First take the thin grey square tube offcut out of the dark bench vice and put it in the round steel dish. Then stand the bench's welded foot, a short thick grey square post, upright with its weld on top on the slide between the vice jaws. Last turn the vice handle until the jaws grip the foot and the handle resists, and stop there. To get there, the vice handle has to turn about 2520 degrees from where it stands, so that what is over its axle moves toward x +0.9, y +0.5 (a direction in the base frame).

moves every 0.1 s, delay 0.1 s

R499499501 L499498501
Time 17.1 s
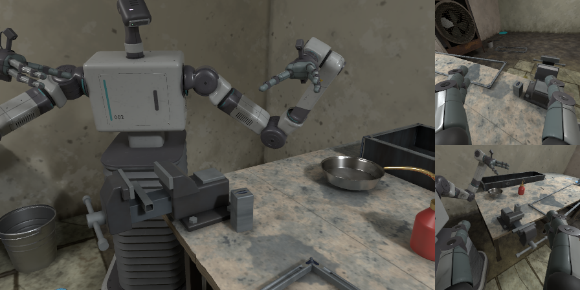C520 R397530460594533500503493400126t500425646i512574647m488574647e303581508 L548538471452530417417514553126t500575645i512426647m488426647e556600564

Lt500502499i500498499m500498499
Lt500510494i500490495m500490495
Lt500519488i500480489m500480489
Lt500523483i500476484m500476484
Lt500518485i500480486m500480486
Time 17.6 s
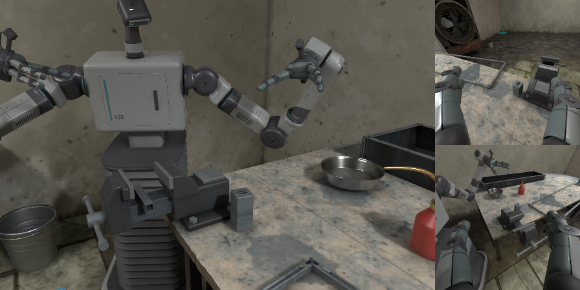C520 R397530460594533500503493400126t500425646i512574647m488574647e303581508 L548538471452530417417514553126t500591635i512409638m488409638e556600564

hold
hold
hold
L497499501t500500501i500500499m500500499
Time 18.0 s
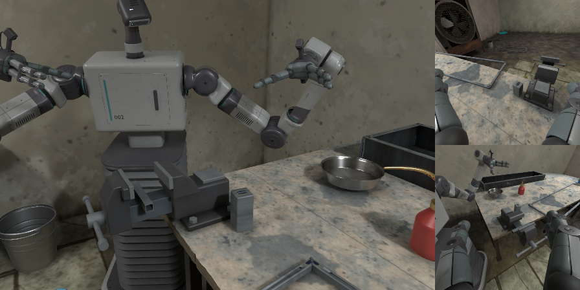C520 R397530460594533500503493400126t500425646i512574647m488574647e303581508 L548538471452530417417514553126t500601626i512398629m488398629e556600564

L489503499500501498500t500494506i500507504m500507504
L479508495501501497500t500488510i500513508m500513508
L466513491503502495500t500488509i500513508m500513508
L457517489503503494500t500495503i500502502m500502502
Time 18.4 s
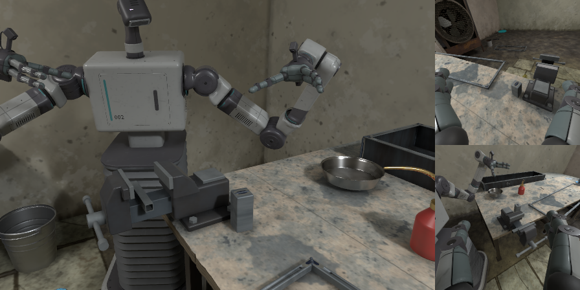C520 R397530460594533500503493400126t500425646i512574647m488574647e303581508 L540542468452534419418516555126t500592634i512409635m488409635e556601565

L453519488503504493500t500488507i500509505m500509505
L451520487504504493500t500497502i500503502m500503502
L450521487504504492500t500494504i500509505m500509505
L452520487503503493500t500504498i500500501m500500501
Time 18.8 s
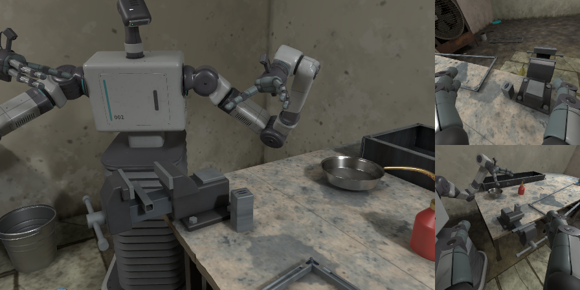C520 R397530460594533500503493400126t500425646i512574647m488574647e303581508 L519552462452543424423522560126t500585638i512414639m488414639e557599565

L451520487503504493500t500499501i500503502m500503502
L453518487504504492500t500502499i500498499m500498499
L453518487504504491500t500501500e517467481
L454518488504505490500e517462476
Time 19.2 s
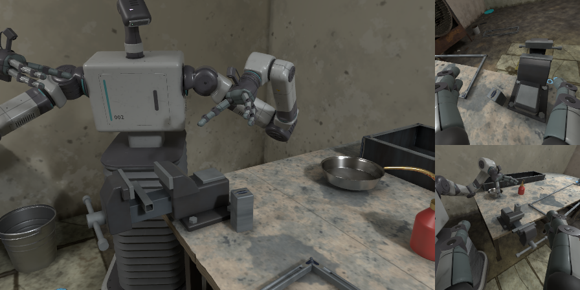C520 R397530460594533500503493400126t500425646i512574647m488574647e303581508 L499561456454553429430527566126t500587638i512415640m488415640e563589560

L459517489505505491500e512463471
L463516490505504491500e500482461
L463514490505505490500e485503449
L459516488506506489500e478505441
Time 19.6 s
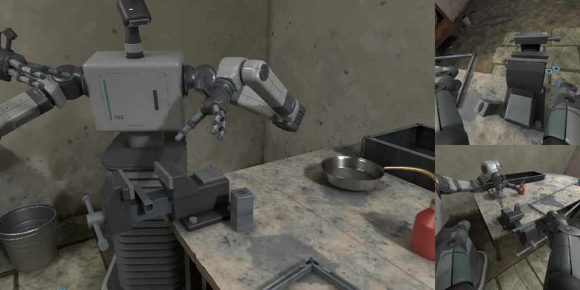C520 R397530460594533500503493400126t500425646i512574647m488574647e303581508 L484568452457563436437530572126t500588638i512414639m488414639e566580550

L458515487506506487500
L459516489506507486500
L462514491506507487500
L468512493506506488500
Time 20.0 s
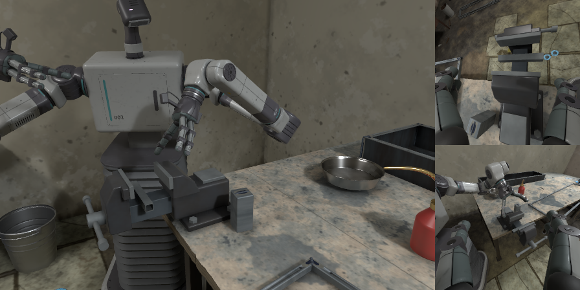C520 R397530460594533500503493400126t500425646i512574647m488574647e303581508 L465577446466578447453534581126t500588638i512414639m488414639e551582520

L475509494505504490500
L482506496504503493500
L490503498502502496500
hold
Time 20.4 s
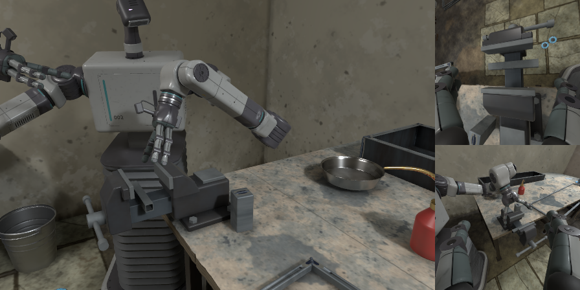C520 R396530460594533500503493400126t500425646i512574647m488574647e303581508 L457580443472584454461534585126t500588638i512414639m488414639e543580510

hold
hold
hold
hold
L501498502
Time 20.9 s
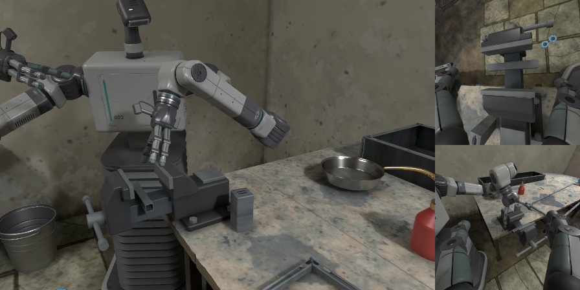C520 R397530460594533500503493400126t500425646i512574647m488574647e303581508 L457580443472584454461534585126t500588638i512414639m488414639e543580510

hold
hold
hold
L499503498503500502500t500499500
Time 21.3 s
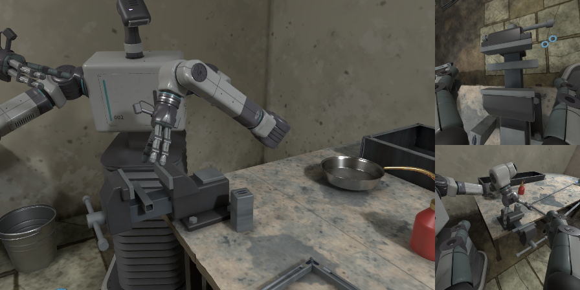C520 R397530460594533500503493400126t500425646i512574647m488574647e303581508 L457580444472584454461534585126t500588638i512414639m488414639e543580510

L498508495507500504500t500495503i500503502m500503502
L496515492511500506500t500497502i500502502m500502502
L495519489514500508500t500496502i500504502m500504502
L495520489514500508500t500500501i500501500m500501500
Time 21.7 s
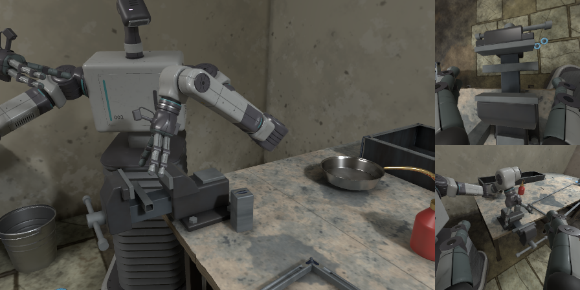C520 R397530460594533500503493400126t500425646i512574647m488574647e303581508 L456586440465588467459517589126t500584640i512416641m488416641e540583509

L495518491511500507500t500501500
L494516493507499504500e488511497
L493515495503499502500i500499500m500499500
L493513497501500501500
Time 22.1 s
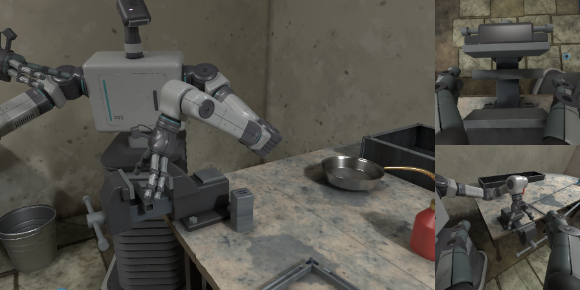C520 R397530460594533500503493400126t500425646i512574647m488574647e303581508 L453594437459588477457504590126t500585640i512416641m488416641e536588508

L494512498
L497506499
hold
L501499501
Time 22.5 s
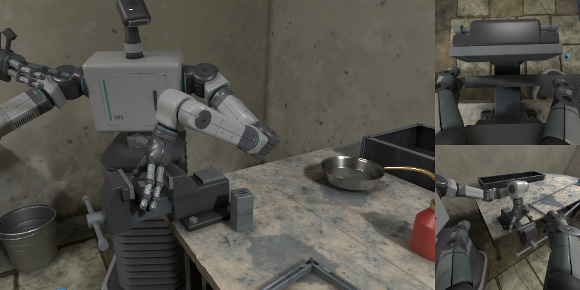C520 R397530460594533500503493400126t500425646i512574647m488574647e303581508 L451598436459588478458503590126t500585640i512416641m488416641e535589508

hold
Lt500495502i500504502m500504502
Lt500490505i500509505m500509505
Lt500487505i500512505m500512505
Lt500491504i500511504m500511504
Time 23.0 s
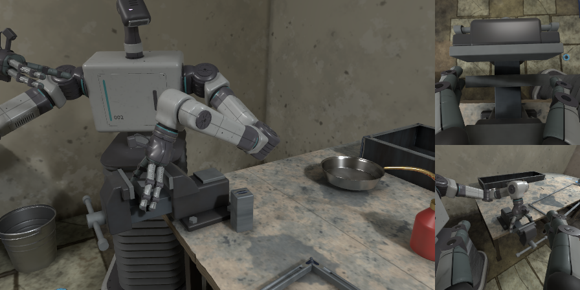C520 R397530460594533500503493400126t500425646i512574647m488574647e303581508 L451598436459588478458503590126t500577644i512423644m488422644e535589508

Lt500504498i500510502m500498499
Lt500502499i500506502m500501500
Lt500489504i500513504m500510504
Lt500471508i500524504m500524508
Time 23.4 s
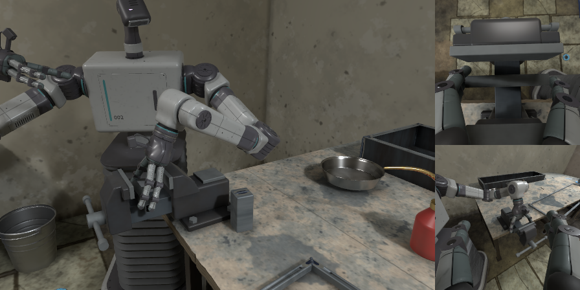C520 R397530460594533500503493400126t500425646i512574647m488574647e303581508 L451598436459588478457503590126t500578643i512434648m488423644e535589508

Lt500468508i500526503m500527508
Lt500469507i500522500m500532509
Lt500470506i500512499m500539509
Lt500470506i500503499m500542509
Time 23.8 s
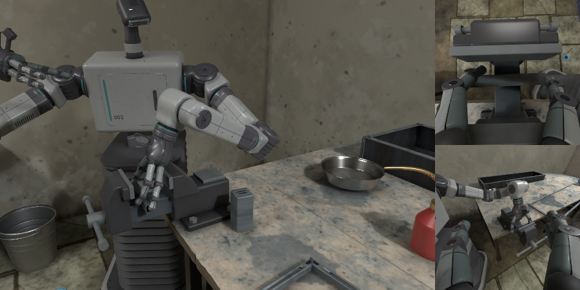C520 R397530460594533500503493400126t500425646i512574647m488574647e303581508 L451598436459588478458503590115t500571646i512459650m488420643e535589508

Lt500474506i500495499m500532509
L501498501t500481505i500489499m500527508
L505490503t500488504i500485499m500522508
L509478506499500499500t500491503i500487499m500520507
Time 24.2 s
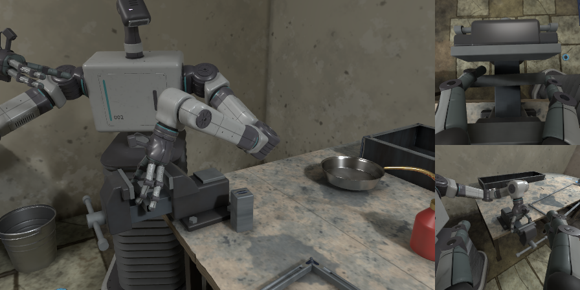C520 R397530460594533500503493400126t500425646i512574647m488574647e303581508 L452596436459588478457503590120t500573646i512451649m488420643e535588508

L514463509496500498500t500490503i500499500m500526508
L518452512493500497500t500480505i500510500m500532508
L521450513492499496500t500472506i500517500m500537508
L524456512493496497500t500470506i500515500m500537508e512484502
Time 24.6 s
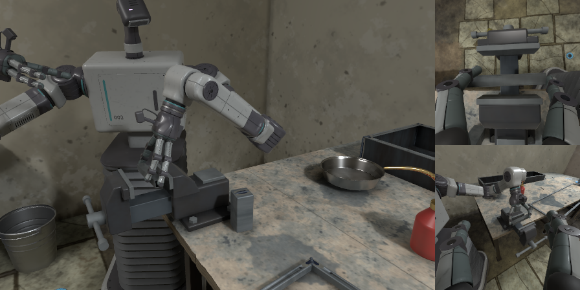C520 R397530460594533500503493400126t500425646i512574647m488574647e303581508 L459579440463588470457512590119t500574646i512454649m488422644e540580508

L533470511496492500500i500509500m500536508e518492512
L542483511498487504500t500476505i500497500m500530507e526498525
L547493511499484506500t500484504i500488499m500525507e530501534
R501498502 L551497511499482506500t500491503i500485499m500522507e532500541
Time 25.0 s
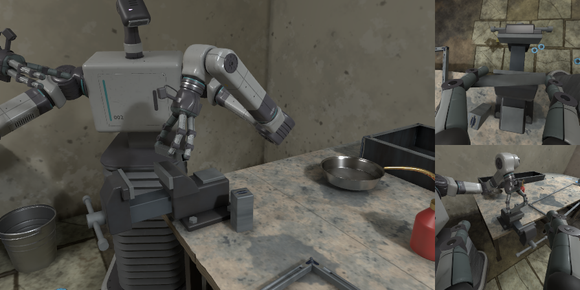C520 R397530460594533500503493400126t500425646i512574647m488574647e303581508 L476570444466585460442514580117t500572646i512457649m488420643e551578517

L551499511499482507500t500495502i500487499m500520507e531499544
L550499511499482507500t500495502i500493500m500519507e528496546
L549499511500482506500t500490503i500501500m500523507
L549499510499482506500t500481506i500508501m500526507
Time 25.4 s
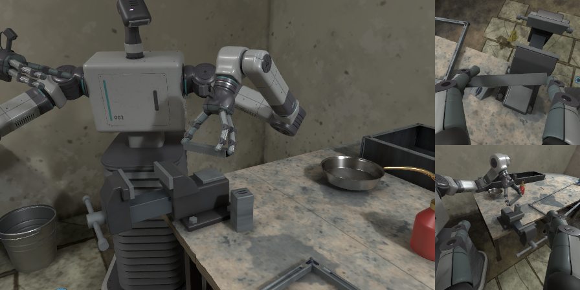C520 R397530460594533500503493400126t500425646i512574647m488574647e303581508 L498570448469581450421508561125t500577644i512445648m488424645e564576538

L547500511499484506500t500470507i500516500m500532507e516495545
L544501513500485505500t500472507i500512500m500531507e505512534
L545504514500486505500t500474506i500507500e497525529
L547505516500487505500t500479505i500500501m500529507e494528530
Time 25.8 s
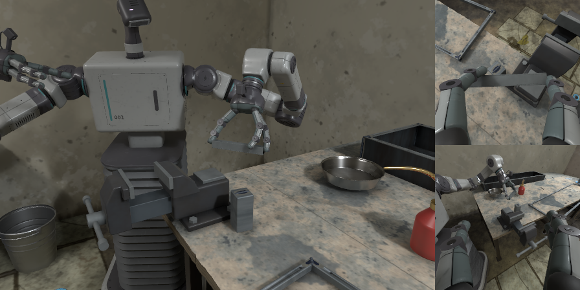C520 R397530460594533500502493400126t500425646i512574647m488574647e303581508 L517571453475578443409501542117t500574645i512458648m488423644e567579555

L550507520500487504500t500486504i500493500m500524507e491530530
L548508522500489504500t500492503i500489500m500521507e487531526
L548512524500490503500t500494502i500488499m500518506
L548513526500491502500
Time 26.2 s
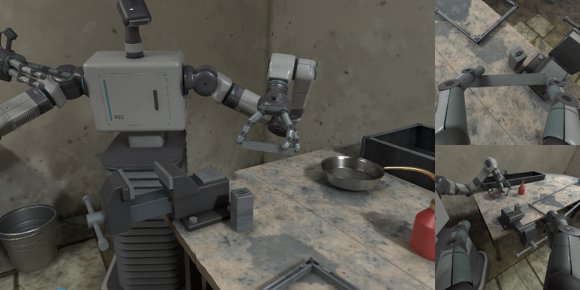C520 R397530460594533500503493400126t500425646i512574647m488574647e303581508 L538575462479576438404495526123t500576645i512449649m488423645e561593568

L548515527500492502500t500488504i500499500m500521506
L547515527500493502500t500479506i500508500m500526506
L546515527500493502500t500477507i500510501m500527507
L548515528500493502500t500481506i500505500m500524506
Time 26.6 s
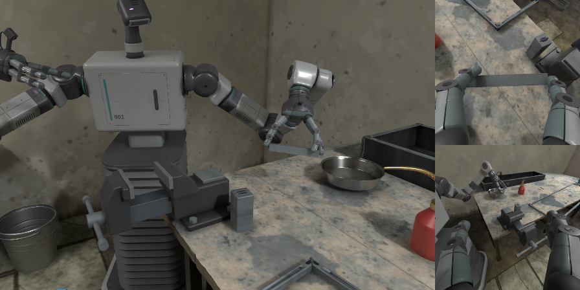C520 R397530460594533500503493400126t500425646i512574647m488574647e303581508 L559582473484575436402492516120t500576645i512452649m488424645e554602578

L547514528500494502500t500486505i500498500m500521506e488512513
L546514528500493502500t500491503i500493499m500519506e490510510
L546515527500493502500t500487504i500496499m500523506
L546514526500493502500t500485505i500499500
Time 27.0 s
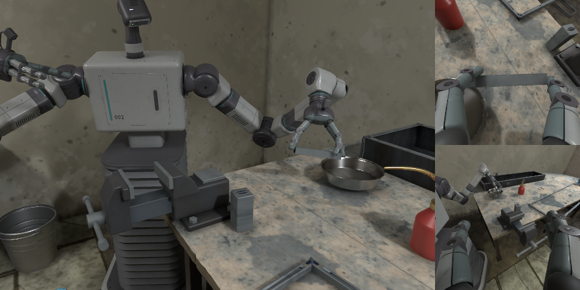C520 R397530460594533500503493400126t500425646i512574647m488574647e303581508 L579589484487574434401488506123t500576644i512449648m488424645e549607583

L547514528500493502500t500488504i500499500m500520506
L545513527500493502500t500490503i500497500m500517505
L542513525500494502500t500492503i500495500m500515505e500498503
L538511522500494502500m500514505e501498501
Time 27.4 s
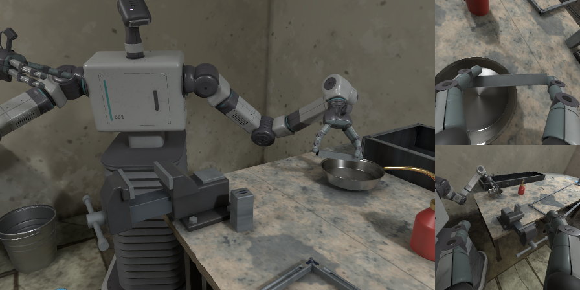C520 R397530460594533500503493400126t500425646i512574647m488574647e303581508 L600596496491574433401484497123t500576644i512447648m488425645e548607587

L528507516500496501500e502497501
L519505512500497500500t500489504i500501500m500515505e503497501
L509501507500498500500t500485505i500504500m500518505
Lt500480506i500508500m500522506
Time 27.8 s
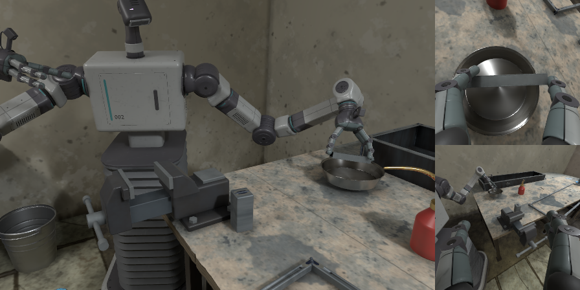C520 R397530460594533500503493400126t500425646i512574647m488574647e303581508 L609599501493573432402483492124t500577644i512446648m488425645e549606588

Lt500481506
Lt500484505i500503500m500522506
Lt500488504i500498500m500520506
Lt500486504i500498500m500521506
Lt500488504i500497500m500519506
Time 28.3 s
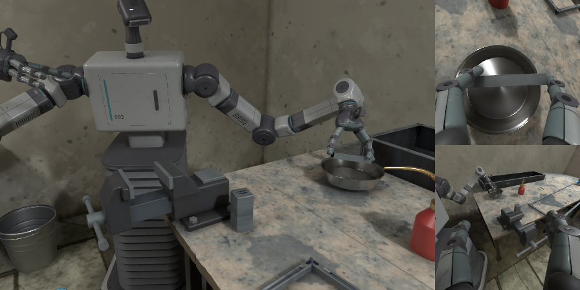C520 R397530460594533500503493400126t500425646i512574647m488574647e303581508 L609599501493573432402483492122t500576645i512450648m488424645e549606588

L498497501t500490504i500496500m500518506
Lt500492503i500495500m500516505
Lt500488504i500499500m500520506
Lt500479506i500507500m500526506
Li500508500
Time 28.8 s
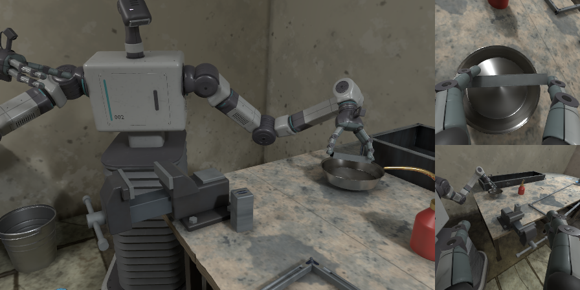C520 R397530460594533500503493400126t500425646i512574647m488574647e303581508 L609599501493573432402483492124t500577644i512447648m488424645e549606588

L499499499t500480505m500525506
L499501495t500484505i500500501m500523506
L499504493t500489504i500495500m500520506
L499510496t500491503i500494500m500519506
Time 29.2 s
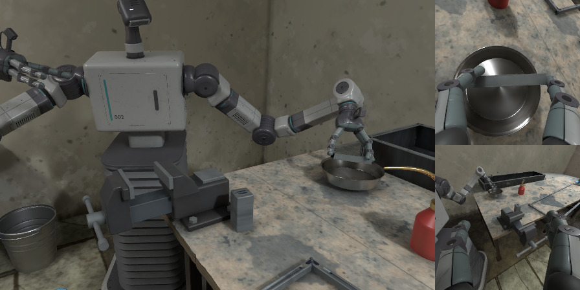C520 R397530460594533500503493400126t500425646i512574647m488574647e303581508 L609600499493573432402483492120t500575645i512453649m488423644e549606587

L499515500t500486504i500499499m500524506
L499518502m500523506
L499516501t500488504i500500499m500521506
L499514501t500490503i500496500m500517505
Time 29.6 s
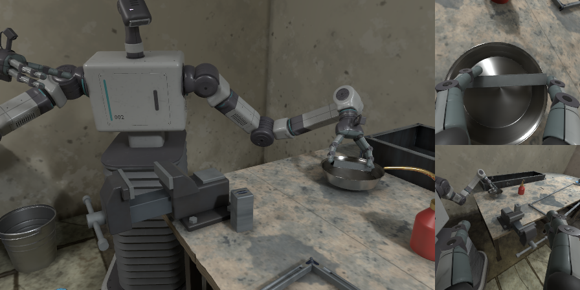C520 R397530460594533500503493400126t500425646i512574647m488574647e303581508 L609607499493573432402483492121t500576644i512451648m488425645e546608588

L499509501t500492503i500494500m500514505
L499504501t500493503i500494500m500512504
Li500495499m500511503
Lt500491503i500499500m500512504
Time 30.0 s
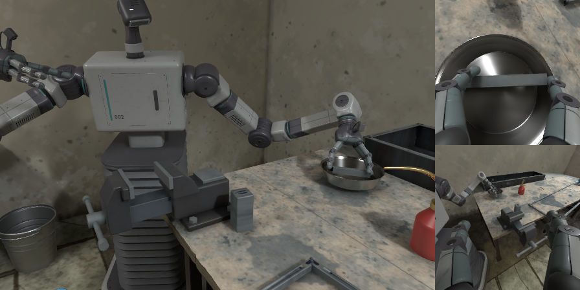C520 R397530460594533500503493400126t500425646i512574647m488574647e303581508 L609611499493573432402483492125t500577644i512445648m488425645e545609589

Lt500487504i500503500m500515504
L499499501t500489503m500513504
Lt500497501i500501500m500505502
L499498501t500502500i500497500m500500501
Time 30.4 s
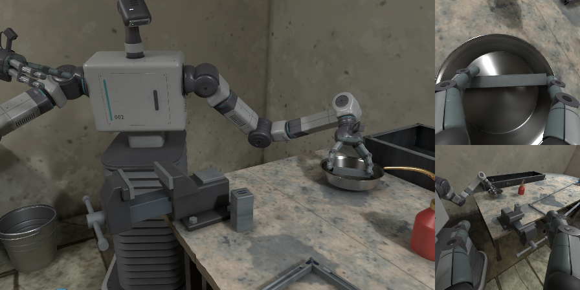C520 R397530460594533500503493400126t500425646i512574647m488574647e303581508 L609611499493573432402483492123t500575645i512446648m488424644e545609589

Lt500503500i500496500e500502495
Lt500503500i500495500m500499501
Lt500503499i500493500m500498500
Lt500506496i500483498m500494497
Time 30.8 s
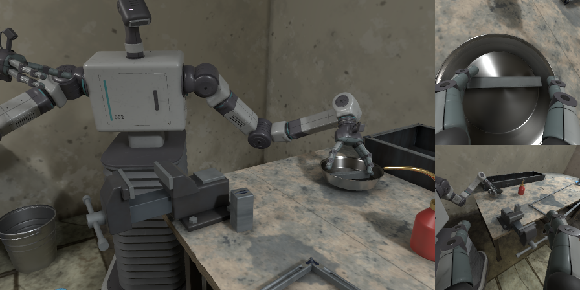C520 R397530460594533500503493400126t500425646i512574647m488574647e303581508 L609611499493573432402483492126t500579644i512442648m488423645e545610588

Lt500504497i500481496m500496498
Lt500501499i500485496m500499499
Lt500498501i500492497
Lm500501500
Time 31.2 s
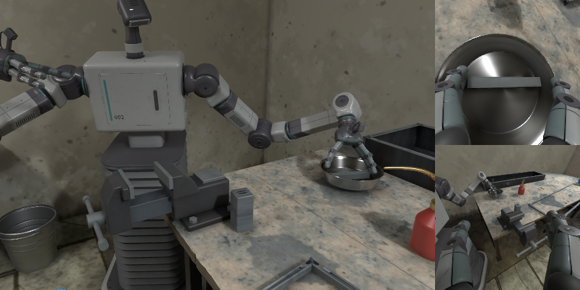C520 R397530460594533500503493400126t500425646i512574647m488574647e303581508 L609611499493573432402483492126t500583642i512423645m488420644e545610588

hold
hold
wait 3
L499487501t500493503i500504503m500504503
L498476500t500488503i500510503m500510503
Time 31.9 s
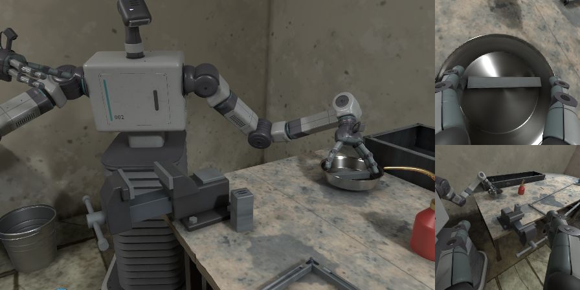C520 R397530460594533500503493400126t500425646i512574647m488574647e303581508 L609611499493573432402483492126t500581643i512421644m488421644e545609588

L494467498499502500500t500487503i500512503m500512503
L489464494499505500500t500492501i500512501m500512501
L478471486499510499500i500511500m500512500
L468483478498515498500t500498500i500511500m500511500e506497487
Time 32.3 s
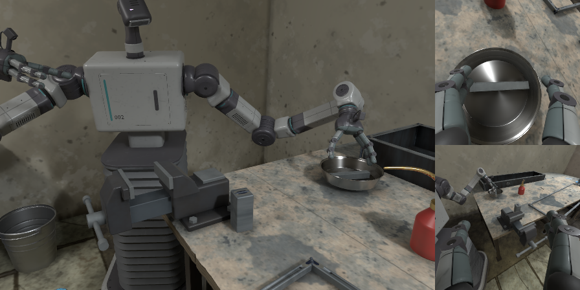C520 R397530460594533500503493400126t500425646i512574647m488574647e303581508 L605597496490573432401483497116t500567646i512435647m488434647e550605586

L462492474498517498500t500493500i500511500m500511500e503500485
L459494472498519498500t500492500i500511500m500511500e504499485
L458495472498519499500t500491500i500511500m500511500
L460495472497519499500t500492500i500510500m500510500
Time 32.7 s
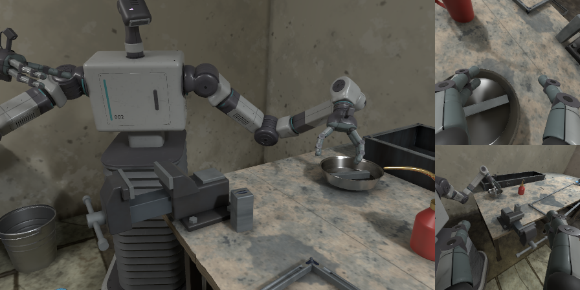C520 R397530460594533500503493400126t500425646i512574647m488574647e303581508 L589594485474572435404486523095t500560646i512448647m488448647e552604580

L460494472497519498500t500492500i500504500m500504500
L459495472497518498500t500492500i500504500m500504500
L458495472497518499500t500491500e506495478
L459495472498519499500t500500499i500503500m500503500e507494476
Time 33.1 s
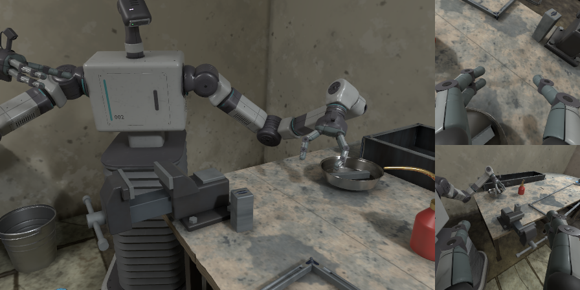C520 R397530460594533500503493400126t500425646i512574647m488574647e303581508 L571593472459571442413490549079t500551646i512455647m488455647e555602573

L459495472498519498500t500490499i500511499m500511499e508491474
L458495472497519498500t500498500i500501500m500501500
L459494472497518499500t500499500
L459495472497518499500t500500499m500495500
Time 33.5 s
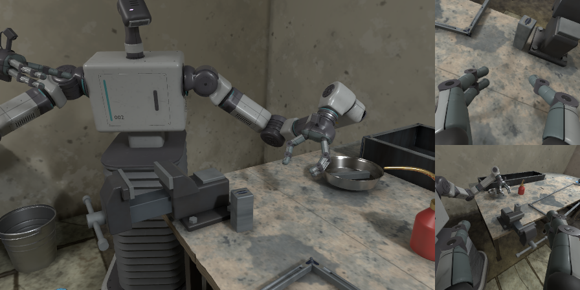C520 R397530460594533500503493400126t500425646i512574647m488574647e303581508 L554592460446570453430494571067t500545646i512461647m488461647e558598561

L459495471497519499500t500499500e501489463
L459495472497518498500e497491459
L462495474498516498500
L468496479498514499500
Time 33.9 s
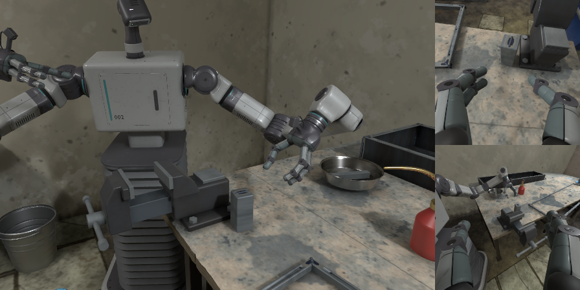C520 R397530460594533500503493400126t500425646i512574647m488574647e303581508 L536590447437570467452498588070t500545646i512457647m488457646e558593546

L476496485498511499500
L484497490499507500500
L492498496499503500500
hold
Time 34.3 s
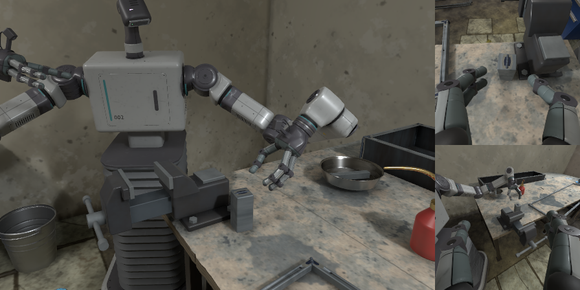C520 R397530460594533500503493400126t500425646i512574647m488574647e303581508 L528589441433570476465499594070t500544646i512457647m488457646e556592538

hold
hold
hold
hold
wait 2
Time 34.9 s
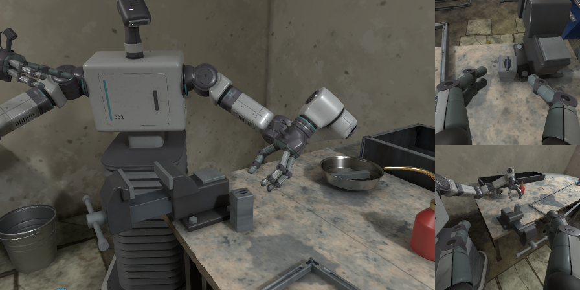C520 R397530460594533500503493400126t500425646i512574647m488574647e303581508 L527590441433570475465500594070t500544646i512457647m488457646e556592538

hold
L494505500t500495500i500504500m500505500
L488511498
L484514496t500499500i500501500m500501500
L485513495t500493499i500506499m500506500
L485513496t500499500i500502500m500502500
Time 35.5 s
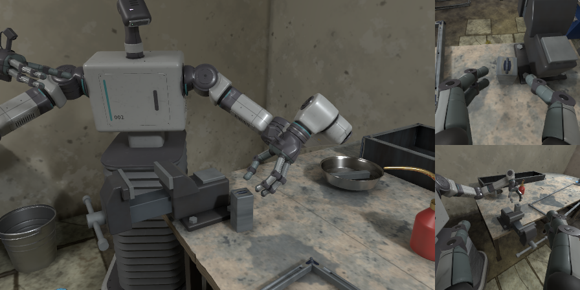C520 R397530460594533500503493400126t500425646i512574647m488574647e303581508 L523595439434570475465500594064t500541646i512460647m488460646e554595538

L486513496t500494499i500504499m500505499
L488511497t500502500i500499500m500499500
L491508498
L495503500
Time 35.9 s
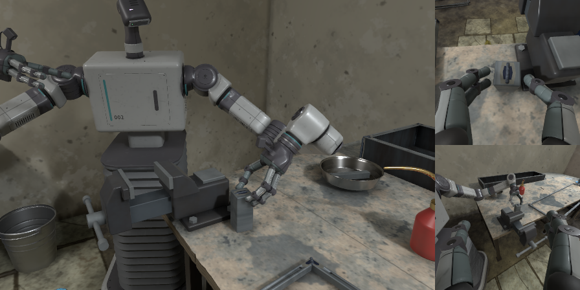C520 R397530460594533500503493400126t500425646i512574647m488574647e303581508 L517600437433570475465500594057t500537645i512463646m488463646e552597538

Lt500501500
L499498501
hold
Lt500497500i500503500m500503500
Lt500492500i500508500m500508500
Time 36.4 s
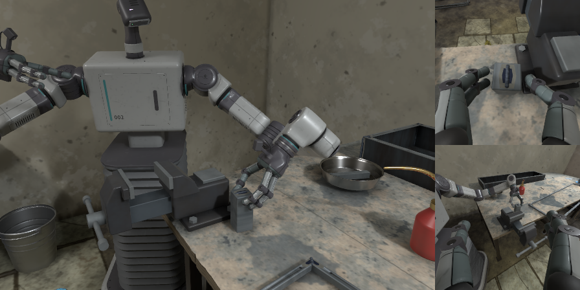C520 R397530460594533500503493400126t500425646i512574647m488574647e303581508 L517601437433570475465500594060t500539645i512462646m488462646e552598538

Lt500488500i500512500m500512500
Lt500497500i500502500m500502500
Lt500488497i500509498m500509498
Lt500479493i500516496m500516496
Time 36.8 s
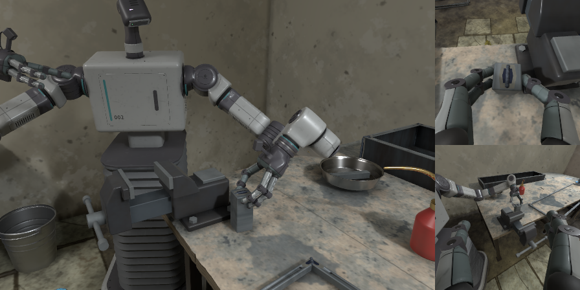C520 R397530460594533500503493400126t500425646i512574647m488574647e303581508 L517601437433570475465500594044t500531645i512470646m488469646e552598538

Lt500471489i500523493m500523493
hold
Lt500472490i500522494m500522494
Lt500473490
Lt500474490
L500496501t500475491m500521494
L499487501e498498492
L497475501t500476491i500521494e498495488
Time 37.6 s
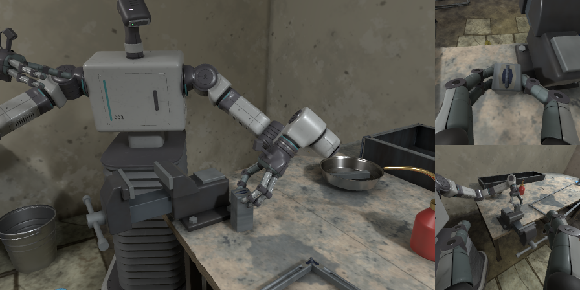C520 R397530460594533500503493400126t500425646i512574647m488574647e303581508 L517601437434570475465500594040t500528644i512471646m488471646e552597537

L489461502500499500500i500520494m500520494e499490484
L482452502e499487481
L475447502500498499500t500476492e496485476
L471449501500498500500e495484475
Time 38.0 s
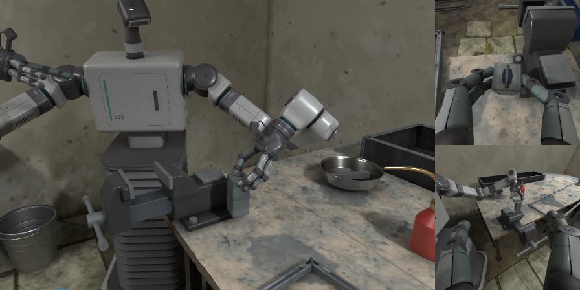C520 R397530460594533500503493400126t500425646i512574647m488574647e303581508 L512584437434571474464500593040t500528644i512471646m488471646e551593530

L467450501500498500500e500478478
L466454502500498500500e499478478
L463461502500497500500
L459470502500497501500
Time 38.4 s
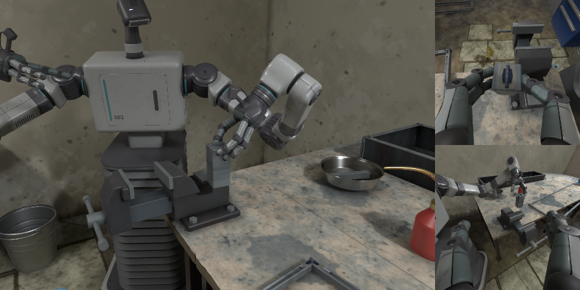C520 R397530460594533500503493400126t500425646i512574647m488574647e303581508 L498565437435571473461500592040t500528645i512471646m488471646e550584521

L453480502499497501500
L450489502499497500500
L446497502500496500500
L446501502500496501500e477506481
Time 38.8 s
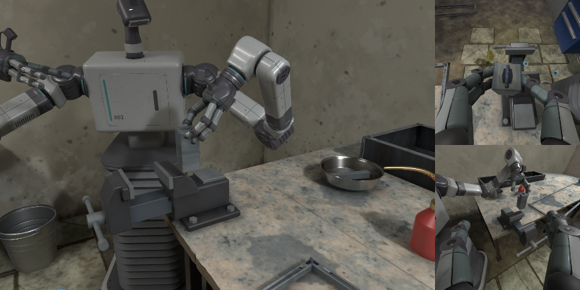C520 R397530460594533500503493400126t500425646i512574647m488574647e303581508 L478558437437571469456500590040t500528645i512471646m488471646e544583513

L449503502500496501500e476506482
L456502502500497500500e479503485
L467501502499498500500e484501488
L478500502
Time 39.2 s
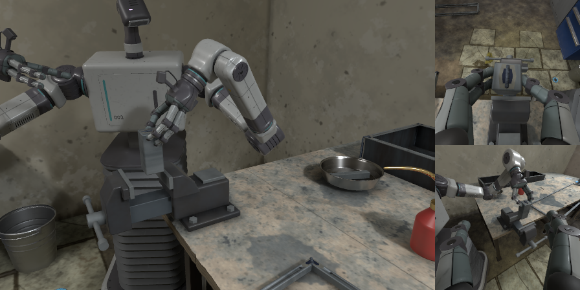C520 R397530460594533500503493400126t500425646i512574647m488574647e303581508 L457560437438571466452500588040t500528645i512471646m488471646e536585506

L490500501500499500500
hold
hold
L501498502
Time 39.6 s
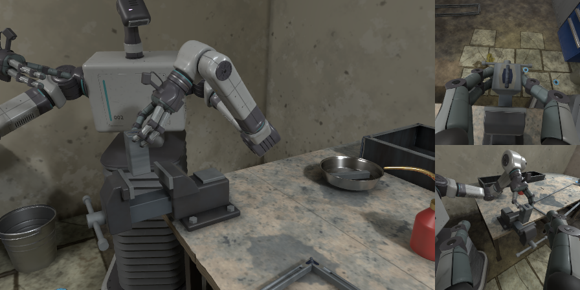C520 R397530460594533500503493400126t500425646i512574647m488574647e303581508 L453561437439571465451500587040t500528645i512471646m488471646e534585505

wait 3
L501498502
hold
hold
L501498501
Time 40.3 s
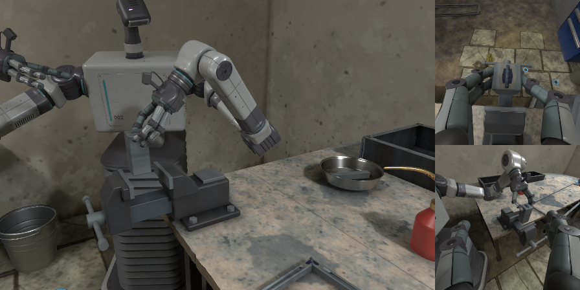C520 R397530460594533500503493400126t500425646i512574647m488574647e303581508 L453560437439571465451500587040t500528645i512471646m488471646e535585505

hold
L501503501
L501511502500501501500
L500519502
L500524501499501500500
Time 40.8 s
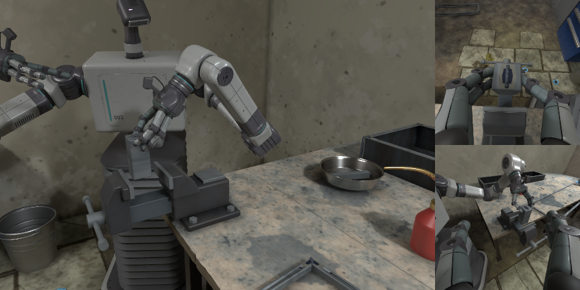C520 R397530460594533500503493400126t500425646i512574647m488574647e303581508 L453565437438571466451499587040t500528645i512471646m488471646e536588508

L501527501
L501525502
L500519502
L500513501
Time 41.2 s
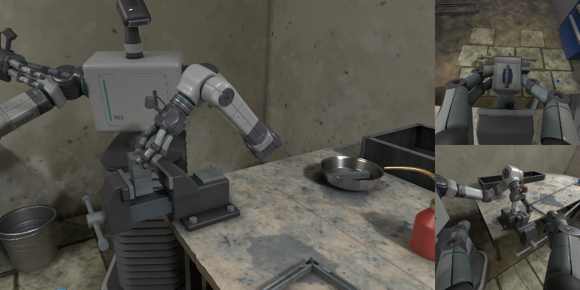C520 R397530460594533500503493400126t500425646i512574647m488574647e303581508 L453576437438571466452500588040t500528645i512471646m488471646e538593513

L500508501e497507504
L501506502
L500503502
hold
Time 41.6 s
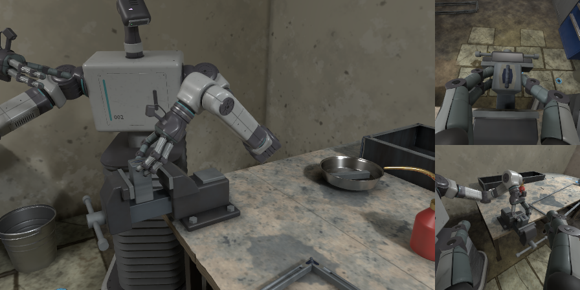C520 R397530460594533500503493400126t500425646i512574647m488574647e303581508 L453579437438571466452500588040t500528645i512471646m488471646e537595515

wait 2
L501498501500500500500
hold
L500499501
hold
L500498501
hold
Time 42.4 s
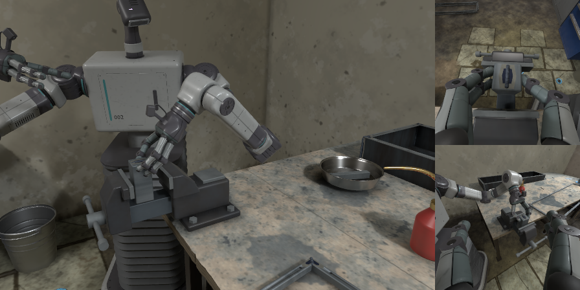C520 R397530460594533500503493400126t500425646i512574647m488574647e303581508 L453579437438571466452500588040t500528645i512471646m488471646e537595515

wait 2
L500499501t500484496i500514497m500514497
L500500501t500495499i500504499m500504499
L500501501t500501500i500499500m500499500
Lt500501500i500499500m500499500
Lt500502500i500499500m500498500
Lt500502500i500498500m500498500
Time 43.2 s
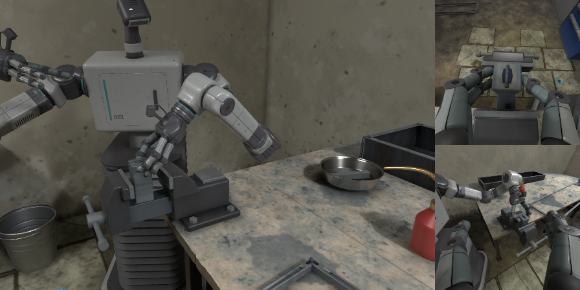C520 R397530460594533500503493400126t500425646i512574647m488574647e303581508 L453580437438570465452501588044t500530645i512469646m488469646e537595515

Lt500503500i500497500m500497500
Li500497500
Lt500502500
Lt500502500
hold
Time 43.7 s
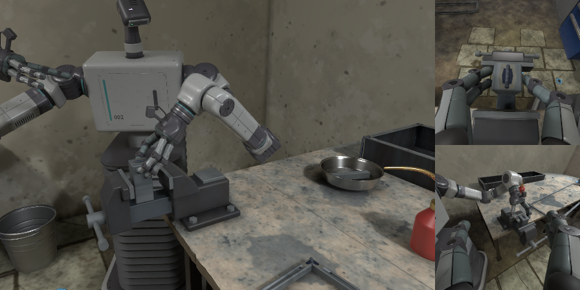C520 R397530460594533500503493400126t500425646i512574647m488574647e303581508 L453580437438571466452500588051t500534645i512466646m488466646e537595515

hold
R501500500 L500497502t500501500m500499500
R502506495502502501500 L501487502t500507500i500494500m500493500
R504514488504504502500 L504476503t500512500i500488500m500488500
R506524479506507503500 L512468508t500517500i500483500m500484500
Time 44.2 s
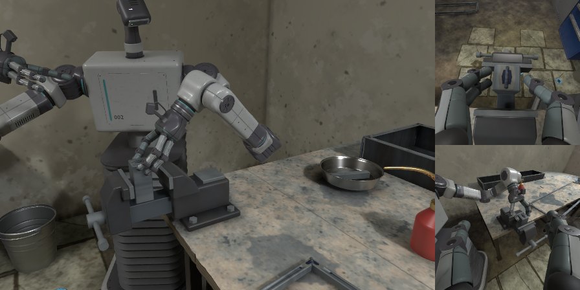C520 R397533457594534499500496400126t500425646i512574647m488574647e303582508 L454575437438571466452500588061t500540645i512462646m488461646e537593513

R508532472508509504500 L522465513t500518500i500481500m500482500
R509537469509510505500 L534471520t500515500i500484500m500485500e516491509
R510536469508511505500 L543482525i500490500m500490500e522497521
R510537468509511505500 L549487528e527498528
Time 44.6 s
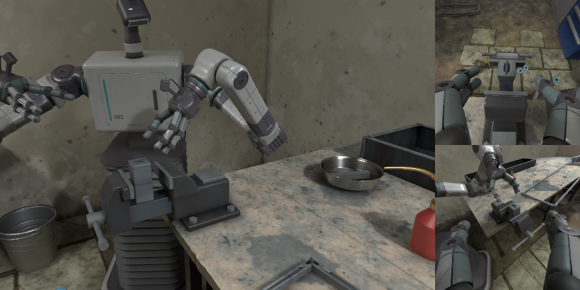C520 R401548444591541490486508401126t500425646i512574647m488574647e304583508 L467564445438570465452501588099t500558645i512442647m488443647e545589518

R510537467509511505500 L549488529e527497531
R509537467509511505500 L548488529e524496532
R509536468509511505500 L547487528e521495531
R508536468509511505500 L543489525
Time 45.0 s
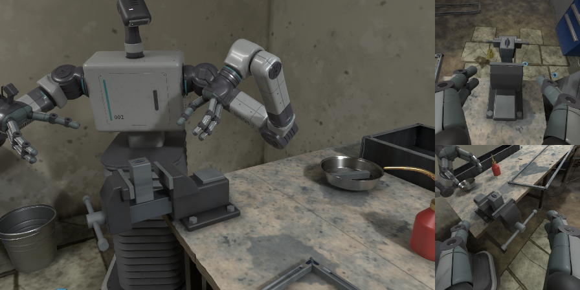C520 R405563431586548484472519406126t500425646i512574647m488574647e307584506 L485560455438570465452501587101t500560645i512441647m488441647e553588528

R509538467509511505500 L538491522
R509536467509510505500 L527493517e513492521
R509537467509510505500 L518494512e513488518
R508537467509511505500 L508496506e508490510
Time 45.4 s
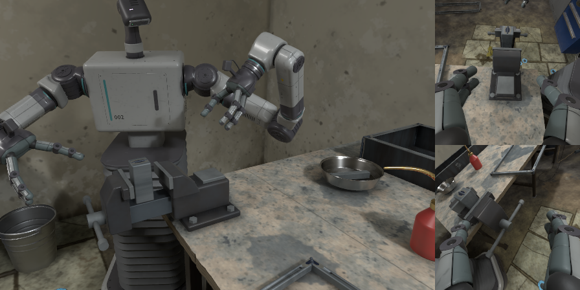C520 R409582415578558478455530416126t500425646i512574647m488574647e316585499 L500556464438570465452501588102t500560645i512441647m488441647e562584542

R508536468508511505500 Le502496502
R510537469508511505500 L499499501
R511537470507510505500
R513532477505506503500
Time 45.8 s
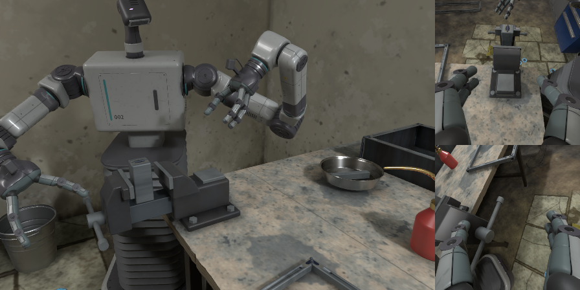C520 R414599401570567475440536428126t500425646i512574647m488574647e326584493 L501556464438571466452500588102t500560645i512441647m488441647e562583544

R515527485503503501500
R512520491501502501500
R508512496
R504504499
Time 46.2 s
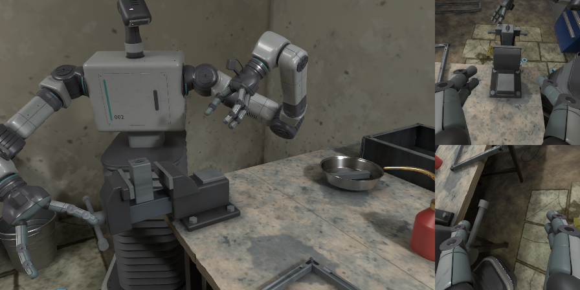C520 R419608395568569475438537431126t500425646i512574647m488574647e333585491 L501556464438570466452500588102t500560645i512441647m488441647e562583543

R501501501
hold
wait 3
R498497502
L498498501
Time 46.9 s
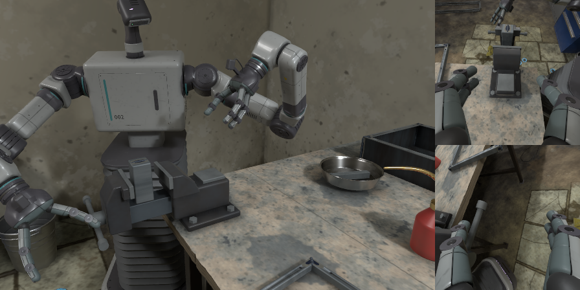C520 R420609395568569475438537431126t500425646i512574647m488574647e333585491 L501556464438570466452500588102t500560645i512441647m488441647e562583543

R498497502
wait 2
L499499502
Rt500497498i500504498m500504498
Rt500488493i500512494m500512494
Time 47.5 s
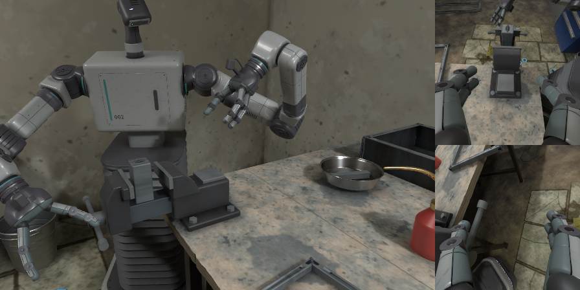C520 R419608396568569475438537431126t500425646i512574647m488574647e333585491 L501556464438570466452500588102t500560645i512441647m488441647e562583543

Rt500479486i500522487m500522487
Rt500477483i500524484m500524484
Rt500483486i500518487m500518487
Ri500510492m500510492
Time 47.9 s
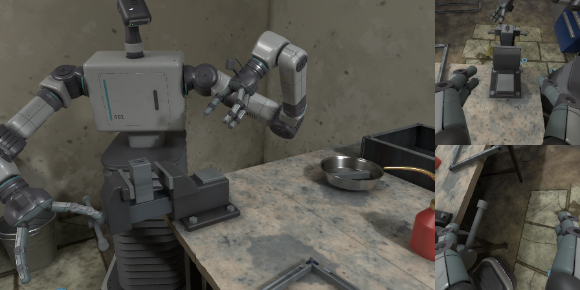C520 R419608396568569475438537431126t500404631i512595634m488595634e333585491 L501556464438570466452500588102t500560645i512441647m488441647e562583543

hold
hold
R502504495
R505511490499500499500
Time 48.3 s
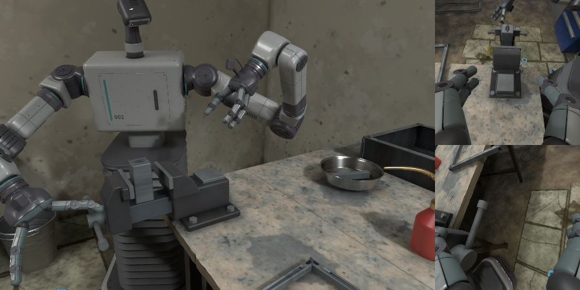C520 R419609395568569474438537431126t500398626i512601629m488601629e334585490 L501556464438570466452500588102t500560645i512441647m488441647e562583543

R506517489
R505519490
R503520493
R502520497
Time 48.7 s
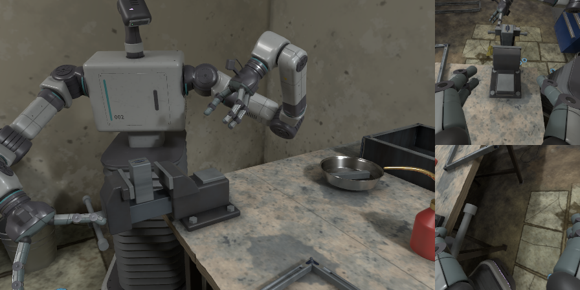C520 R422616390569568474438537431126t500398626i512601629m488601629e340586489 L501556464438570466452500588102t500560645i512441647m488441647e562583543

R499524501
R497531506
R491535515
R485535525
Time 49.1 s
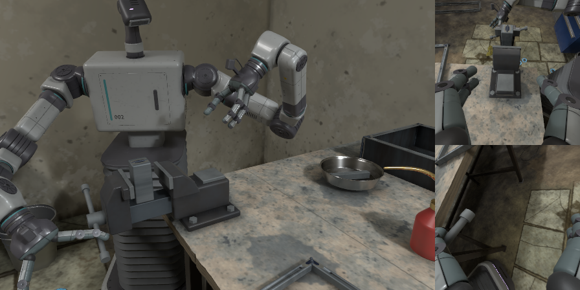C520 R422628391569568475438537431126t500397625i512601629m488601629e340591492 L501556464438570466452500588102t500560645i512441647m488441647e562583543

R478526538
R475511547
R475490549t500501500 L498498502500500500500
R479470543t500500499e461500525 L499498502
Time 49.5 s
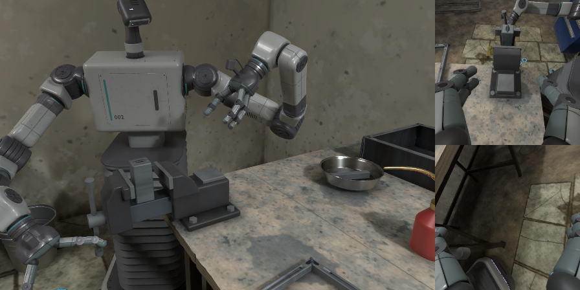C520 R413636407568568474437537431126t500399627i512601629m488601629e322598505 L501556464438570466452500588102t500560645i512441647m488441647e562583543

R486454529
R494446513t500497497
R505445493t500496497
R514453477t500496497
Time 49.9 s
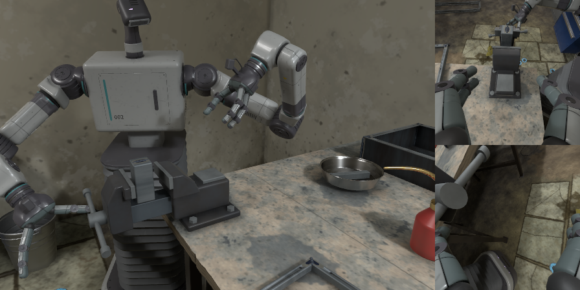C520 R408617416568568473437536431126t500400627i512601629m488601629e314593506 L501556464438570466452500588102t500560645i512441647m488441647e562583543

R522468464
R526483455t500497497
R525506455
R521525461
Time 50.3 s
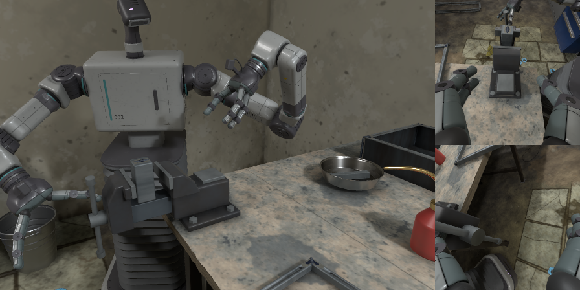C520 R418607400569568474439536430126t500398626i512601629m488601629e331586492 L501556464438570466452500588102t500560645i512441647m488441647e562583543

R513543475
R505551490
R494553509
R485546525
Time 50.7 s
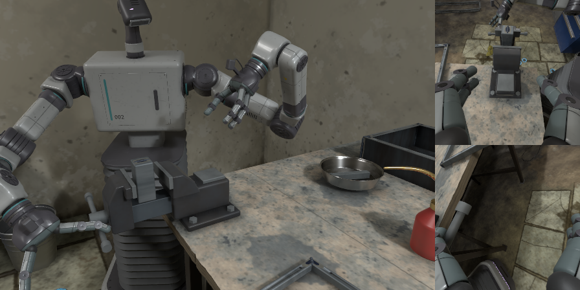C520 R424625392569568475439537430126t500398626i512601629m488601629e340591492 L501556464438570466452500588102t500560645i512441647m488441647e562583543

R477532539
R474514548t500497497
R475491549
R479471544e460500525
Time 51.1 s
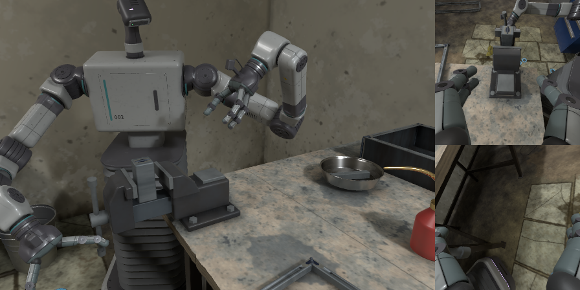C520 R414636407569568474437537431126t500400627i512601629m488601629e322599505 L501556464438570466452500588102t500560645i512441647m488441647e562583543

R486455529t500495495e474492512
R494447514
R505446494
R514452477t500494494
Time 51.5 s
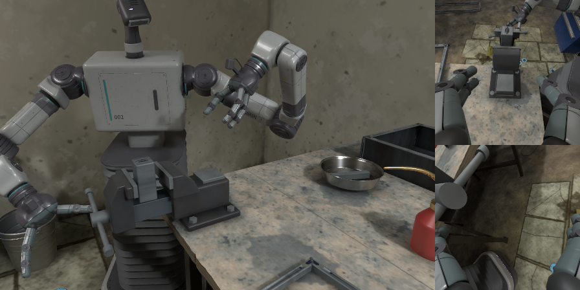C520 R410618417568568473437536431126t500400627i512601629m488601629e315593506 L501556464438570466452500588102t500560645i512441647m488441647e562583543

R521466463
R525483456
R525506456t500494493
R522525461t500494494
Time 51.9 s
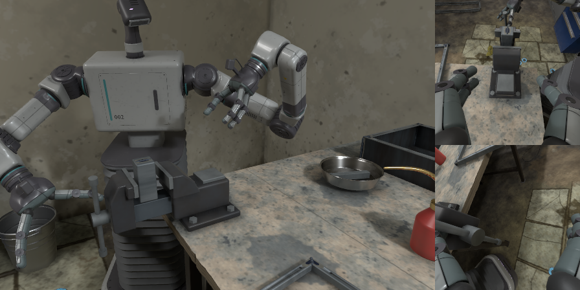C520 R419607401569568474438536430126t500399626i512601629m488601629e331587492 L501556464438570466452500588102t500560645i512441647m488441647e562583543

R514542474
R505551489
R494553508
R486548524 L498498502
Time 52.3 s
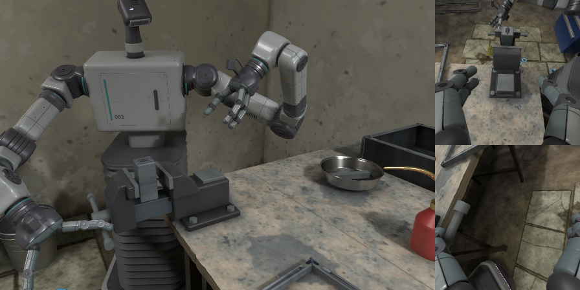C520 R425625392569568475439537430126t500397625i512601629m488601629e341591492 L501556464438570466452500588102t500560645i512441647m488441647e562583543

R477532539t500496495
R473515548
R474493550
R478472545e460501525
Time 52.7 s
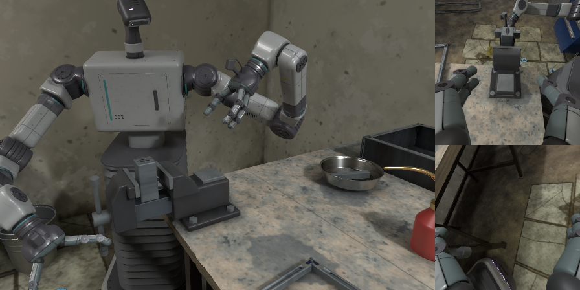C520 R416636408569568474437537431126t500399626i512601629m488601629e323599505 L501556464438570466452500588102t500560645i512441647m488441647e562583543

R486455531
R494446515t500493493
R504446495
R513452478t500493492
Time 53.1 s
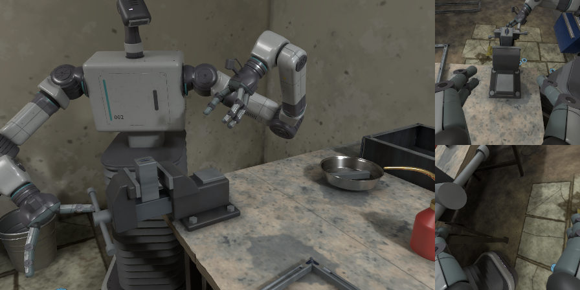C520 R411618418569568473437536431126t500399626i512601629m488601629e315594506 L501556464438570466452500588102t500560645i512441647m488441647e562583543

R521466464
R525483457
R525505456
R522524461t500493493
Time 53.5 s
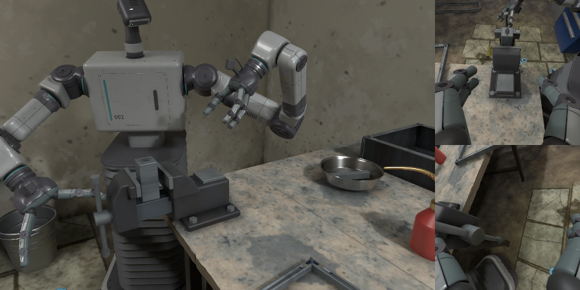C520 R421607402569568474438536430126t500399626i512601629m488601629e331587493 L501556464438570466452500588102t500560645i512441647m488441647e562583543

R514542473
R505550488t500493493
R494553507t500493493
R486547524
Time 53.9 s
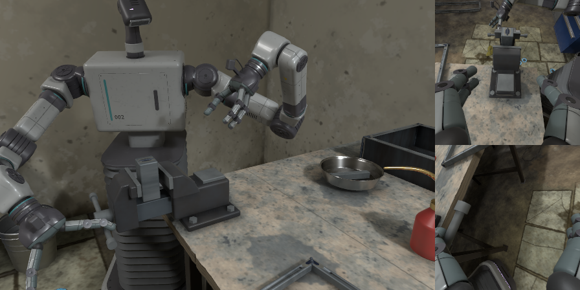C520 R426625393569568475439537430126t500398625i512601629m488601629e341591492 L501556464438570466452500588102t500560645i512441647m488441647e562583543

R477534539
R474516547
R475492549e456511531
R479472544t500494493
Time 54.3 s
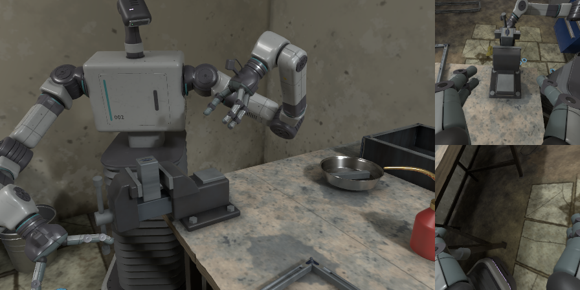C520 R417637408569568474437537431126t500398625i512601629m488601629e323600505 L501556464438570466452500588102t500560645i512441647m488441647e562583543

R486456531t500494493
R493448515
R504445495
R513452479
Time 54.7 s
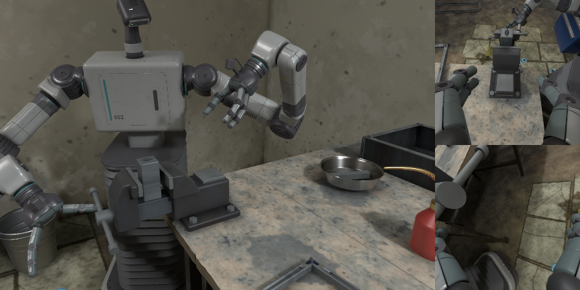C520 R412618419568568473437536431126t500399626i512601629m488601629e315594506 L501556464438570466452500588102t500560645i512441647m488441647e562583543

R521465464
R525483457
R525504456
R522523460
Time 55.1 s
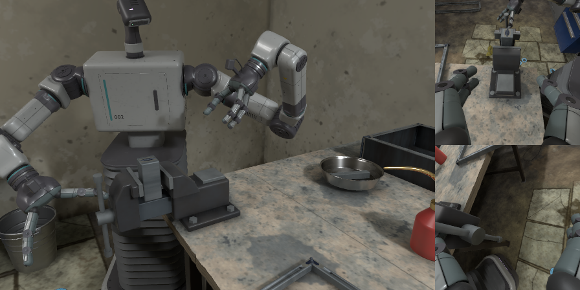C520 R422607403569568474438536430126t500398625i512601629m488601629e332587493 L501556464438570466452500588102t500560645i512441647m488441647e562583543

R514541472
R506550488
R495554507
R486548523
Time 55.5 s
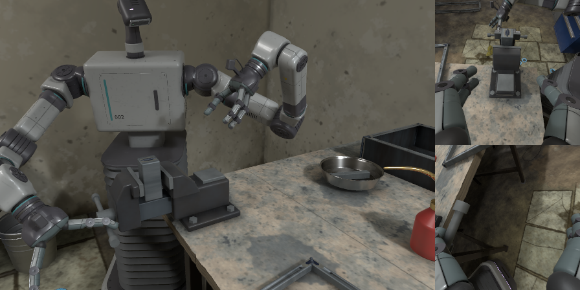C520 R428625394569568475439537430126t500398625i512601629m488601629e341592492 L501556464438570466452500588102t500560645i512441647m488441647e562583543

R477534538
R474517548e458523534
R474494551
R477475546t500493493
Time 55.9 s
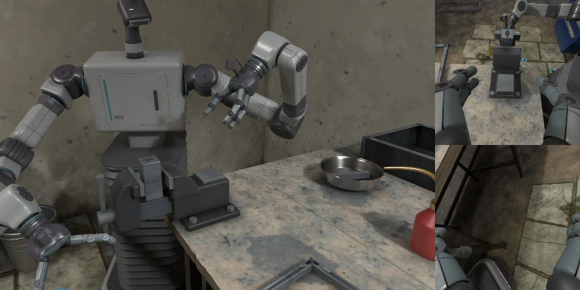C520 R419637409569568474437537431126t500399626i512601629m488601629e324600505 L501556464438570466452500588102t500560645i512441647m488441647e562583543

R484466532
R491469519
R497481507
R499491502
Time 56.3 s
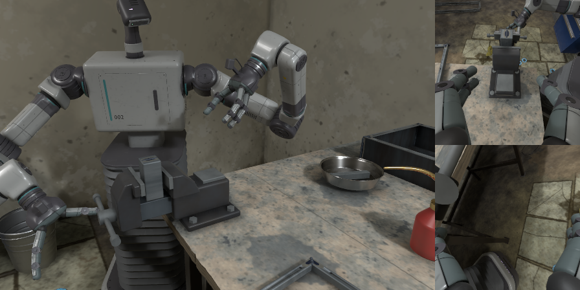C520 R413625420568568473437536431126t500398626i512601629m488601629e315597509 L501556465438570466452500588102t500560645i512441647m488441647e562583543

hold
R499498501
R499496501
R499484500501500500500t500494494
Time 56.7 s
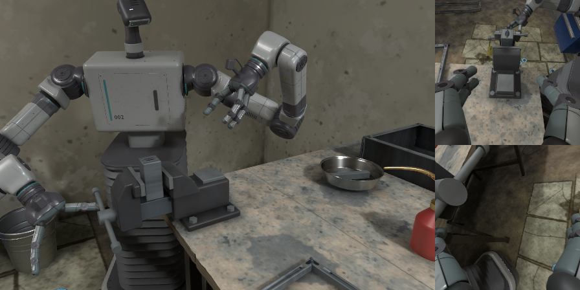C520 R413624420569568474438536431126t500398626i512601629m488601629e315597509 L501556464438570466452500588102t500560645i512441647m488441647e562583543

R501470498
R508459487
R515459475
R522469463
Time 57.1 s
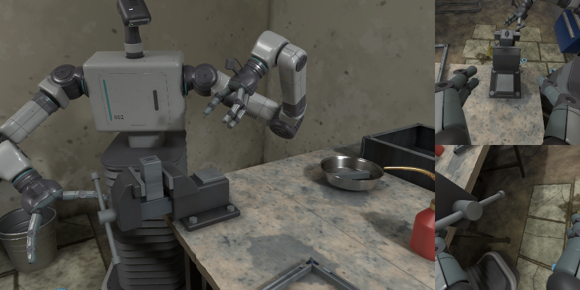C520 R416610415569568474438536430126t500398626i512601629m488601629e319592501 L501556464438571466452500588102t500560645i512441647m488441647e562583543

R526486456
R525509456t500495494
R521528461
R512544476t500496495
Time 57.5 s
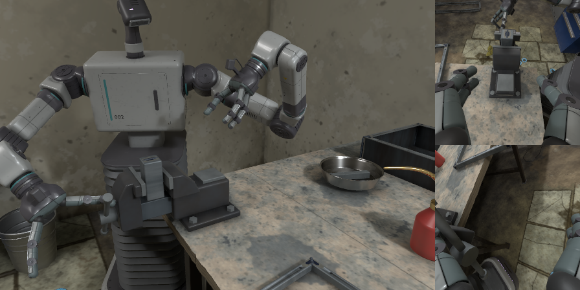C520 R427612397569568475439537430126t500397625i512601629m488601629e338587490 L501556464438570466452500588102t500560645i512441647m488441647e562583543

R503552491
R493553510
R484547526
R477530540
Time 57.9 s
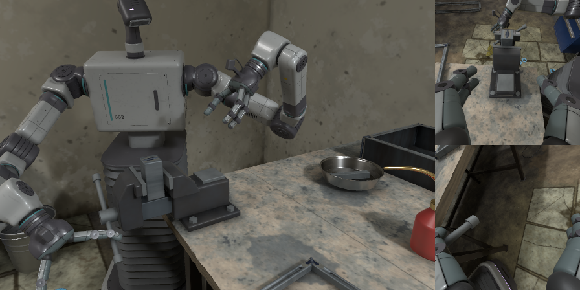C520 R426633399569568475438537431126t500398626i512601629m488601629e338595495 L501556464438570466452500588102t500560645i512441647m488441647e562583543

R474512549t500495495e458521533
R474489550
R478469543
R486453529
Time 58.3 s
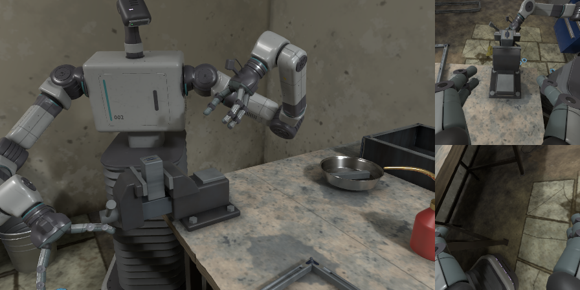C520 R416631417568568474437536431126t500399627i512601629m488601629e319600507 L501556464438570466452500588102t500560645i512441647m488441647e562583543

R495446513
R506447492t500495494
R515454476
R522468463
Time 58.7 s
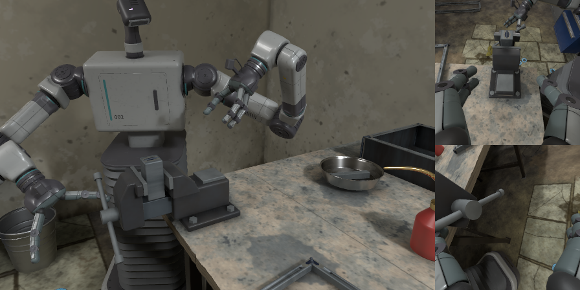C520 R417610416568568474438536431126t500400627i512601629m488601629e319592502 L501556464438570466452500588102t500560645i512441647m488441647e562583543

R526484456t500494494
R525507455
R521527462
R512543475t500495495
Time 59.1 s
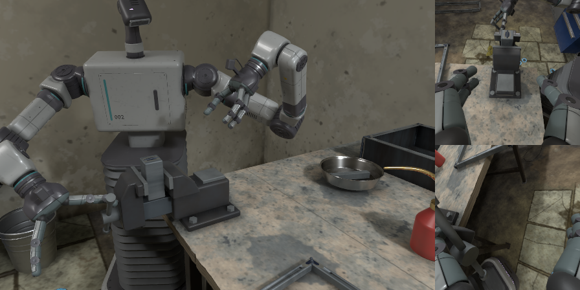C520 R429612398569568475439537430126t500399626i512601629m488601629e338587491 L501556464438570466452500588102t500560645i512441647m488441647e562583543

R504551490
R493552510
R484546526
R477532540
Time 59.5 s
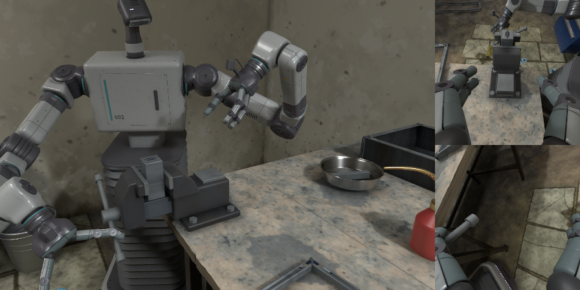C520 R428633399569568475438537431126t500399626i512601629m488601629e338595495 L501556464438570466452500588102t500560645i512441647m488441647e562583543

R474513548e459521533
R475490549t500495495
R479470543
R486453529
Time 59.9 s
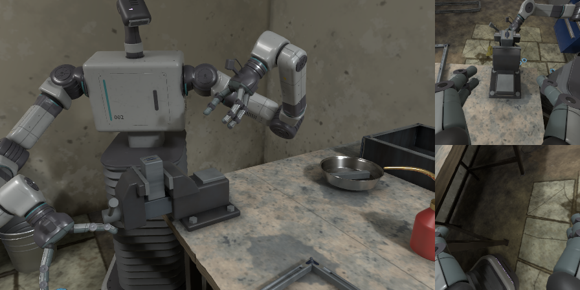C520 R417631418568568474437536431126t500400627i512601629m488601629e320600508 L501556464438570466452500588102t500560645i512441647m488441647e562583543

R495447513
R505445493
R513452476
R521468463
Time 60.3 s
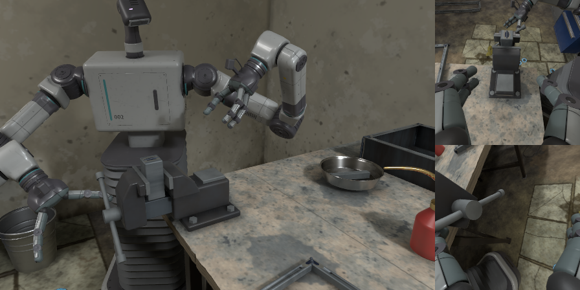C520 R419610416568568474438536431126t500400627i512601629m488601629e320592502 L501556464438570466452500588102t500560645i512441647m488441647e562583543

R525484456
R524502459t500495495
R519515466
R512523476
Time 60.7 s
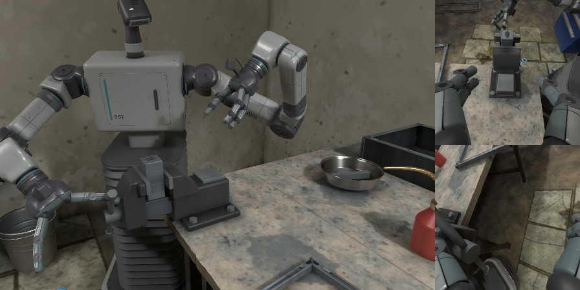C520 R429610400569568475439537430126t500398626i512601629m488601629e337587491 L501556464438570466452500588102t500560645i512441647m488441647e562583543

R507523485t500496496
R503519492
R501514497
R500507499t500497497
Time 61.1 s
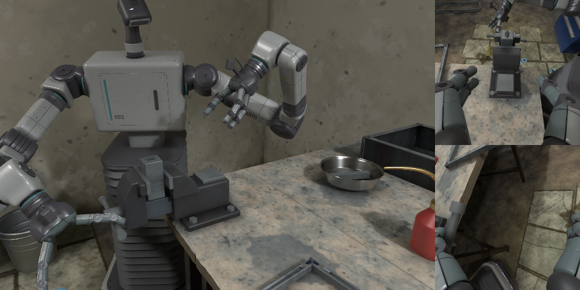C520 R432618395569568475438537431126t500398626i512601629m488601629e343588490 L501556464438570466452500588102t500560645i512441647m488441647e562583543

R499503500t500498497
hold
hold
R499501501t500498497
R499503501
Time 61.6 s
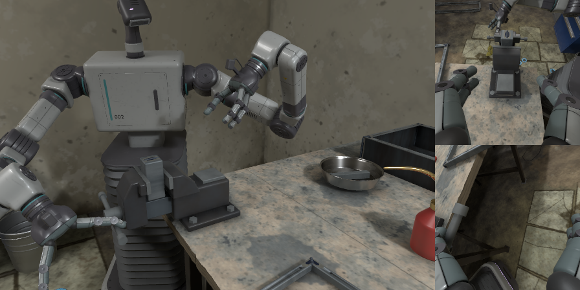C520 R432619395569568475438537431126t500398626i512601629m488601629e343589490 L501556464438570466452500588102t500560645i512441647m488441647e562583543

R499505500
R499506500t500498497
R499506500
R498507500
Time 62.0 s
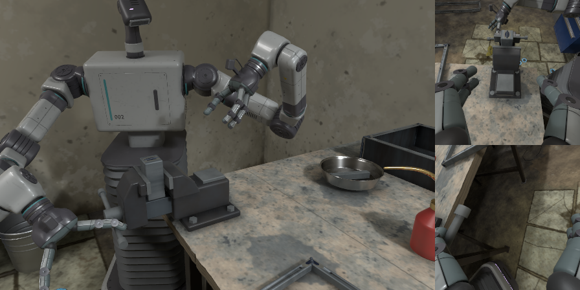C520 R432621395569568475438537431126t500399626i512601629m488601629e343589490 L501556464438570466452500588102t500560645i512441647m488441647e562583543

R498507501
R498507501
R498508501t500498498
R497509501
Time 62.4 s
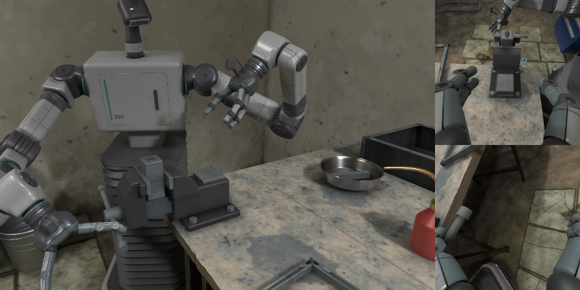C520 R432623395570567475438538431126t500398625i512601629m488601629e344590491 L501556464438570466452500588102t500560645i512441647m488441647e562583543

R497509502t500498498
R497510502
R497512503
R497513503
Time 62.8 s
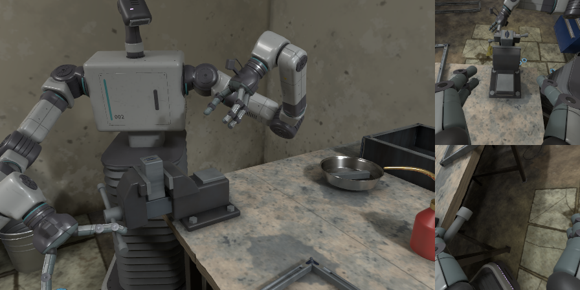C520 R432624395570567476438540432126t500397625i512601629m488601629e344591491 L501556464438570466452500588102t500560645i512441647m488441647e562583543

R496513504t500500499
R496515504
R496516504
R495517505
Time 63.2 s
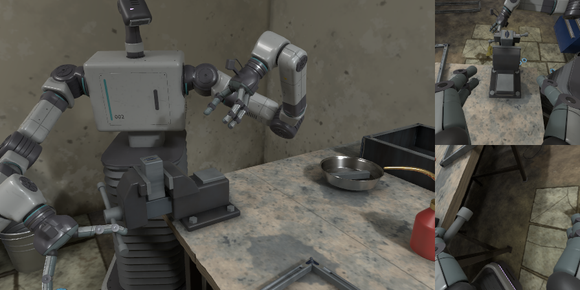C520 R432625396571567476438542433126t500397625i512601629m488601629e344591491 L501556465438570466452500588102t500560645i512441647m488441647e562583543

R499498500500500500500
hold
R499497499496499501500t500500499
Rt500498499
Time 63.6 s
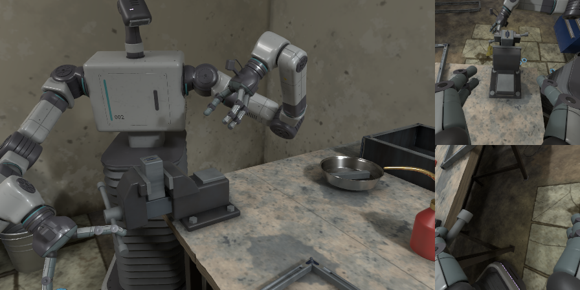C520 R432625395571567477438543435126t500399626i512601629m488601629e344591491 L501556464438570466452500588102t500560645i512441647m488441647e562583543

L499498503
hold
R498496501497499501500t500499499
R495489499495498503500
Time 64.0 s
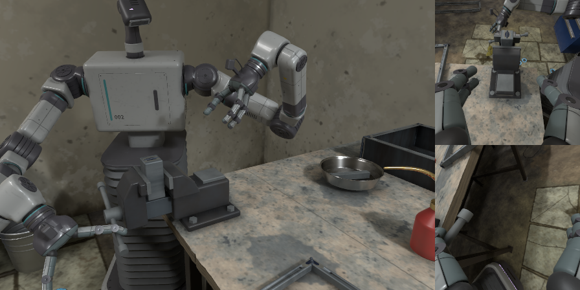C520 R432624395570567476438541433126t500397625i512601629m488601629e344591491 L501556464438570466452500588102t500560645i512441647m488441647e562583543

R488483495494498504500
R477481489t500500499
R473483487t500500499
R477487489t500500499
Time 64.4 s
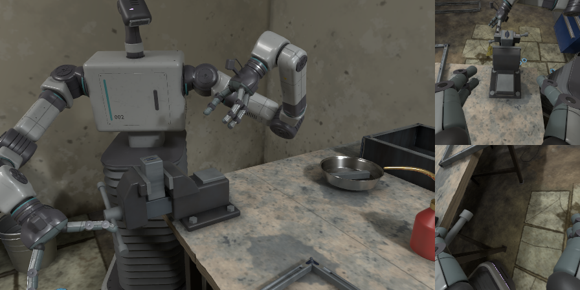C520 R424618391568568474438535430126t500399626i512601629m488601629e341587490 L501556464438570466452500588102t500560645i512441647m488441647e562583543

R487492494t500499499
R494496498
hold
hold
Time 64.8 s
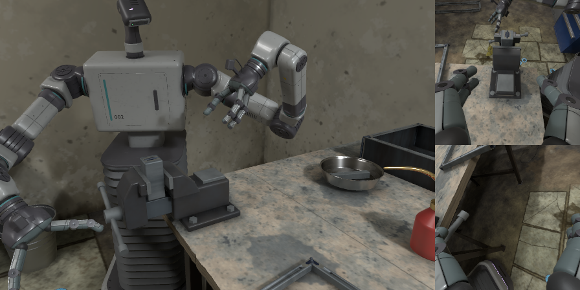C520 R421616389568568474438536430126t500399626i512601629m488601629e340586489 L501556464438570466452500588102t500560645i512441647m488441647e562583543

hold
hold
hold
hold
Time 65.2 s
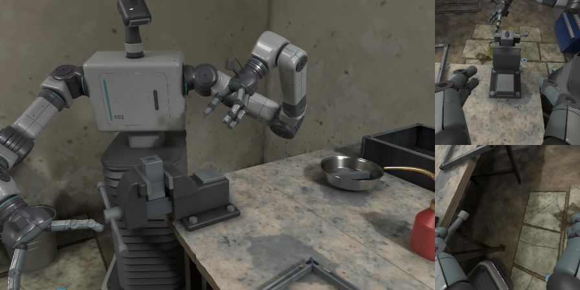C520 R421616389568568474438535430126t500399626i512601629m488601629e340586489 L501556464438570466452500588102t500560645i512441647m488441647e562583543

R499499502
hold
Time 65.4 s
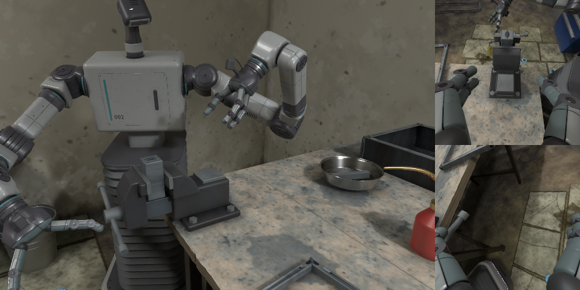C520 R421616389568568474438536430126t500399626i512601629m488601629e340586489 L501556464438570466452500588102t500560645i512441647m488441647e562583543

hold
R499499501
done
